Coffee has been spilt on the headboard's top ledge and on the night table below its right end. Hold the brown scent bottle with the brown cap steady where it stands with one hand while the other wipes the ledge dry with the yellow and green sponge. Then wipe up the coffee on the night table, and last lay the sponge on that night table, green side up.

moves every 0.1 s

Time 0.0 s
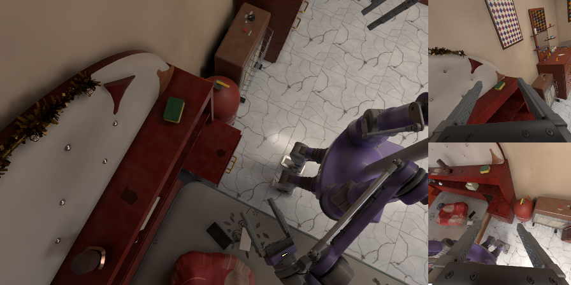C577 R623685399435573478511538592080e660677319 L527681252458507590588529539080e629675267

hold
R500497500 L500496500
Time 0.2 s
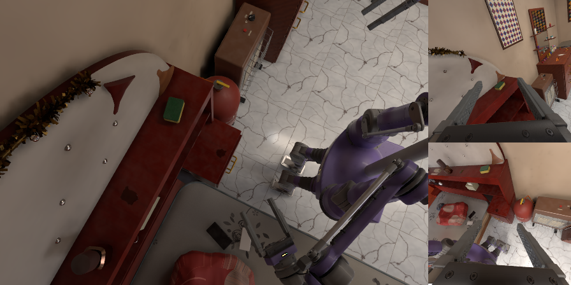C577 R623685399435573478511538592080e660677319 L527681252458507590588529539080e629675267

R499489500e499490500 L499488500e499490501
R499480500e498480499 L499480500e498480502
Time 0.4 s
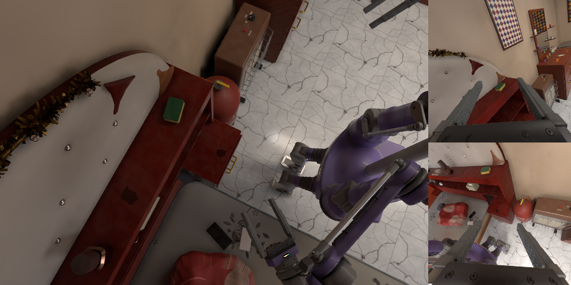C577 R623681399435573478511538592080e660675320 L528677252458507590588529539080e629674267

R498476501500500501500e497475499 L498477501500500501500e498474503
R497479502e496477498 L497480502e498476503
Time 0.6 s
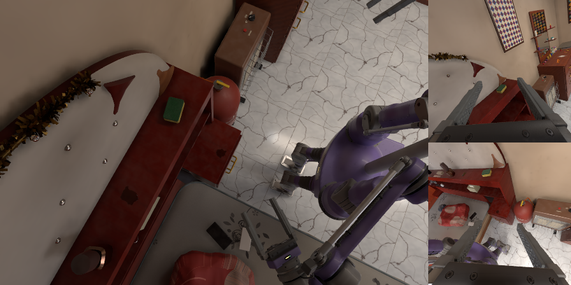C577 R622675400434572478511538592080e660670320 L527672252458506590587530539080e628668268

R500484500e496479497 L500484500e497478503
R502492499500500499500e497486496 L502492499500500499500e497484503
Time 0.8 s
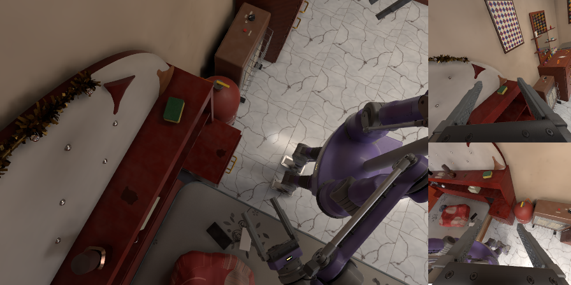C577 R623672400434572478511538592080e659665319 L527668252458506590587530539080e628663268

R502499499 L502500499
R501502500500500499500
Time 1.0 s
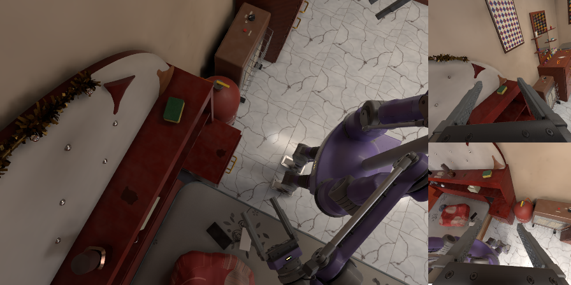C577 R622673400435573478511538592080e658663319 L526669252458507590588529539080e627661269

hold
hold
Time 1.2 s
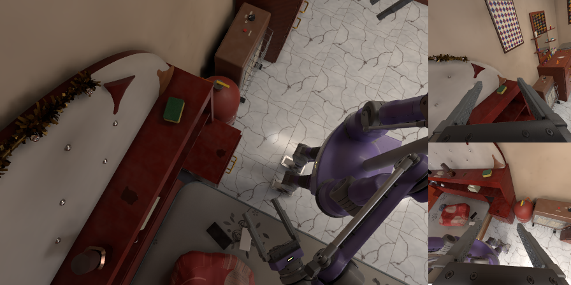C577 R623673399435573478511538592080e658664319 L527669252458507590588529539080e627662269

hold
R489504499500497501500 L491503500500498498500
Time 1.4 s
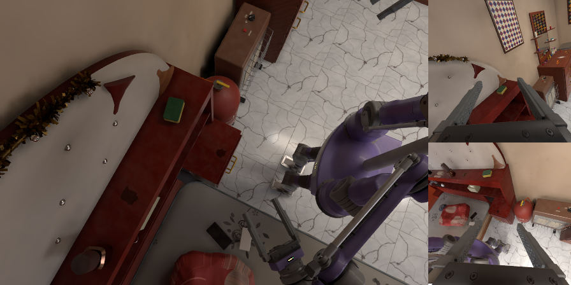C577 R623673399435573478511538592080e658664319 L528669252458507590588529539080e627662269

R481508495501493502500 L485507496500495496500
R472512491502488503500 L477511492499492495500
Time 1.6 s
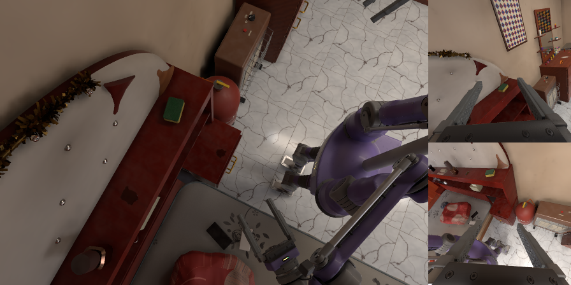C577 R617675398436572474504537593080e660664318 L523671250454509588587526543080e627662268

R463516489503485505500 L469514489499490493500
R457519489503483506500 L463516488500488492500
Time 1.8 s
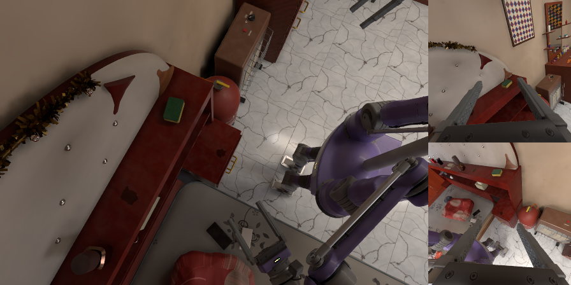C577 R609679395437570468491535593080e663664318 L516674248447512584584521550080e625661266

R455520488502483506500 L461518487500487492500
R454520489502484506500 L461519487499486493500
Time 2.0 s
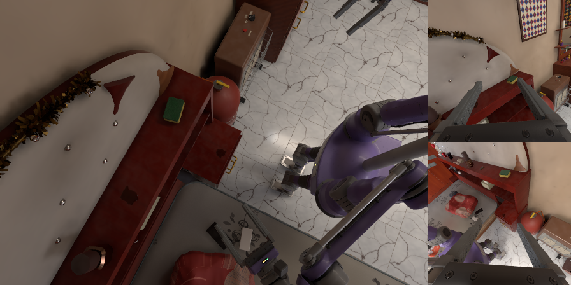C577 R599684393438568460477533592080e665663320 L507678245440515579580516558080e623661264

R455519488502485506500 L461519486499486493500
R455519488501486507500 L461518486500487493500
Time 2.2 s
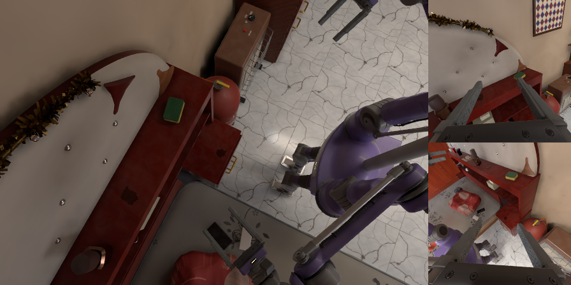C577 R589688390440566454465530589080e667662324 L498683242433519572574512566080e621661262

R454520489501487507500 L461519486500487494500
R454520489501489507500 L461519486500486495500
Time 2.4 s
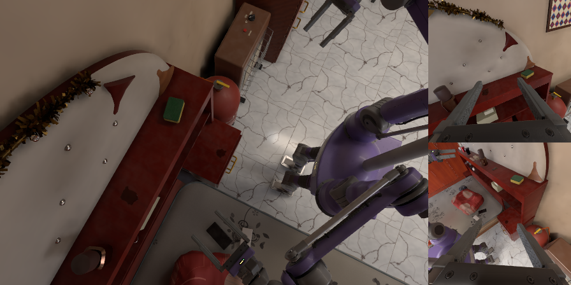C577 R579693387442563449455528585080e667662329 L489687239428522565568509573080e618662260

R454520489501489506500 L461518486500486495500
R455520489500490506500 L461518485500487496500
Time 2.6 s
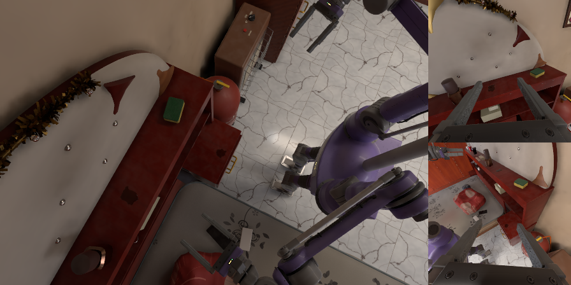C577 R571696385443562445449526582080e665661334 L483690236423524560563507578080e615662258

R455520490500491507500 L461518486500487496500
R454520490500492507500 L462518486500487497500
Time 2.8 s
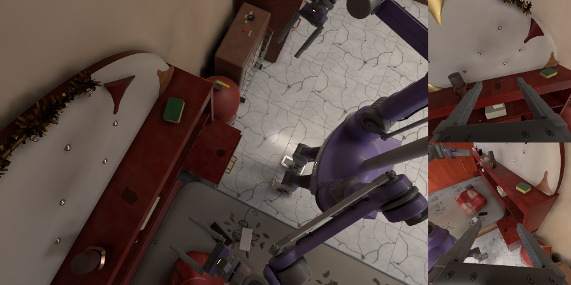C577 R559701382445558440440522577080e662661339 L472695232418526550553505585080e612663256

R454520490500493506500 L462518485500487498500
R454519489500494506500 L461518485501487498500
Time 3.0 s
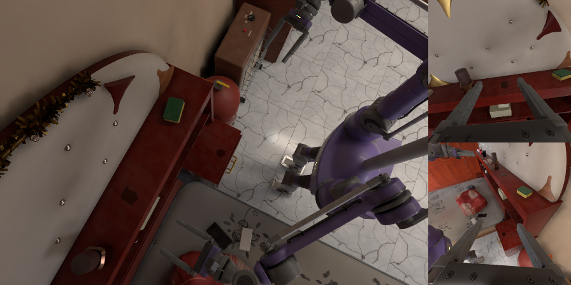C577 R551705380445556438437521575080e657662344 L466698230414527544547504588080e607664254

R455519489500494506500 L462518485501487499500
R455520490499494506500 L462518485500487500500
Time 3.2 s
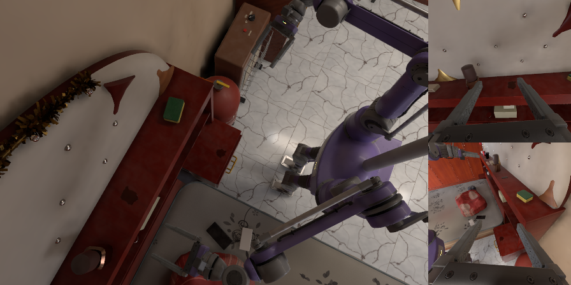C577 R538710377446553434431517570080e651663349 L455703226410528534536503593080e603665252

R455520490499495506500 L462518486500487500500
R454520490499496506500 L462517486500487501500
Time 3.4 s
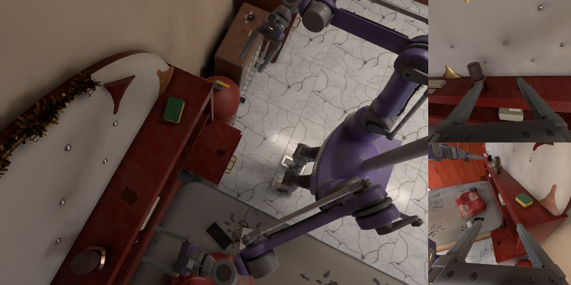C577 R531714375446551432428515568080e644665354 L449706223408528527529502596080e597667251

R454520489499496506500 L462517485501487502500
R454520489499497506500 L462517485501487502500
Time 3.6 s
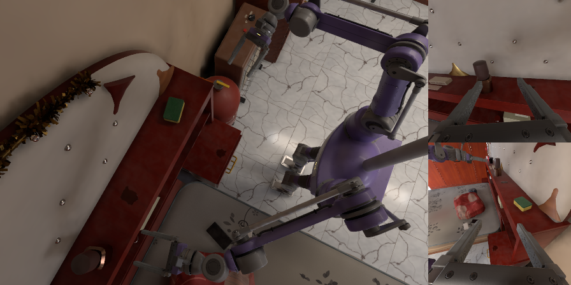C577 R518719372447547430425512565080e637668358 L438711219405526516517502599080e592669249

R455520490499497506500 L463517485501487503500
R455519490499497505500 L463516486501488504500
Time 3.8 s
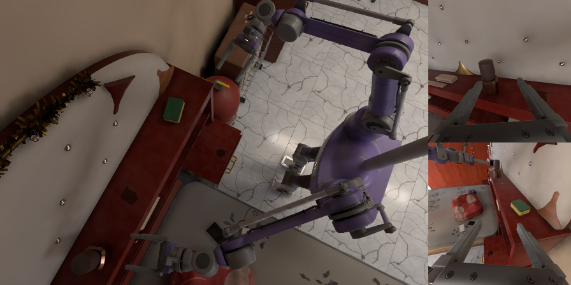C577 R508724370446544428423509563080e629673361 L430715216403523507508502600080e585673248

R455519490499498505500 L463516486500488504500
R454520490498499505500 L464516485500488505500
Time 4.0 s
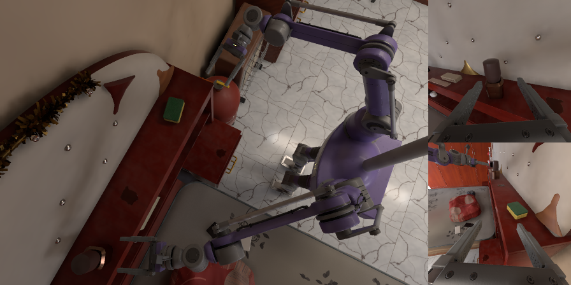C577 R498728368446541427422507562080e622678363 L422718213402520498499502600080e579677247

R454520490498499505500 L466515487501489505500
R454520490498499505500 L474512490501491504500
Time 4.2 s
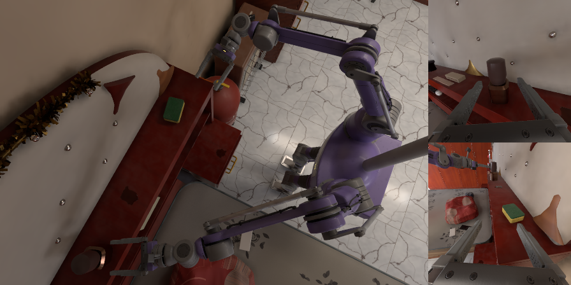C577 R490731366446539426421506561080e614684366 L416721210402517492492501600080e572682246

R455520490499499505500 L483507493500494503500
R456519490499499505500 L492503496500497502500
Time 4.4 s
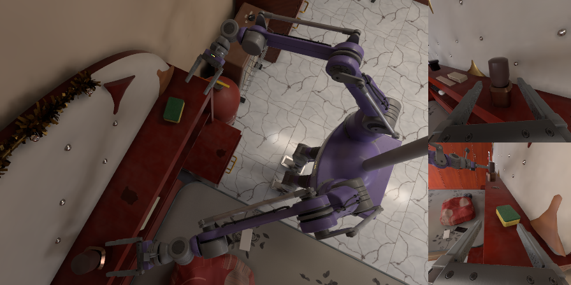C577 R477737363445535424420503560080e606693367 L411723209402514487487500599080e569686246

R458518490498499505500
R465515492498500504500
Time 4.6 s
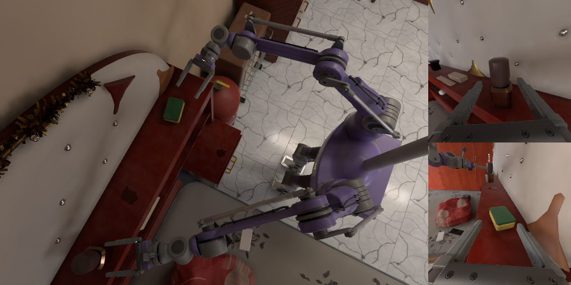C577 R468741361445532423419501559080e599702368 L411723208402514487487500599080e568686246

R476510495499501503500
R489505497
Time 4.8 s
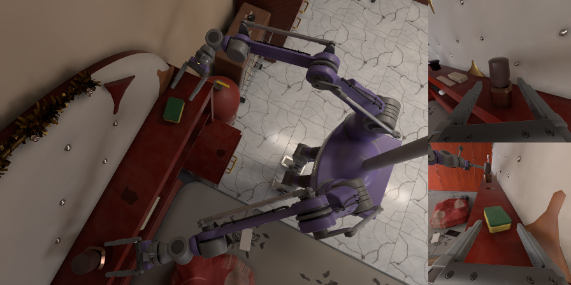C577 R464743360444531423419500559080e595709368 L411723208402514487487500599080e568686246

R497501499
hold
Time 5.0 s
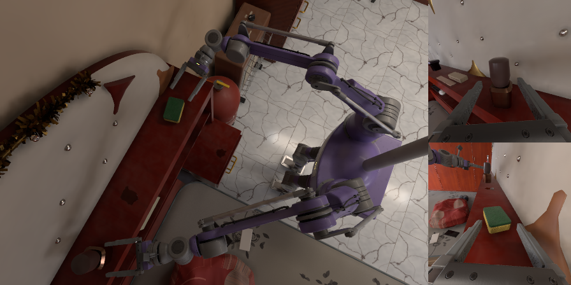C577 R464743360443531424420500559080e594710368 L411723208402514487487500599080e568686246

hold
R496507495499499500500 L490500500
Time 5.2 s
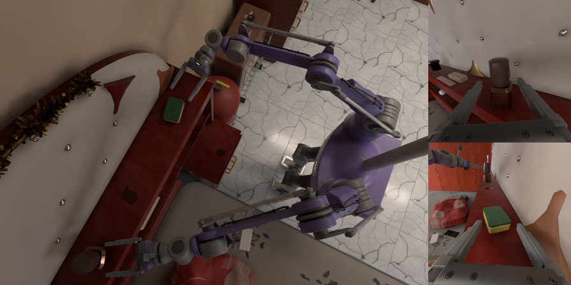C577 R464743360443531424420500559080e595710368 L411723208402514487487500599080e568686246

R491513489 L480501498
R487515483499499501500 L470503497
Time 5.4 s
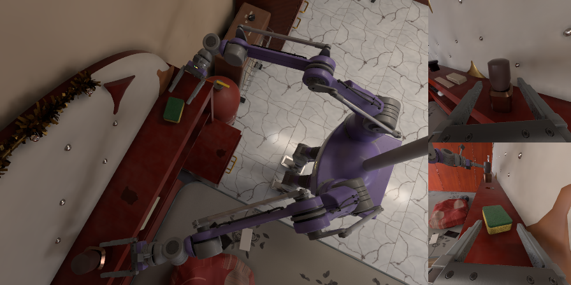C577 R461746357444530423419500559080e593713368 L406723208402514487487500599080e565689245

R486512480 L465503496
R489508481 L467504496
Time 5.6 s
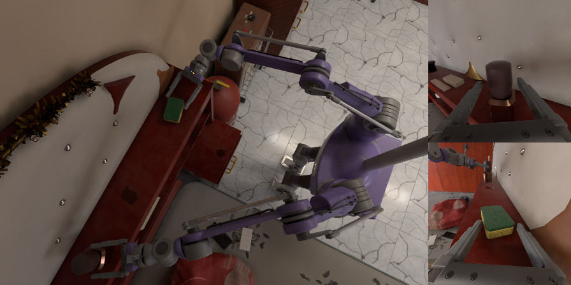C577 R458749352444529422419500558080e591717366 L398724207402514487487500599080e559697243

R493503485500502500500 L473504497
R498500490500505500500 L480503498
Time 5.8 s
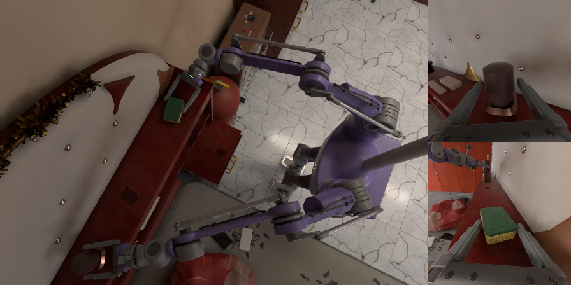C577 R457749349443529423420500560080e590717365 L392725206402514487487500599080e554705242

R504499495500508500500 L485502498500500501460
R507500498500509500500 L492501499500500500460
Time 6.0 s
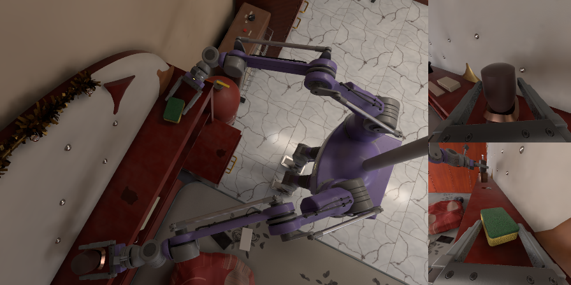C577 R458749348438529427424500565080e593710363 L389725206402514487487500599073e551711241

R508500499500508501500 L498500500500500500460
R508500499500508501500 L500499500500500500460
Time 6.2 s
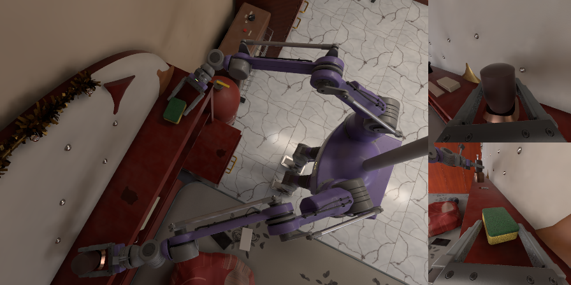C577 R460749348433528431428499570080e596704361 L389725206402514487487500599065e551712241

R507500499499508500500 L500500500500500500490
R507500498499508500500 L500500500500500500490
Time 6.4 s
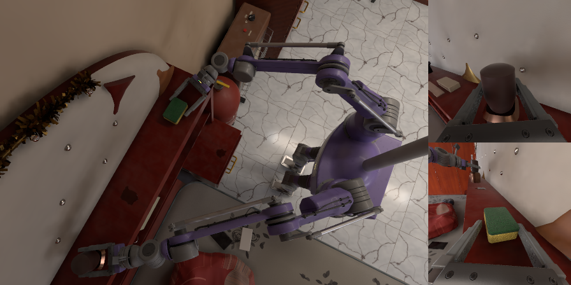C577 R461749348429528435433500574080e598699360 L389725206402514487487500599065e551712241

R507500498500508500500 L501499500500500500490
R507500497500508500500
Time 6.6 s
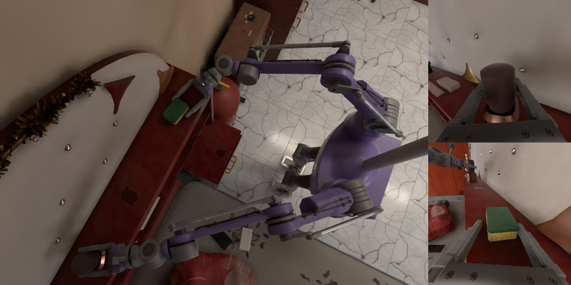C577 R463749347426527439436500577080e601695359 L389725206402514487487500599065e551712241

R507499497500508500500
R506499498500508501500 L500500500
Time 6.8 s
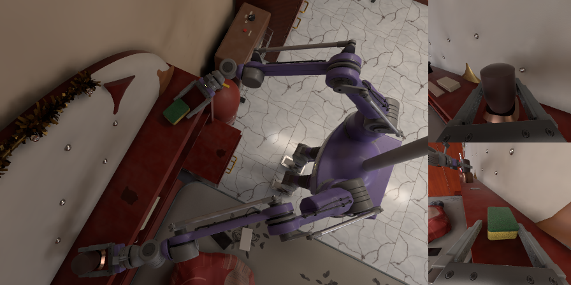C577 R465749346421527445443500582080e603691357 L389725206402514487487500599065e551712241

R505500497500507501500
R505500497499507500500
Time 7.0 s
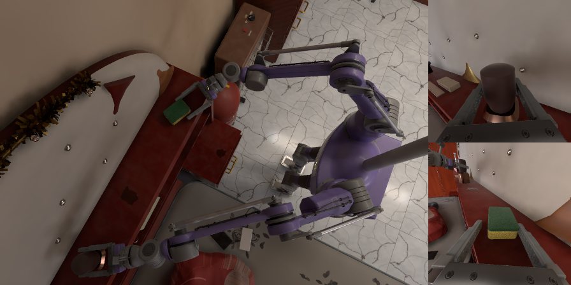C577 R465749346419527448446500584080e605689355 L389725206402514487487500599065e551712241

R506500497499507500500
R506500496500507501500
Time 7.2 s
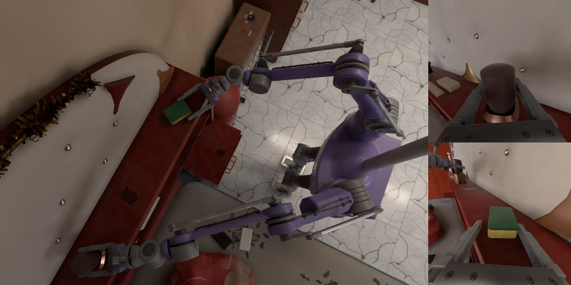C577 R467749345415526453452500588080e607687354 L389725206402514487487500599065e551712241

R505500496500508501500
R505500497500508501500
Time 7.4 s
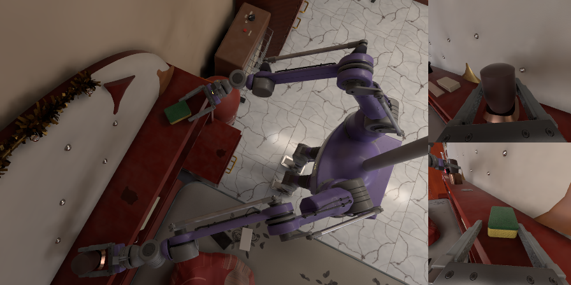C577 R468749344412525459457500591080e609685352 L389725206402514487487500599065e551712241

R505500497500507501500
R505500496499507500500
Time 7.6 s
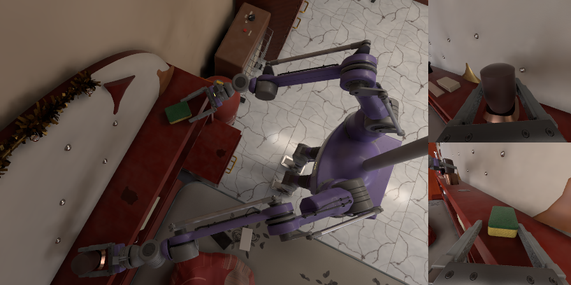C577 R469749344411525462461500592080e610683351 L389725206402514487487500599065e551712241

R504500497499506500500
R503500499
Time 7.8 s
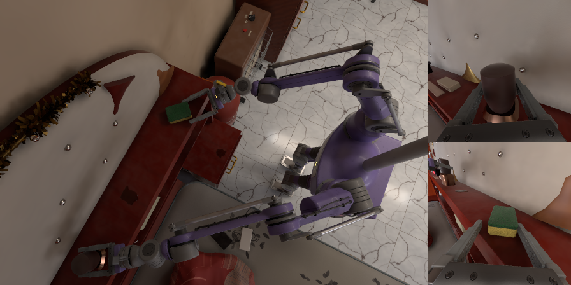C577 R470749343409524467466500594080e611682350 L389725206402514487487500599065e551712241

R501500500500501500500
R500500500
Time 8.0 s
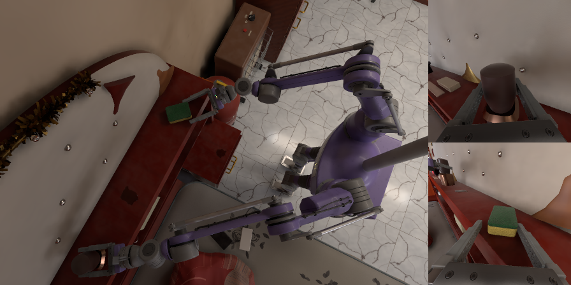C577 R470749343409524467467500594080e612681350 L389725206402514487487500599065e551712241

hold
R500500500500500501500
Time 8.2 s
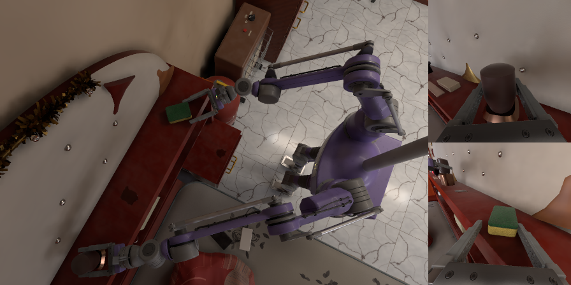C577 R470749343409524467467500594080e612681350 L389725206402514487487500599065e551712241

R500500501500501502500
R499500502499502504500
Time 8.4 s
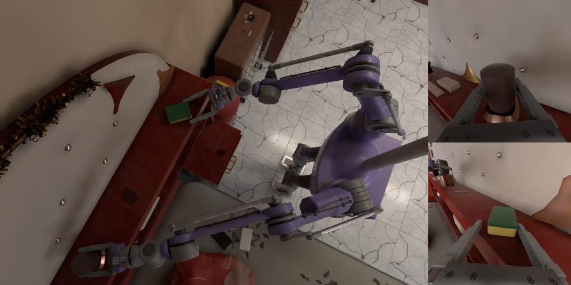C577 R470749343408522468468500595080e612682350 L389725206402514487487500599065e551712241

R499500502498502506500
R499500503498502507500
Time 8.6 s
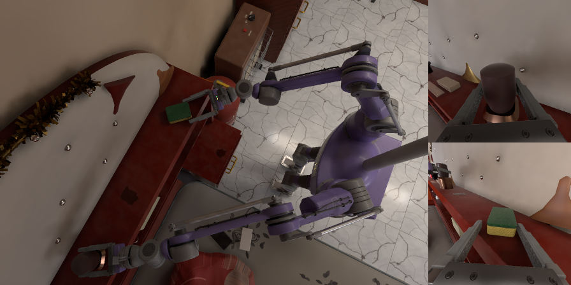C577 R470749344406517469469500595080e610683350 L389725206402514487487500599065e551712241

R499501503498502507500
R499501503498503507500
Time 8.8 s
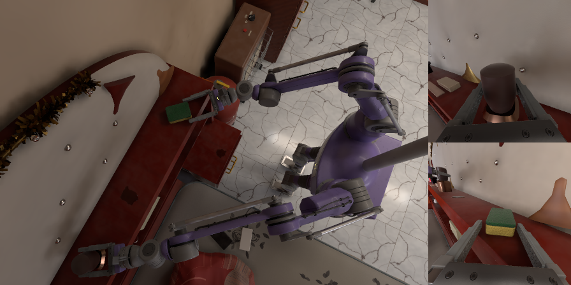C577 R470749345405511471471500596080e609684350 L389725206402514487487500599065e551712241

R499500503498503506500
R500500502498502505500
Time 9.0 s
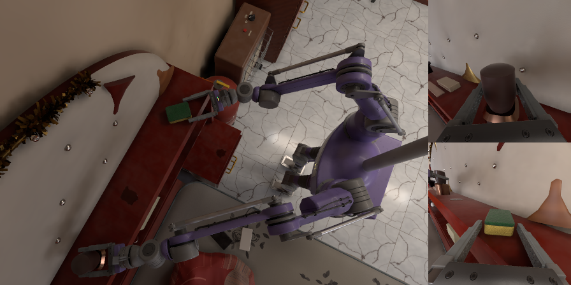C577 R469749345404507473473500596080e608685350 L389725206402514487487500599065e551712241

hold
hold
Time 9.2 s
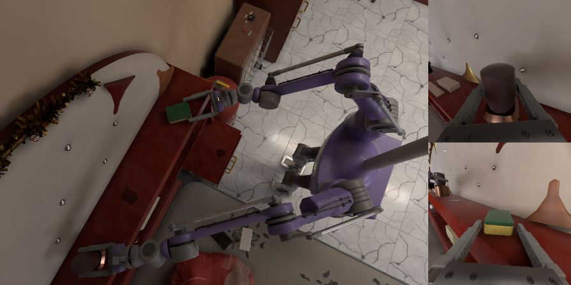C577 R470749345404505473473500596080e607686350 L389725206402514487487500599065e551712241

hold
R500500500500500500473
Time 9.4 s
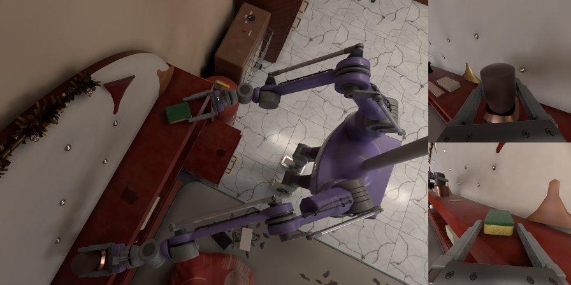C577 R470749345404505473473500596080e607686350 L389725206402514487487500599065e551712241

hold
hold
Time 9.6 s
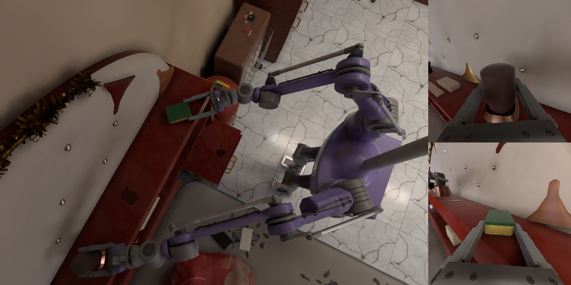C577 R470749345404505473473500596066e607686350 L389725206402514487487500599065e551712241

hold
hold
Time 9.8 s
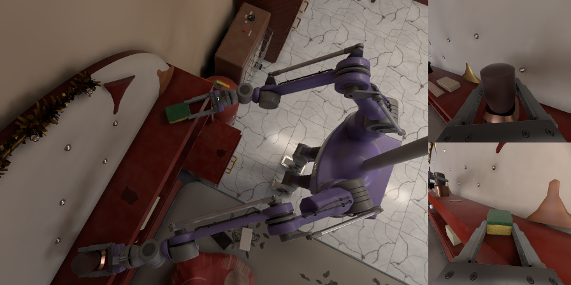C577 R470749345404505473473500596054e607686350 L389725206402514487487500599065e551712241

R500500500500500500497
R499498499
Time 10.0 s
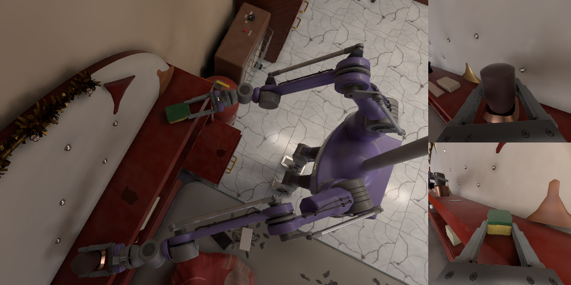C577 R470749345404505473473500596052e607686350 L389725206402514487487500599065e551712241

R499495498
hold
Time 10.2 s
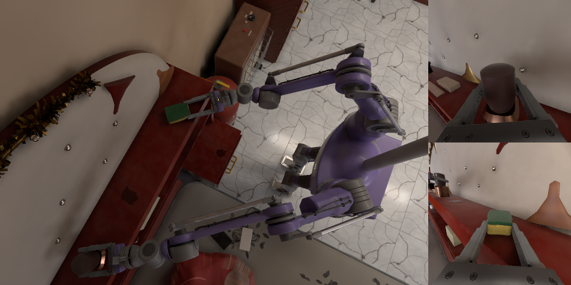C577 R469748345404505473473500596052e607685350 L389725206402514487487500599065e551712241

R500498500
hold
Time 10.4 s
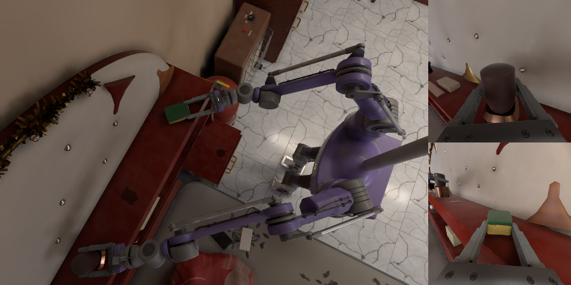C577 R469748345404505473473500596052e607685350 L389725206402514487487500599065e551712241

R500500500
hold
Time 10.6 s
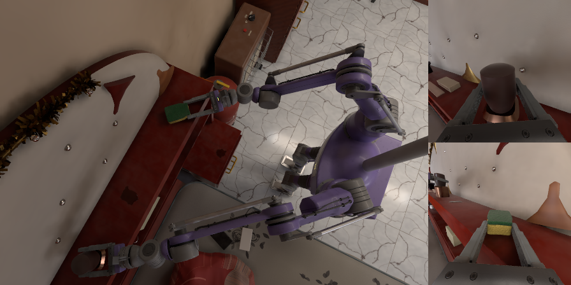C577 R469748345404505473473500596052e607685350 L389725206402514487487500599065e551712241

R496500493
R491499483500499500500
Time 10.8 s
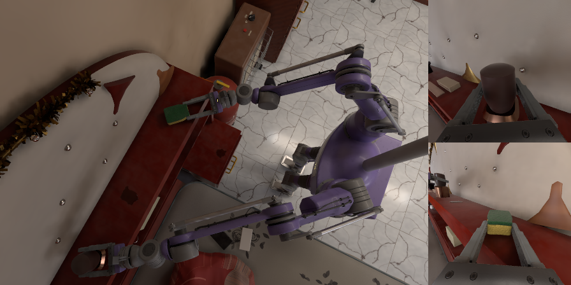C577 R469748344404505473473500596052e607685349 L389725206402514487487500599065e551712241

R484497471
R478497461500499500500
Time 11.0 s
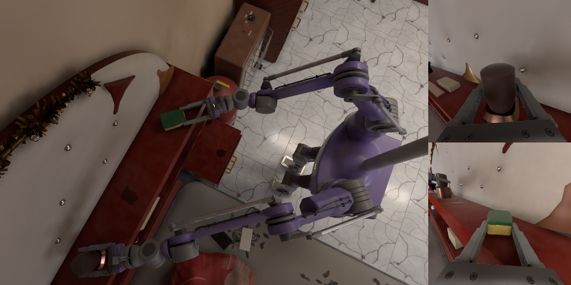C577 R464747335404505472472500596052e606686347 L389725206402514487487500599065e551712241

R476498455500498500500
R476499454500498500500
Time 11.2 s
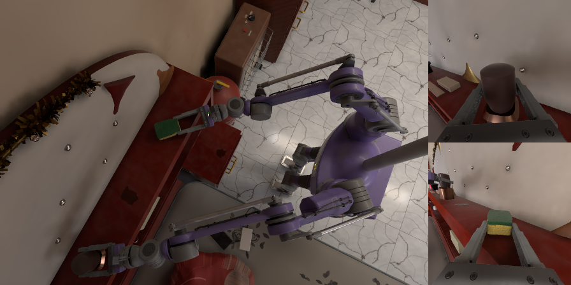C577 R459747325405505471471500596052e603689343 L389725206402514487487500599065e551712241

R476499454501498500500
R476500454501498499500
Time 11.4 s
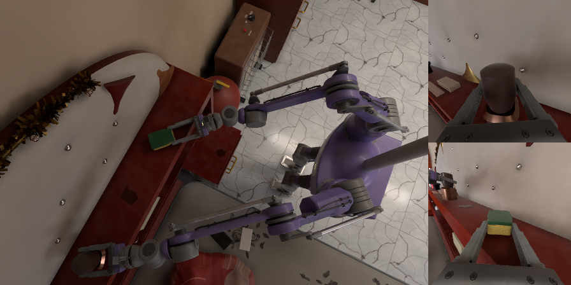C577 R454747318405506470470500595052e600692339 L389725206402514487487500599065e551712241

R476500454500498499500
R476500454
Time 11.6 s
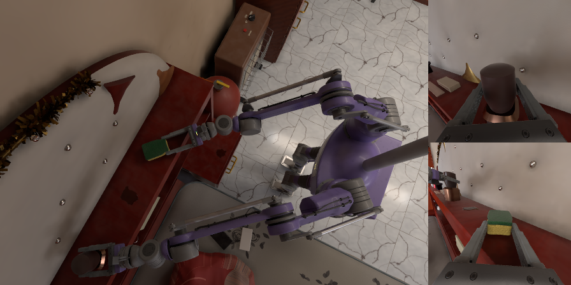C577 R448747305405507468468500595052e597696335 L389725206402514487487500599065e551712241

R478501457500498500500
R480502460500498499500
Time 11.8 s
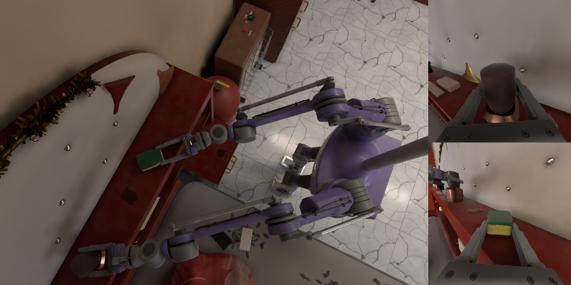C577 R444747297406507467467500594052e594700331 L389725206402514487487500599065e551712241

R482504464
R483506467501500499500
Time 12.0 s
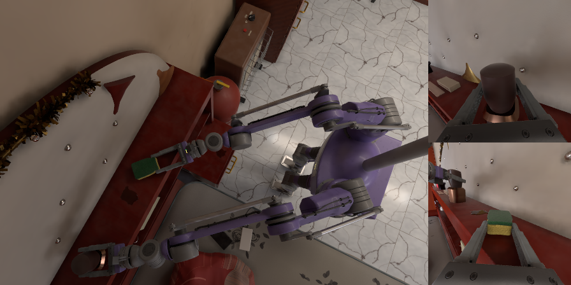C577 R439748287406508466466500594052e592705328 L389725206402514487487500599065e551712241

R485506471
R487504474500500499500
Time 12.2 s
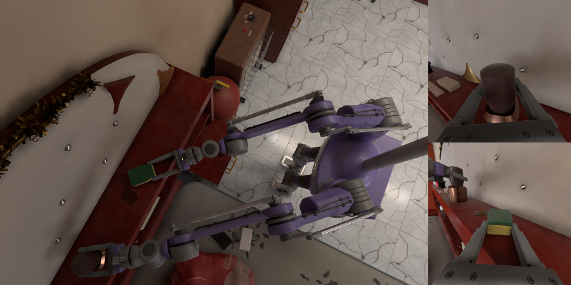C577 R435750281406509466466500594052e590710325 L389725206402514487487500599065e551712241

R489502476
R490501478
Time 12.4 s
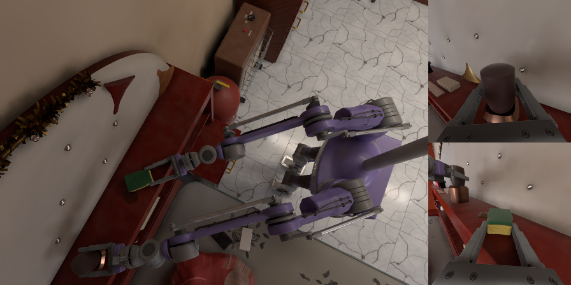C577 R434750277406509466466500594052e588715322 L389725206402514487487500599065e551712241

R490500478
R489500479500500499500
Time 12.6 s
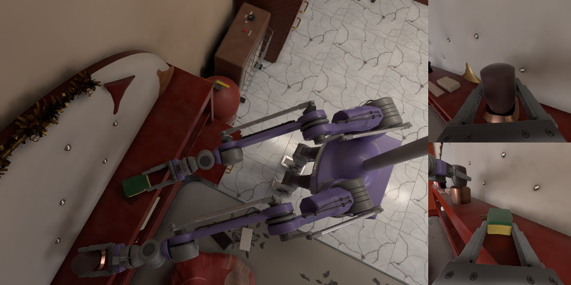C577 R431750271406509466466500594052e587719320 L389725206402514487487500599065e551712241

R489501479
R490501478
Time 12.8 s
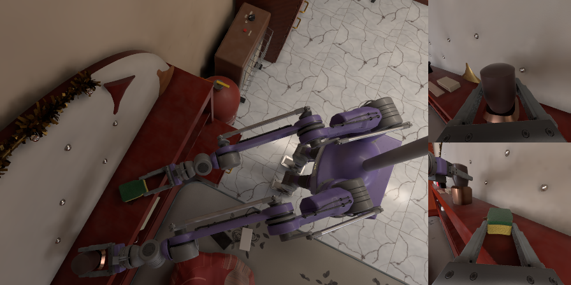C577 R428750267406510466466500594052e586725317 L389725206402514487487500599065e551712241

R493500480500499500500
R496500483
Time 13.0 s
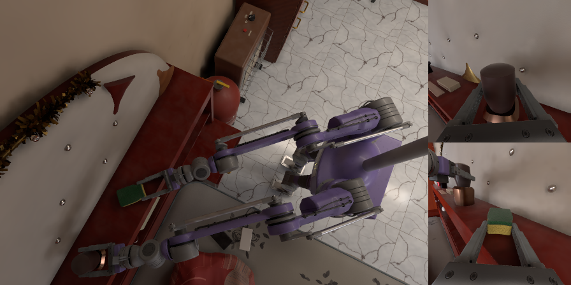C577 R427750263407510466465500594052e585733315 L389725206402514487487500599065e551712241

R500501485500499500500
R503500486
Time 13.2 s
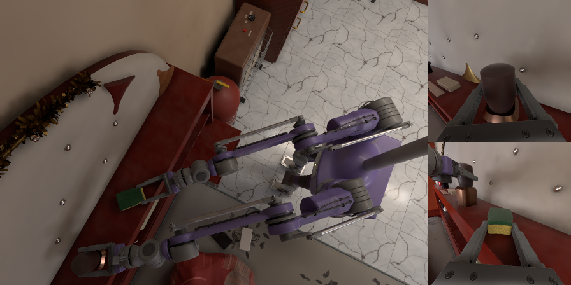C577 R427750260407510465465500594052e584738313 L389725206402514487487500599065e551712241

R504500488500499500500
R503500492
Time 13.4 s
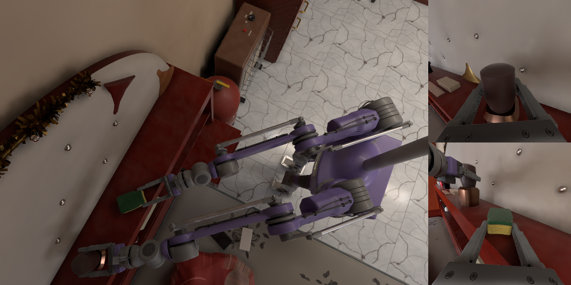C577 R428750257407510465464500593052e585739312 L389725206402514487487500599065e551712241

R500500500
R497500508
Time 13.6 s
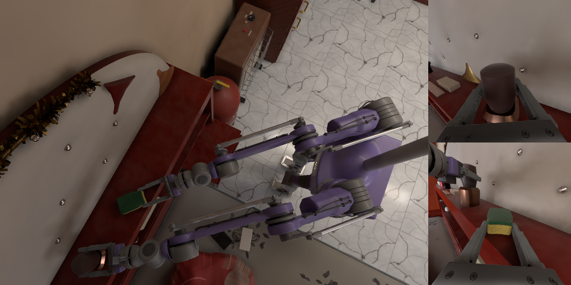C577 R428750258407510464464500593052e585739312 L389725206402514487487500599065e551712241

R496501513500501499500
R496501515
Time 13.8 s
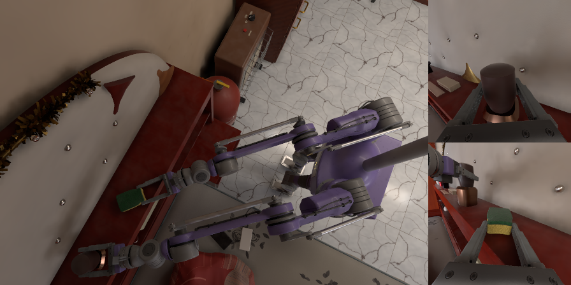C577 R427750260407511465465500594052e584739313 L389725206402514487487500599065e551712241

R500500517501501500500
R506500521
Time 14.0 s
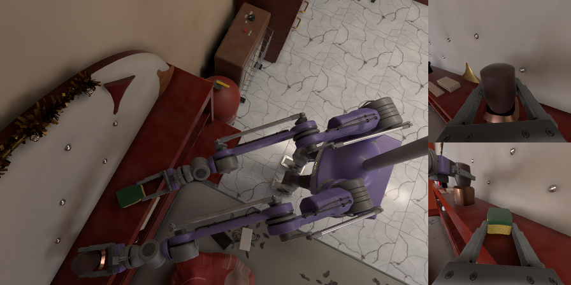C577 R427750264407511466466500594052e585734315 L389725206402514487487500599065e551712241

R511500522500501500500
R511500523
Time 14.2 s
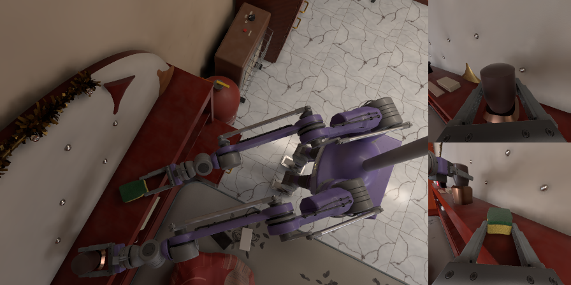C577 R430750269406510466466500594052e586725317 L389725206402514487487500599065e551712241

R511500523
R512499523
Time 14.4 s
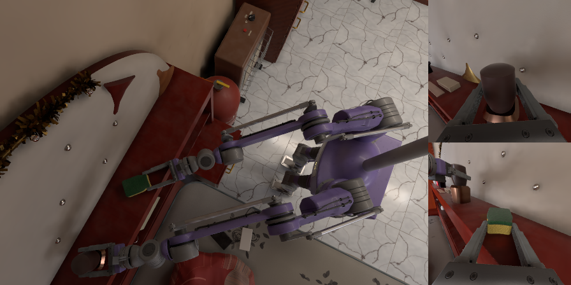C577 R433750274406510466466500594052e587718320 L389725206402514487487500599065e551712241

R515497526
R517495530500500500500
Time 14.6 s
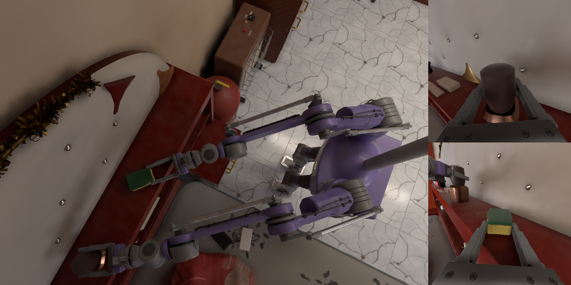C577 R435749279406510467466500594052e589712323 L389725206402514487487500599065e551712241

R517495528
R514495523
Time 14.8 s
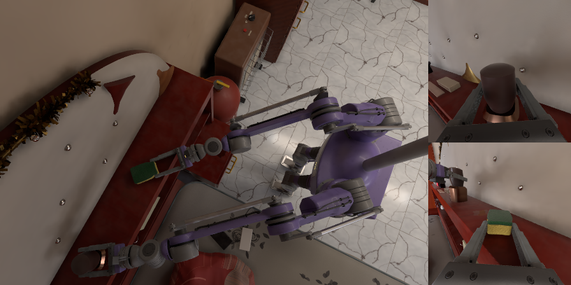C577 R440748286406510466466500594052e592706326 L389725206402514487487500599065e551712241

R508497512
R502499504500500501500
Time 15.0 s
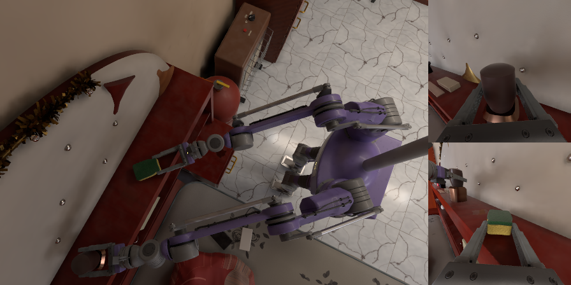C577 R441747288406510466466500594052e593703327 L389725206402514487487500599065e551712241

hold
R500500500500500500500
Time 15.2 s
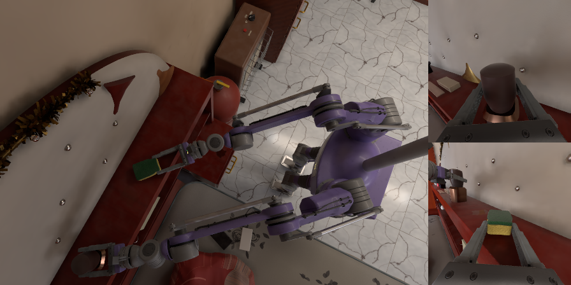C577 R441747288406509466466500594052e593703328 L389725206402514487487500599065e551712241

hold
R500500500
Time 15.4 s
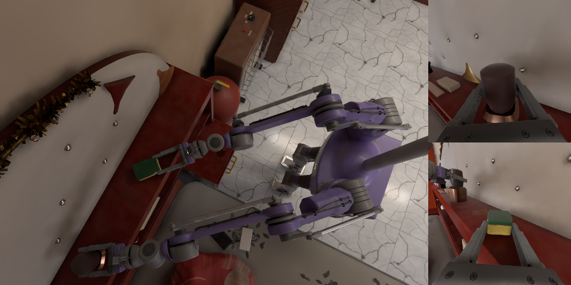C577 R441747288406510466466500594052e593703328 L389725206402514487487500599065e551712241

R500500501
R503500506
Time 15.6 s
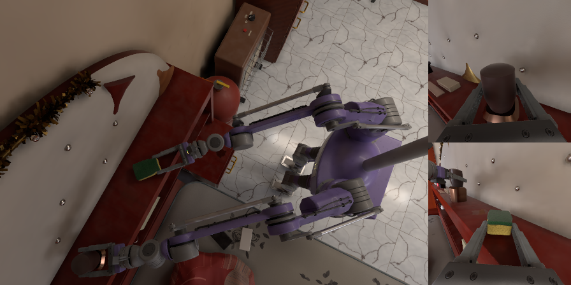C577 R441747289406510466466500594052e593703328 L389725206402514487487500599065e551712241

R507500513500501500500
R513500522500502500500
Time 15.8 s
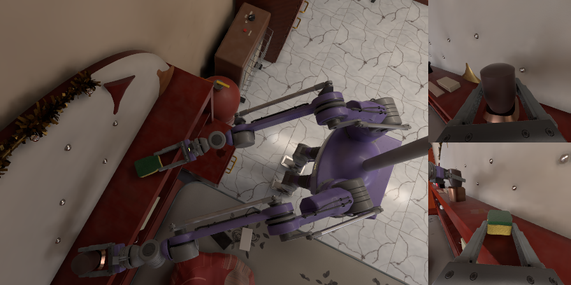C577 R443747292406510467467500594052e594702329 L389725206402514487487500599065e551712241

R518500531500503500500
R520501536500503501500
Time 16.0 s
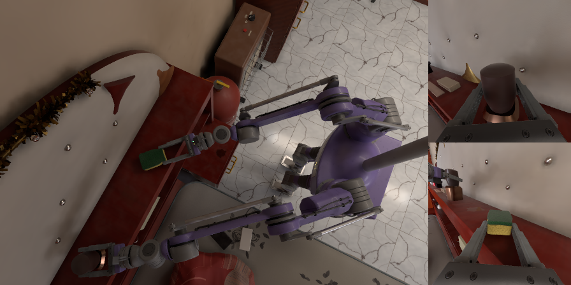C577 R448747300405509470469500595052e596697331 L389725206402514487487500599065e551712241

R520501536500503501500
R518502531
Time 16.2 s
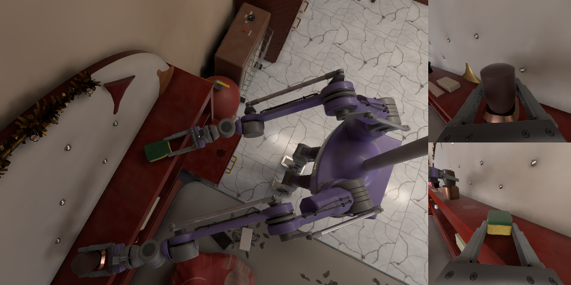C577 R452748308405509471471500596052e599694334 L389725206402514487487500599065e551712241

R515503525
R511504521
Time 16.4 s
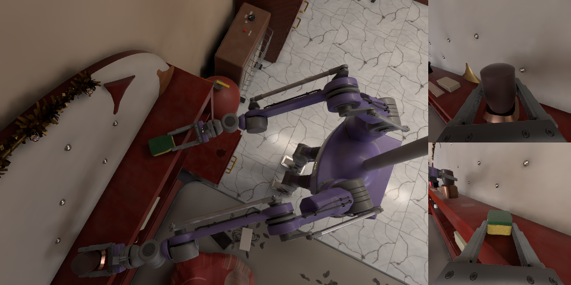C577 R455748312405509472471500596052e600692337 L389725206402514487487500599065e551712241

R509504516500501499528
R504503509500500497500
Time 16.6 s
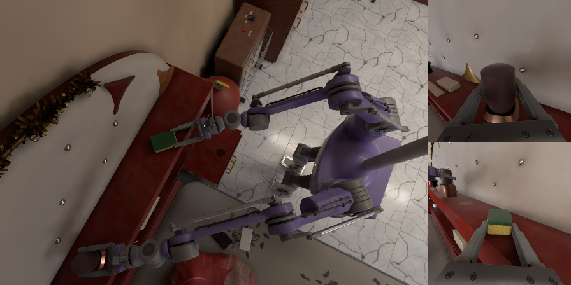C577 R457749316404509472472500596052e601691338 L389725206402514487487500599065e551712241

R500502502501499494500
R497501499503500490500
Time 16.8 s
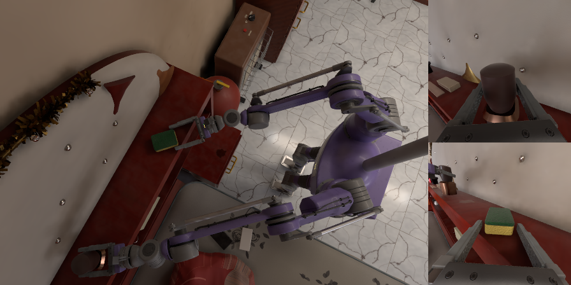C577 R456750316405515471471500596080e602690339 L389725206402514487487500599065e551712241

R495500498504500486500
R494500497505499484500
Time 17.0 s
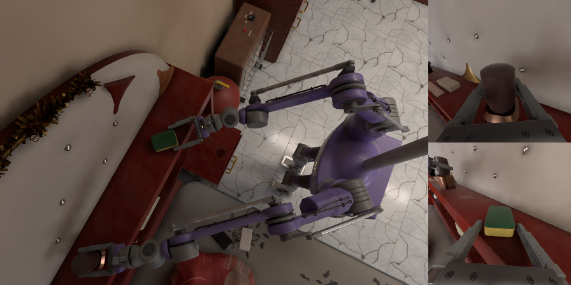C577 R455750315408527472471500596080e603688338 L389725206402514487487500599065e551712241

R495501499505500483500
R495501499505500483500
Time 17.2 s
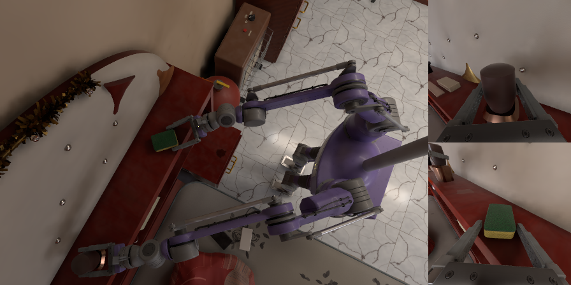C577 R454750315412540473471500596080e604688338 L389725206402514487487500599065e551712241

R495501499505500483500
R495501499505500483500
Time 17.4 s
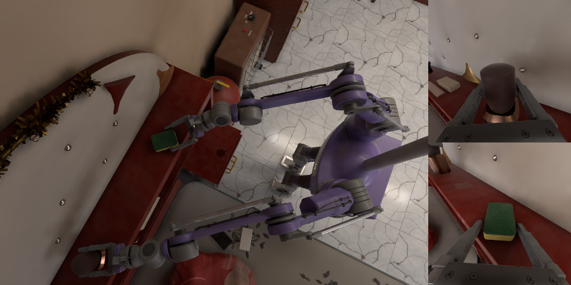C577 R453750315418552475471500596080e603688337 L389725206402514487487500599065e551712241

R495500499505499483500
R495500499506499484500
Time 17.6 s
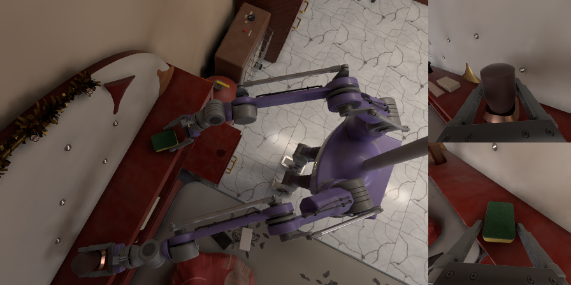C577 R452750315424560476470501595080e601691337 L389725206402514487487500599065e551712241

R495501499505500484500
R496501498504500487500
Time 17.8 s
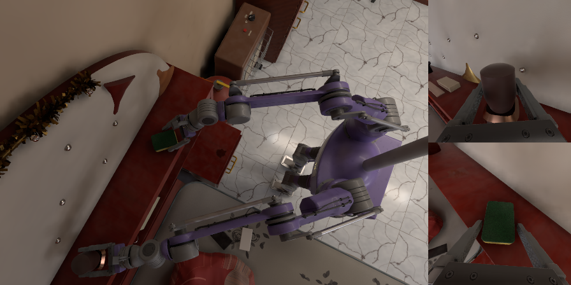C577 R451750314434572479470501595080e596697335 L389725206402514487487500599065e551712241

R497500499503499491497
R498500499502500495500
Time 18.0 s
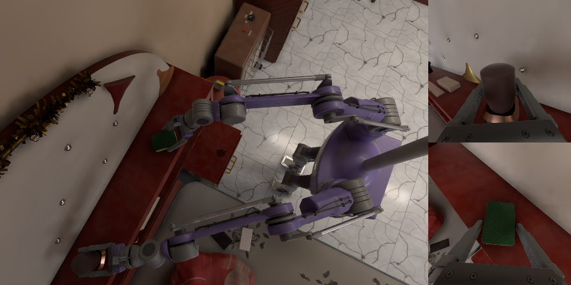C577 R450750314439577480469500595077e593703335 L389725206402514487487500599065e551712241

R499500500501500499497
R499500499
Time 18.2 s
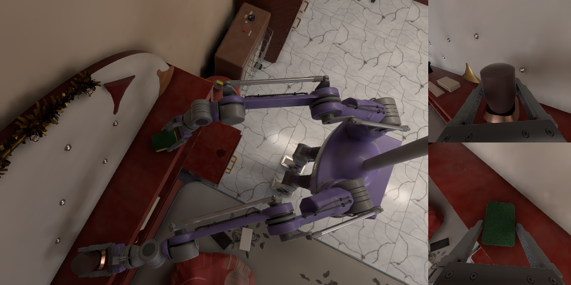C577 R450750314439577481469500595074e592704334 L389725206402514487487500599065e551712241

R499500500499500500497
R499496500
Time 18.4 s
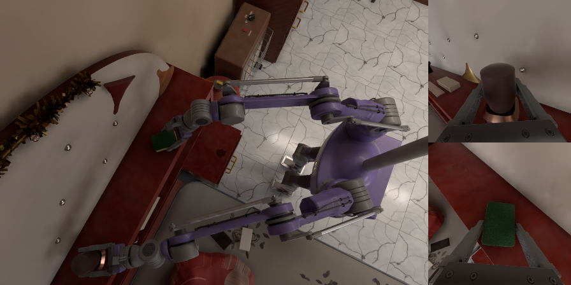C577 R450750314439577480469501595071e591705334 L389725206402514487487500599065e551712241

R500492500500500500497
R502488500
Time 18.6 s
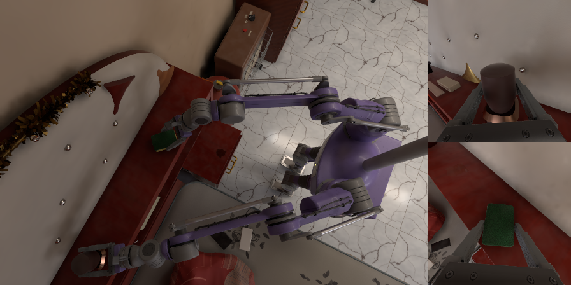C577 R450748314439577480469500595068e591705334 L389725206402514487487500599065e551712241

R504485501500500500497
R503489501
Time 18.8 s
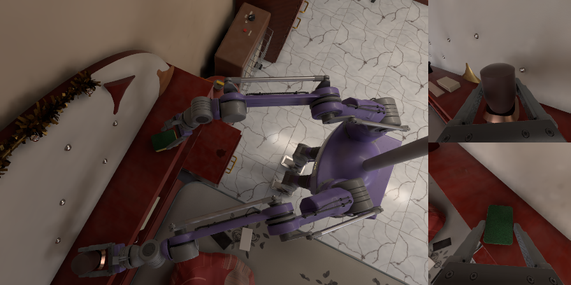C577 R451745314439577480469500595065e592704334 L389725206402514487487500599065e551712241

R501496501500500500497
hold
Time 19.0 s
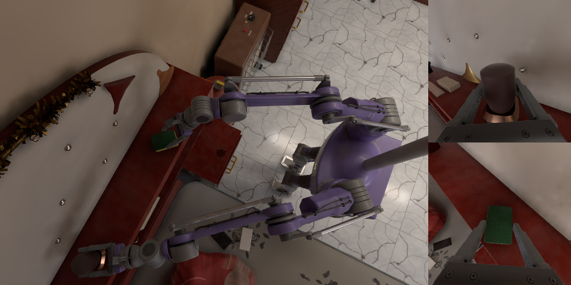C577 R451744314439577480469500595062e592704334 L389725206402514487487500599065e551712241

R500500500500500500497
hold
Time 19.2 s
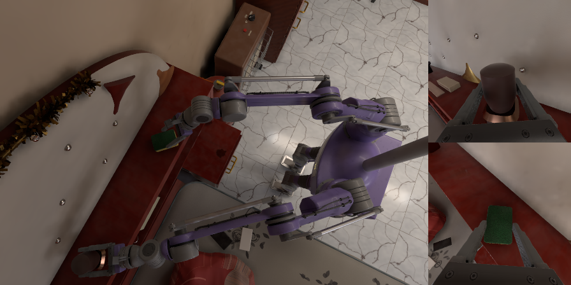C577 R451744314439577480469500595059e592704334 L389725206402514487487500599065e551712241

R500500500500500500497
hold
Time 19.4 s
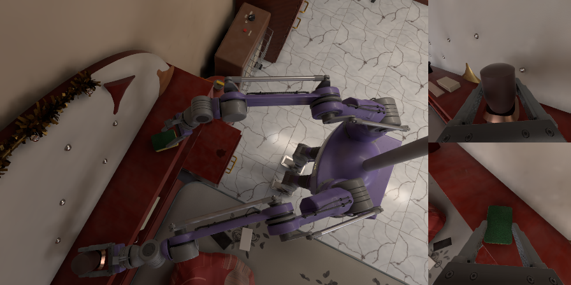C577 R451744314439577480469500595056e592704334 L389725206402514487487500599065e551712241

R500500500500500500497
hold
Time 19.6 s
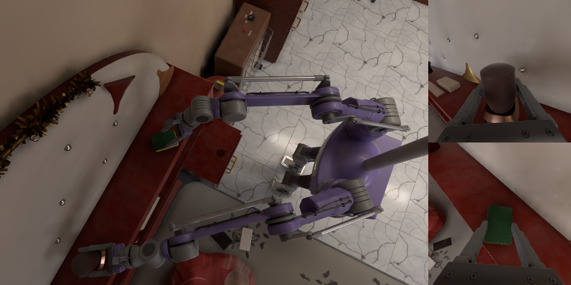C577 R451744314439577480469500595053e592704334 L389725206402514487487500599065e551712241

R500500500500500501497
hold
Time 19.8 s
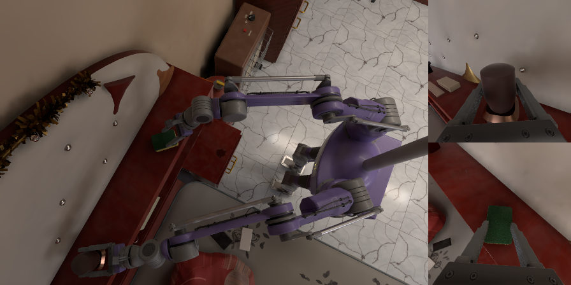C577 R451744314439577480469500595050e592703334 L389725206402514487487500599065e551712241

R500500500500500500497
R500500500500500500530
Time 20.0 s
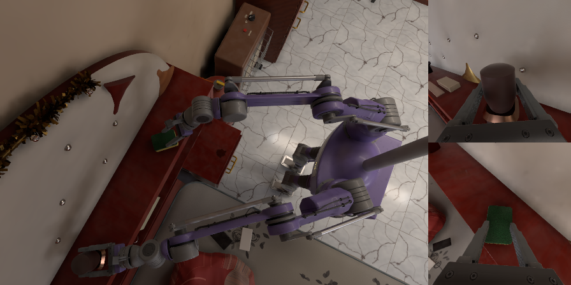C577 R451744314439577480469500595047e592703334 L389725206402514487487500599065e551712241

hold
hold
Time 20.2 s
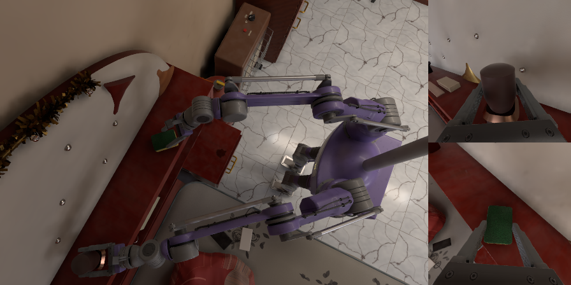C577 R451744314439576480469500595058e592703334 L389725206402514487487500599065e551712241

hold
hold
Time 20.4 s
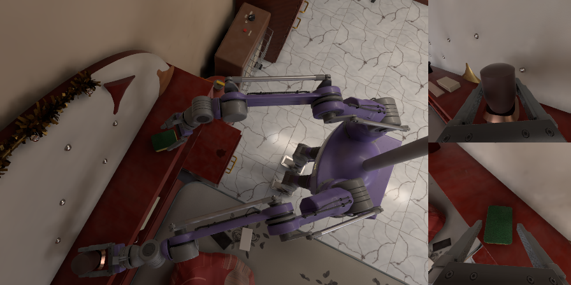C577 R451744314439576480469500595080e592703334 L389725206402514487487500599065e551712241

hold
R500501500
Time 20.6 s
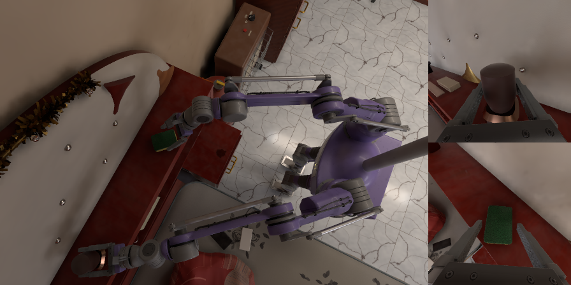C577 R451745314439576480469500595080e592703334 L389725206402514487487500599065e551712241

R499506499
R498511499
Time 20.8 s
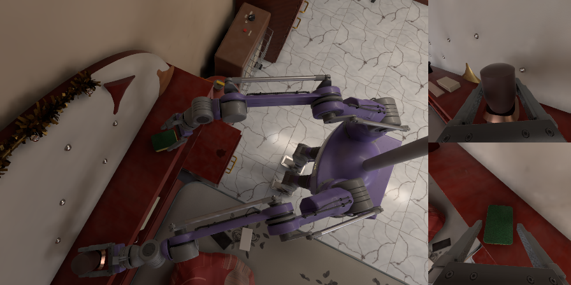C577 R450746314439576480469500595080e592703334 L389725206402514487487500599065e551712241

R498514499
R498512499500499499500
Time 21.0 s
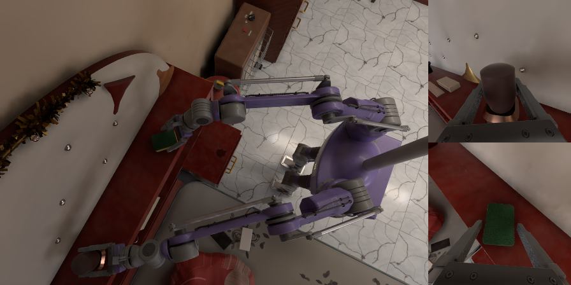C577 R450749314439576480469500595080e592704334 L389725206402514487487500599065e551712241

R499507499
R500502500500500500500
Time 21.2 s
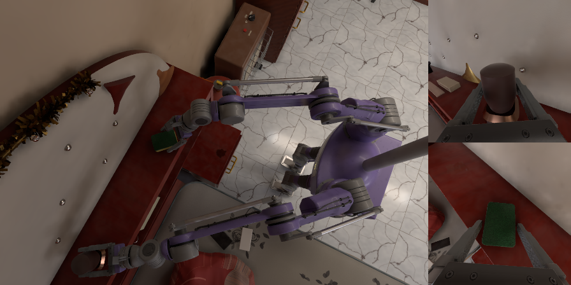C577 R450750314439577480469500595080e591705334 L389725206402514487487500599065e551712241

hold
R500500500500500500469
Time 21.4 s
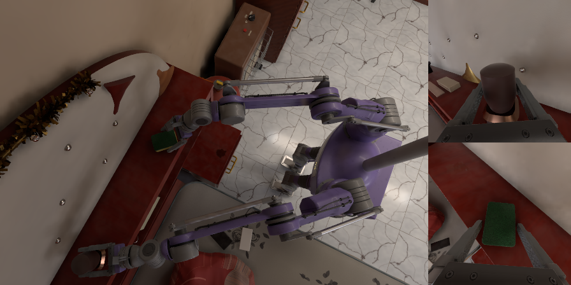C577 R450750314439577480469500595080e592705334 L389725206402514487487500599065e551712241

hold
hold
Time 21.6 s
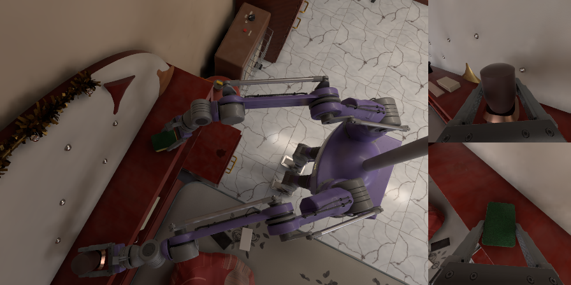C577 R450750314439577480469500595061e591705334 L389725206402514487487500599065e551712241

hold
hold
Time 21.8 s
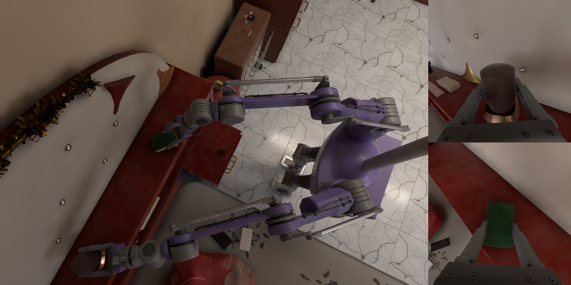C577 R450750314439577480469500595051e591705334 L389725206402514487487500599065e551712241

hold
R500499500
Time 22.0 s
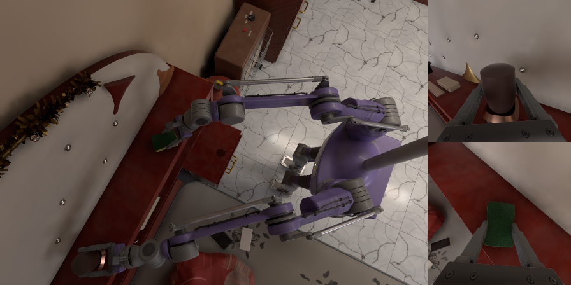C577 R450750314439577480469500595051e591705334 L389725206402514487487500599065e551712241

R500495500
R500490500
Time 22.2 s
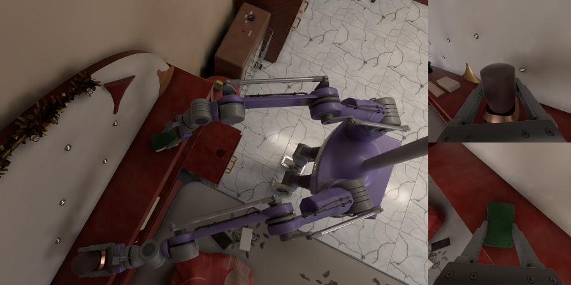C577 R450749314439577480469500595051e591705334 L389725206402514487487500599065e551712241

R502486501
R504487501
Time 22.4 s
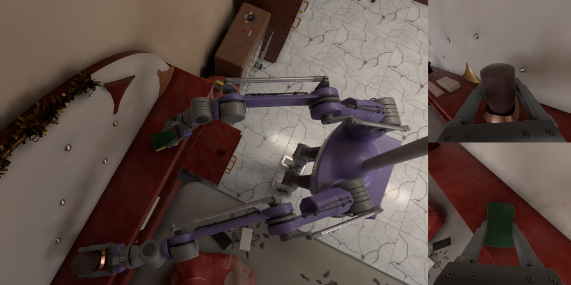C577 R450746314439577480469500595051e591705334 L389725206402514487487500599065e551712241

R503492501
hold
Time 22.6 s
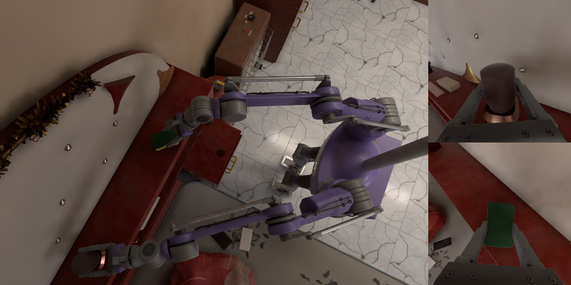C577 R451744314439577480469500595051e592704334 L389725206402514487487500599065e551712241

hold
R501500500 L500500500500500500515
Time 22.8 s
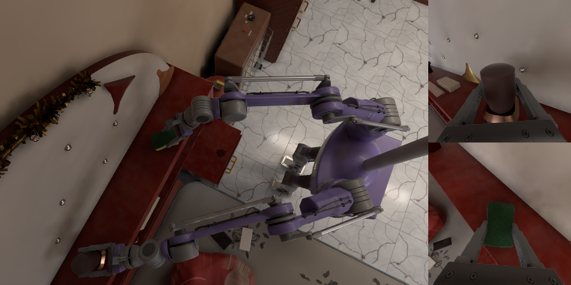C577 R451744314439577480469500595051e592704334 L389725206402514487487500599065e551712241

R509499501
R520499501
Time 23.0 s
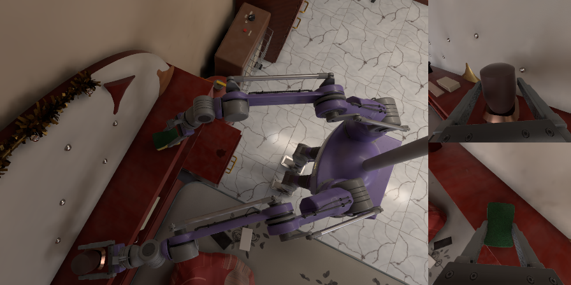C577 R453744314439577480469500595051e594701335 L389725206402514487487500599080e551712241

R534499502500501500500
R545499502
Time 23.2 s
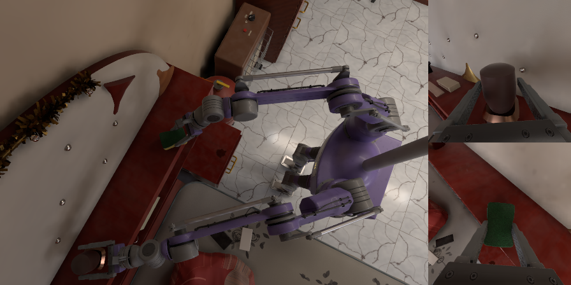C577 R459744315439577480469500595051e601691335 L389725206402514487487500599080e551712241

R550499502500501500500
R550499503 L501500500
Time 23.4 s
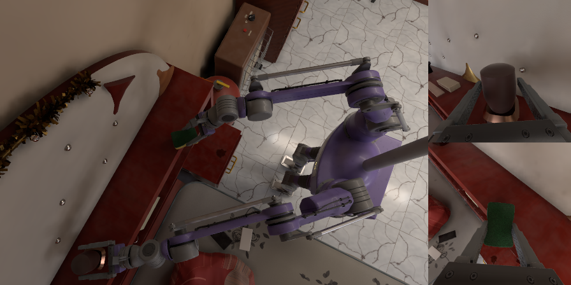C577 R473744315438576481470500595051e611681337 L389725206402514487487500599080e551712241

R550500503500502499500 L504499501
R549503504 L509498501
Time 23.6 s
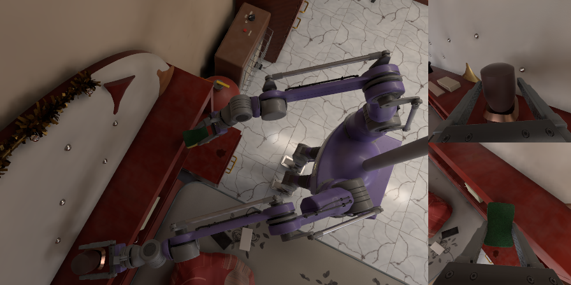C577 R484744316438576481472500596051e621674337 L390725206402514487487500599080e551710241

R546512508 L516498502
R541522512500501499500 L521497503
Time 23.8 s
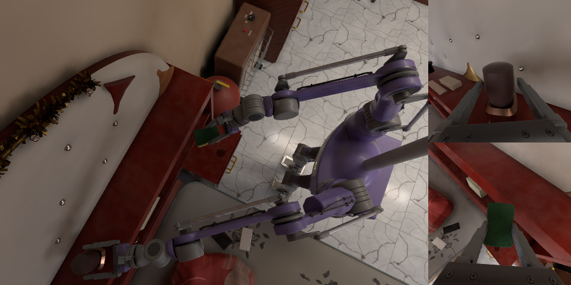C577 R494748318438576482472500596051e629669339 L394724206402514487487500599080e554705242

R531531516 L523497503
R523538518500501500500 L523497502
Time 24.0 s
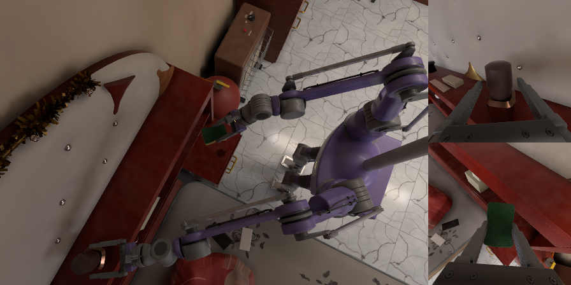C577 R501755322438576482473500596051e633668339 L400724207402514487487500599080e558698243

R516543519500502500500 L522497501
R513544520 L523495501
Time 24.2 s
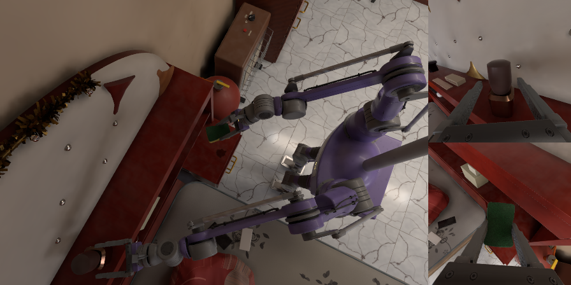C577 R504765326437576483474500597051e632668340 L405723207402514487487500599080e562693244

R513544520501501499500 L525494499
R513544520 L528493497
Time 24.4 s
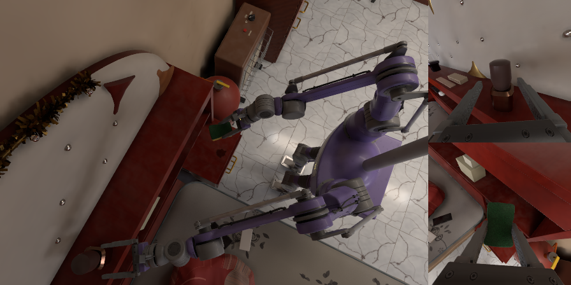C577 R507775331437576484475500597051e629670341 L410721207402514487487500599080e566688245

R512545519500501499500 L530492496
R512545520500502499500 L530492495
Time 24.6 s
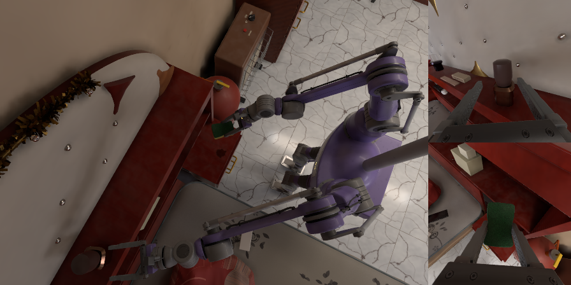C577 R510785335437576484476500597051e624672343 L417719206402514487487500599080e571683246

R513544520 L528492495
R513544520500501499500 L525492495
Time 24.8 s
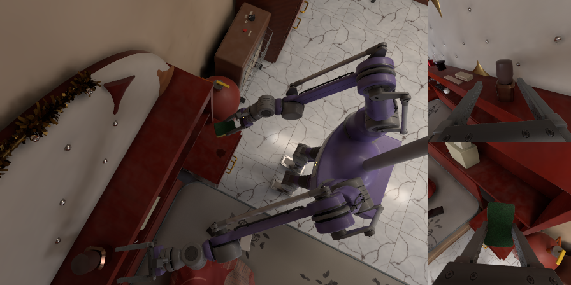C577 R512792338437576485477500597051e618676344 L422718205402514487487500599080e576679246

R513544520 L519494496
R513544519500501499500 L512497498
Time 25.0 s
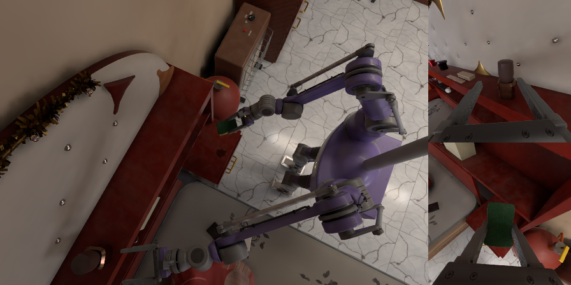C577 R515802343437576485477500597051e612681347 L427717204402514487487500599080e580676247

R512544520 L505499499
R512542519500502500500
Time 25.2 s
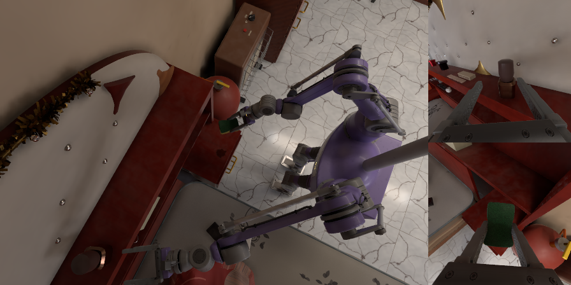C577 R518814348437576486478501598051e606687350 L428716204402514487487500599080e581675247

R510534515
R507523510
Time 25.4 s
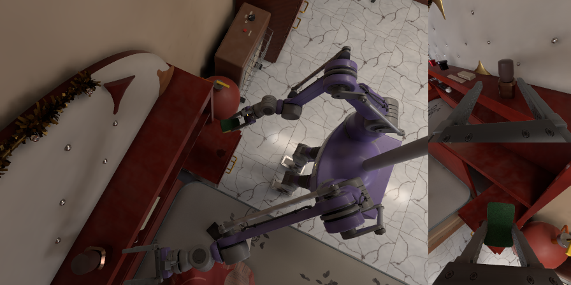C577 R520819350437576486479501598051e601693352 L428716204402514487487500599080e581676247

R503512505501500499500
hold
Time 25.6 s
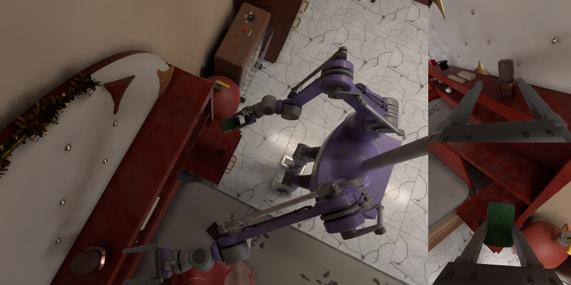C577 R520823352437576487479500598051e599695353 L428716204402514487487500599080e581676247

hold
hold
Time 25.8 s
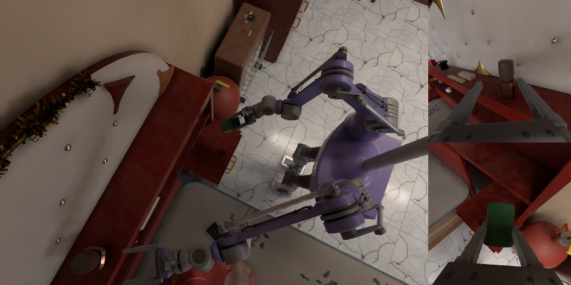C577 R520823352437577487479500598051e599695353 L428716204402514487487500599080e581676247

R502503499 L501503500
R504510498499500499500e505509499 L502511499e502510499
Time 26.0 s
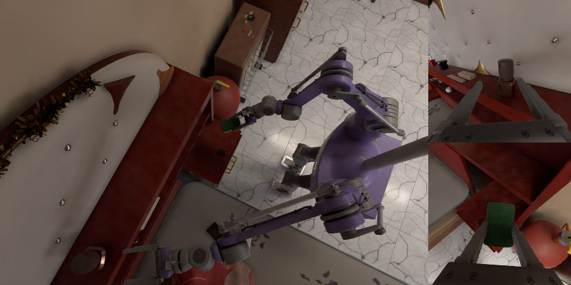C577 R521823352437577487479500598051e599696353 L428717204402514487487500599080e581676247

R504519498e513517497 L502520498500500499500e504522498
R504525498e515525497 L503525498e505530498
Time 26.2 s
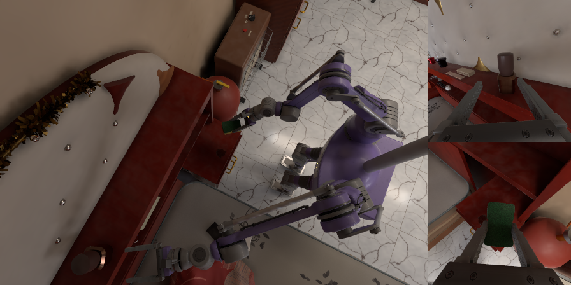C577 R522830351438578486479501598051e601700353 L428724204402516487487501599080e581680247

R500522500e513525497 L503522499e503530499
R497521502e511523498 L498521502e502528499
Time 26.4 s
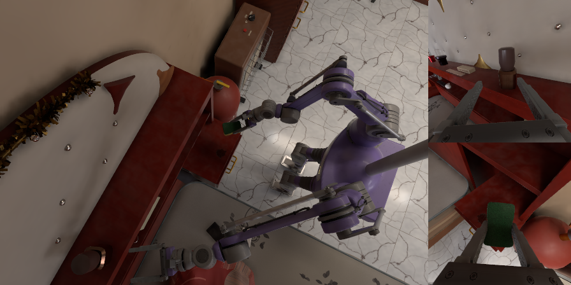C577 R522835351438577486479501598051e604706352 L430729203402515487487500599080e582687246

R495519503e511520498 L495520504e502526499
R497517501e510519498 L497518501e502525499
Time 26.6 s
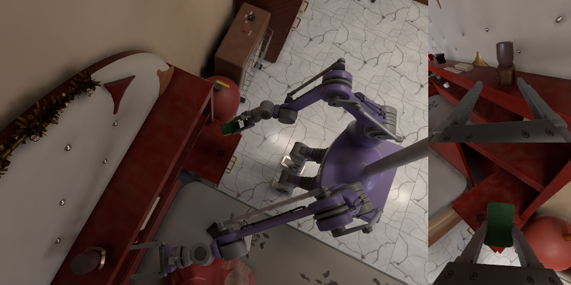C577 R521838351438577486479501598051e606710352 L428733204402516487487500599080e583693246

R499517500e507520498 L501517499500500501500e502524499
R498517501e506520499 L500516500e502523499
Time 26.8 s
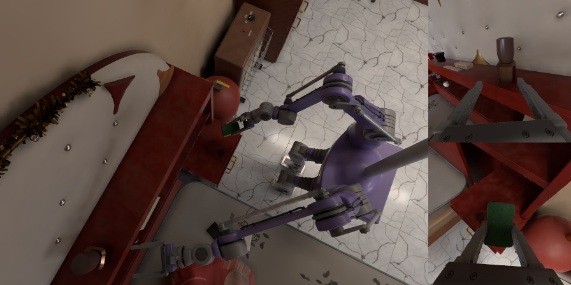C577 R521843351438577486479501598051e608715352 L429737204402515487487500599080e583698246

R497517502500500501500e506519499 L498516501e502522500
R498513501e507515498 L498512501e502520500
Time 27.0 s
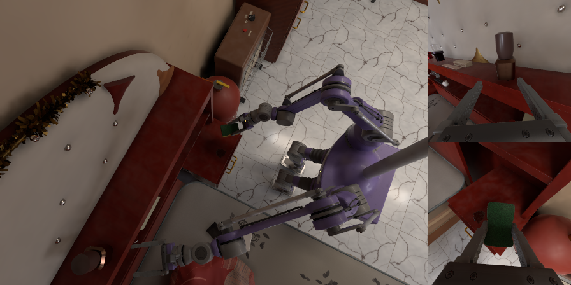C577 R520847352437577486479501598051e609719351 L428741204402515487487500599080e584703246

R499505501e505507498 Le502512500
hold
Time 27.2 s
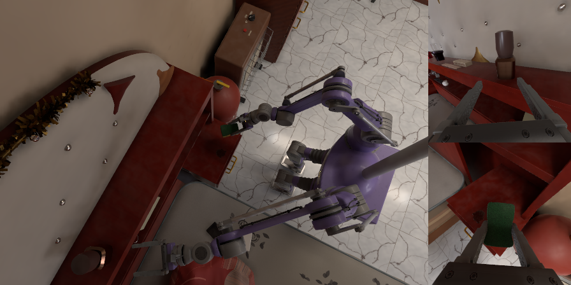C577 R520847352437577486479501598051e611721351 L428741204402515487487500599080e584706246

hold
hold
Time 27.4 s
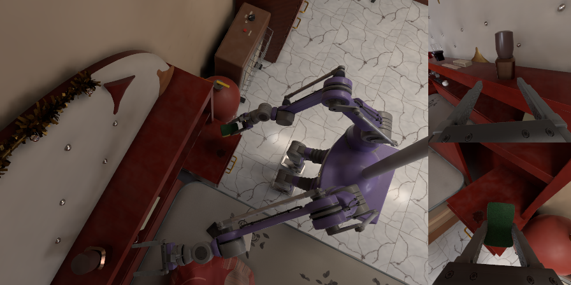C577 R520847352437577486479501598051e611721351 L428741204402515487487500599080e584706246

hold
R500509496
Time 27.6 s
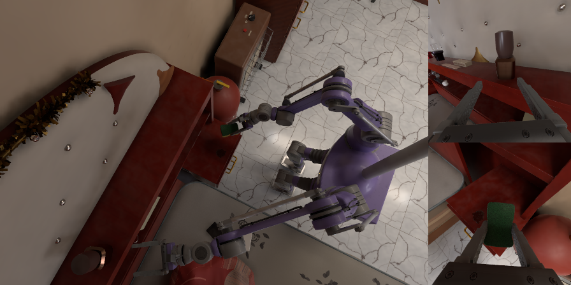C577 R520847352437577486479501598051e610721351 L428741204402515487487500599080e584706246

R498519493
R496525491
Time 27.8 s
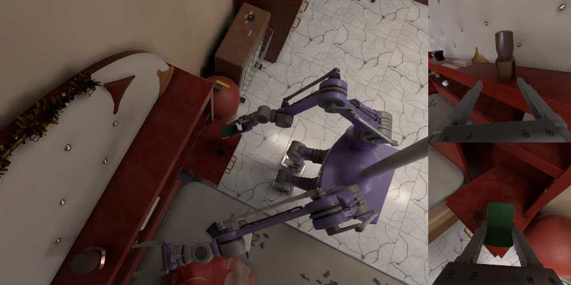C577 R520852350437577486479500598051e608724351 L428741204402515487487500599080e584706246

R497528489
R497529488
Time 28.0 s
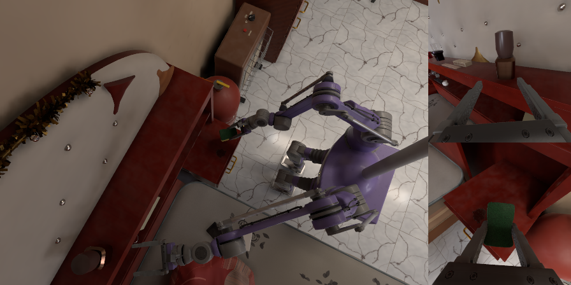C577 R519859347437576486479501598051e604729350 L428741204402515487487500599080e584706246

R497529488
R497529489
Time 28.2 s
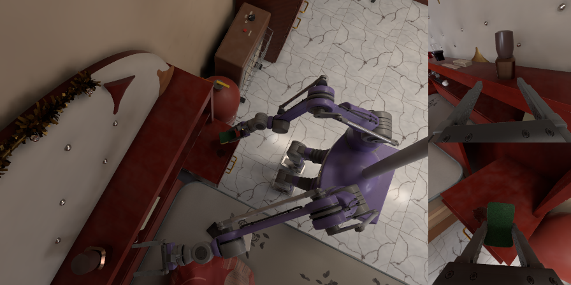C577 R518865345437576486479501598051e601735350 L428741204402515487487500599080e584706246

R497529489
R497529489
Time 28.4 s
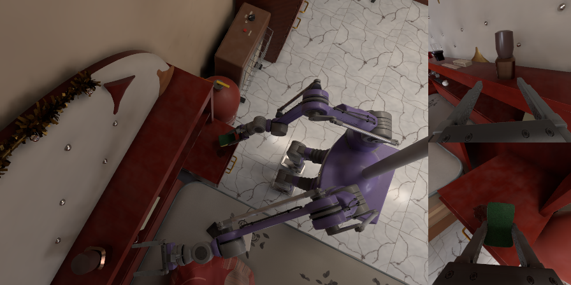C577 R517871342437576486479501598051e598741349 L428741204402515487487500599080e584706246

R496527488
R494522485
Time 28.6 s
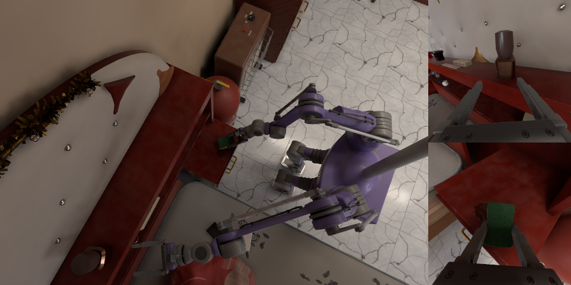C577 R516877340437577486479501598051e596747347 L428741204402515487487500599080e584706246

R492516482
R490508479501500500500
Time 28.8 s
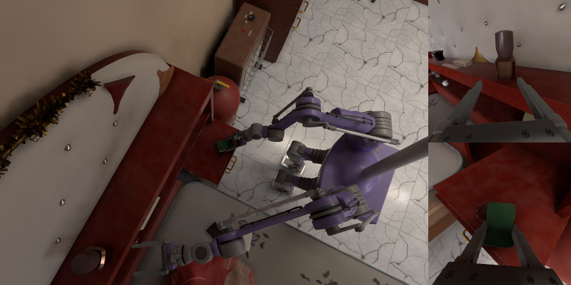C577 R515880337437577486479500598051e594750345 L428741204402515487487500599080e584706246

R489502476
R488502475
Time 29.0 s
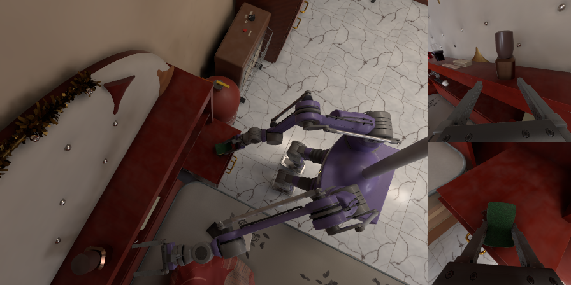C577 R512880330437577487479500598051e594751342 L428741204402515487487500599080e584706246

R488501475
R487501475
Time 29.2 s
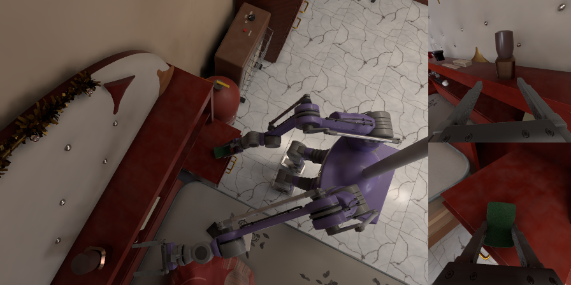C577 R510880325437577487479500598051e593752338 L428741204402515487487500599080e584706246

R488501477
R490501486
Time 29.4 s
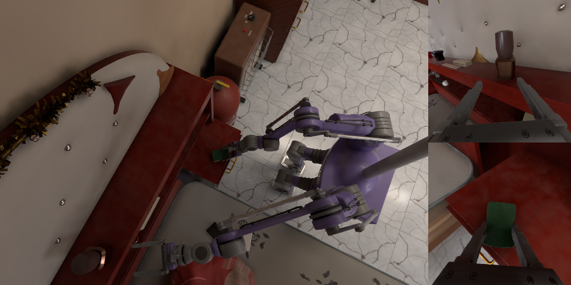C577 R508880321437577487479500598051e593752335 L428741204402515487487500599080e584706246

R492501497
R494501505
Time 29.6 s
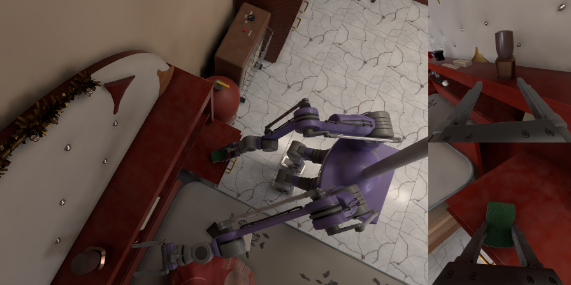C577 R506880321437577487479500598051e593753335 L428741204402515487487500599080e584706246

R495501510
R499501515
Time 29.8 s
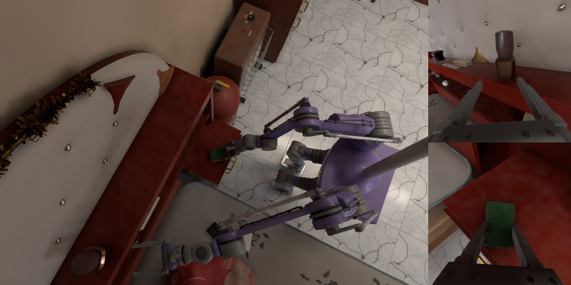C577 R505880323437577487479500598051e593753336 L428741204402515487487500599080e584706246

R504501520
R509501525
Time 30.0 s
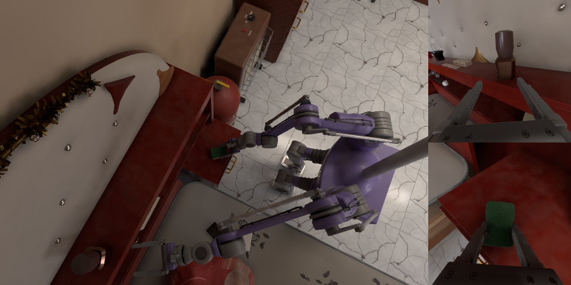C577 R506880327437576487479500598051e593753338 L428741204402515487487500599080e584706246

R512501528
R513501529
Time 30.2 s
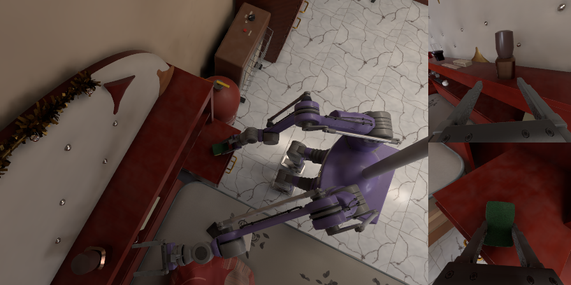C577 R509880333437576486479500598051e593752341 L428741204402515487487500599080e584706246

R513500528
R511500527
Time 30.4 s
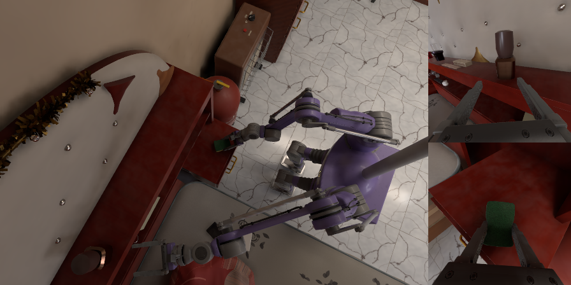C577 R511880339437576487479500598051e594752345 L428741204402515487487500599080e584706246

R507500527
R504499525
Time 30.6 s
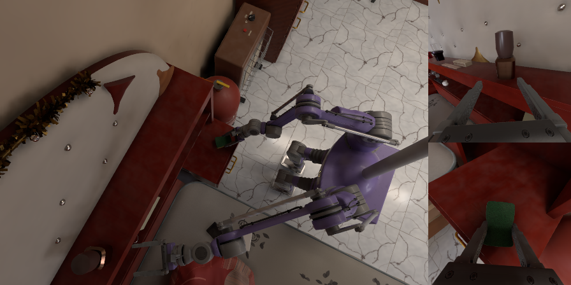C577 R513880344437576486479500598051e595751348 L428741204402515487487500599080e584706246

R502499521
R501499513
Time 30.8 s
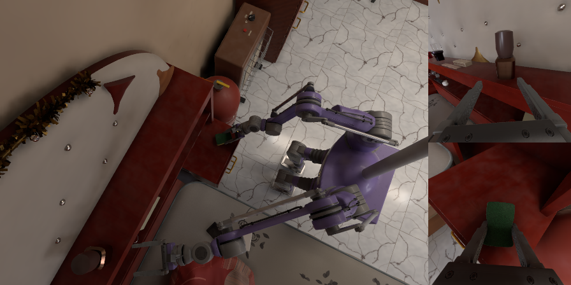C577 R513880348437577487479500598051e595751351 L428741204402515487487500599080e584706246

hold
hold
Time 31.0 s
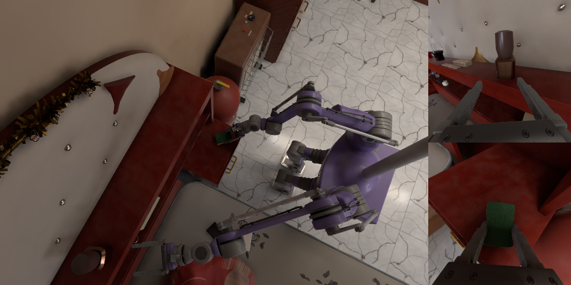C577 R513879348437577487479500598051e595751351 L428741204402515487487500599080e584706246

hold
R500501501500500500529
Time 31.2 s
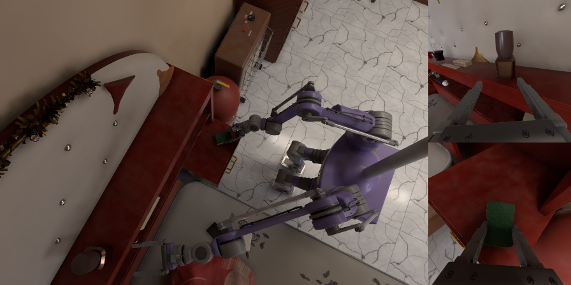C577 R513879348437577487479500598051e595751351 L428741204402515487487500599080e584706246

hold
hold
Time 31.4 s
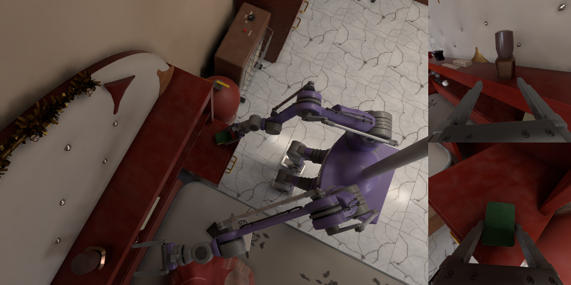C577 R513880349437577487479500598075e595751351 L428741204402515487487500599080e584706246

hold
hold
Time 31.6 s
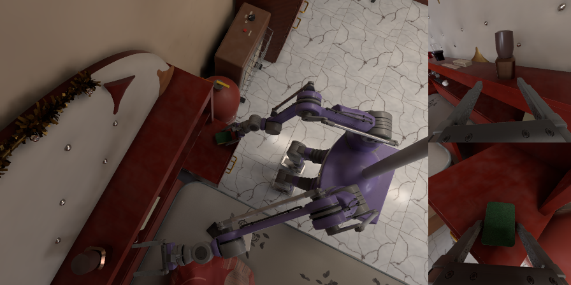C577 R513880349437577487479500598080e595751351 L428741204402515487487500599080e584706246

hold
R501495500
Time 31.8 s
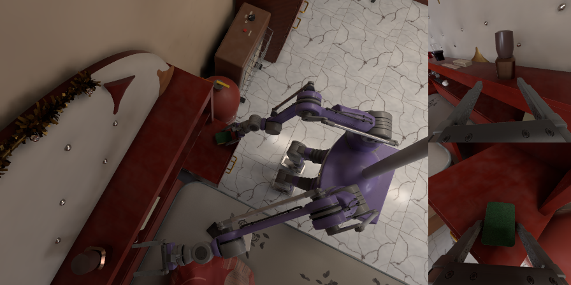C577 R513880349437577487479500598080e595751351 L428741204402515487487500599080e584706246

R504487500
R506479501
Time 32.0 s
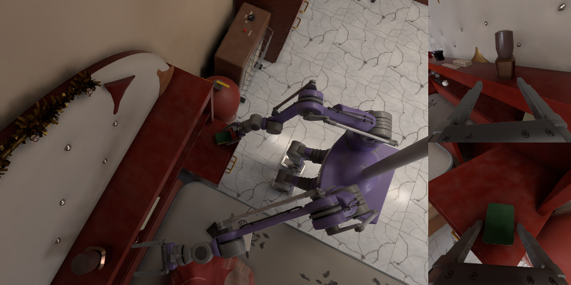C577 R514876349437577487479500598080e596748351 L428741204402515487487500599080e584706246

R508472502
R510465502
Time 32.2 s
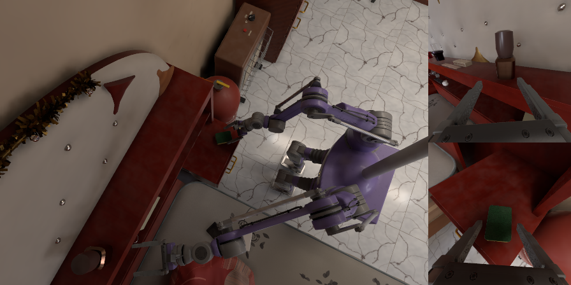C577 R516869349437577487479500598080e598742352 L428741204402515487487500599080e584706246

R511459502
R510461502
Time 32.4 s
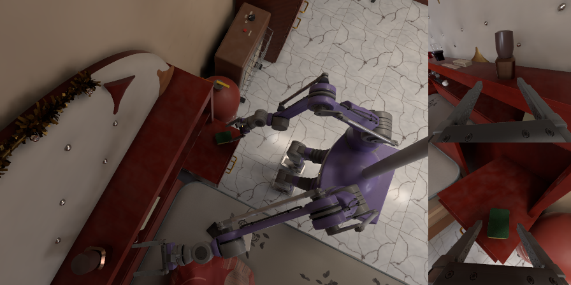C577 R519860350437577487479500598080e602734351 L428741204402515487487500599080e584706246

R508471502
R505483501
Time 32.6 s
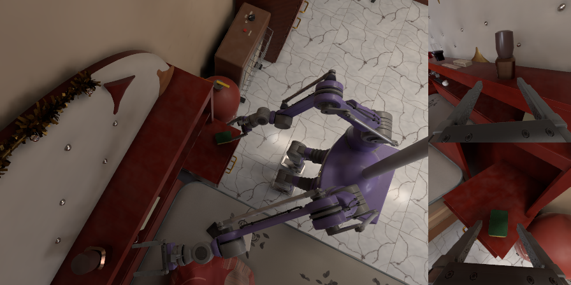C577 R520854350437577487479500598080e606727351 L428741204402515487487500599080e584706246

R502493500
hold
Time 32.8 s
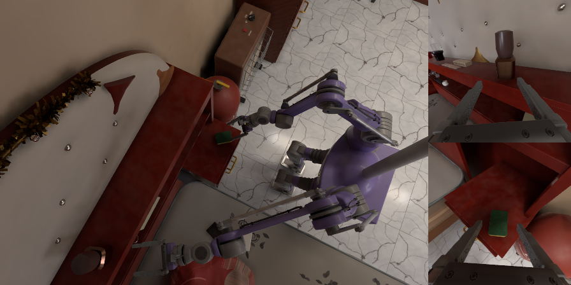C577 R520853350437577487479500598080e607726351 L428741204402515487487500599080e584706246

hold
hold
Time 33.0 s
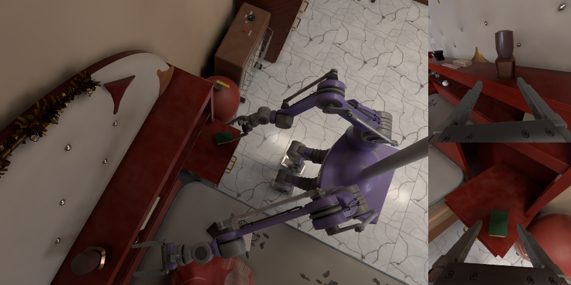C577 R520853350437577487479500598080e607726351 L428741204402515487487500599080e584706246

hold
hold
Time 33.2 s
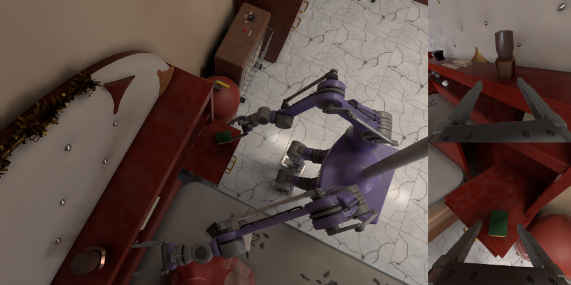C577 R520853350437577487479500598080e607726351 L428741204402515487487500599080e584706246

hold
hold
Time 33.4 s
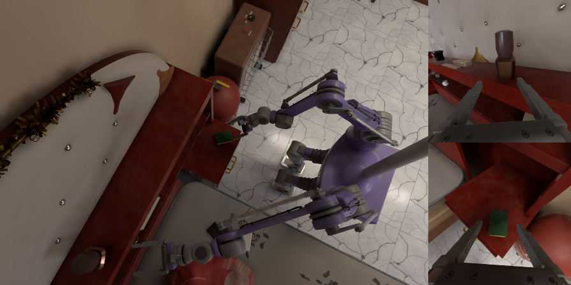C577 R520853350437577487479500598080e607726351 L428741204402515487487500599080e584706246

hold
hold
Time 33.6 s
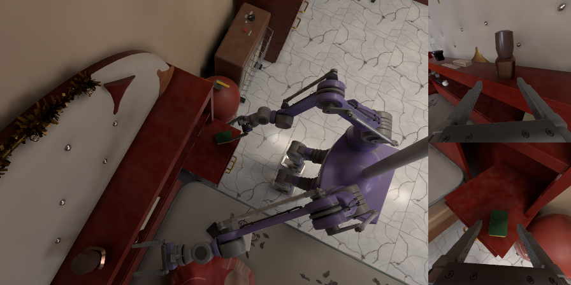C577 R520853350437577487479500598080e607726351 L428741204402515487487500599080e584706246

hold
hold
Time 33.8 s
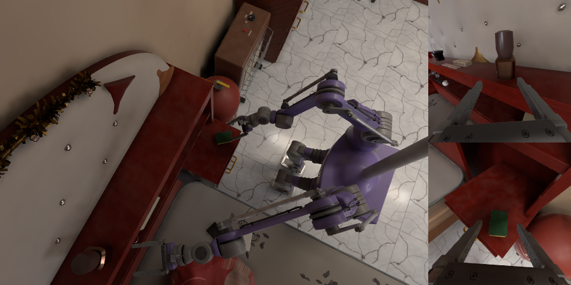C577 R520853350437577487479500598080e607726351 L428741204402515487487500599080e584706246

hold
hold
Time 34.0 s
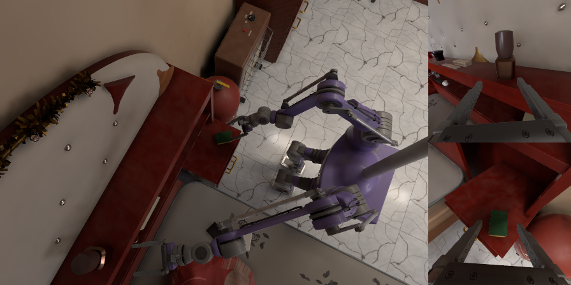C577 R520853350437577487479500598080e607726351 L428741204402515487487500599080e584706246

done
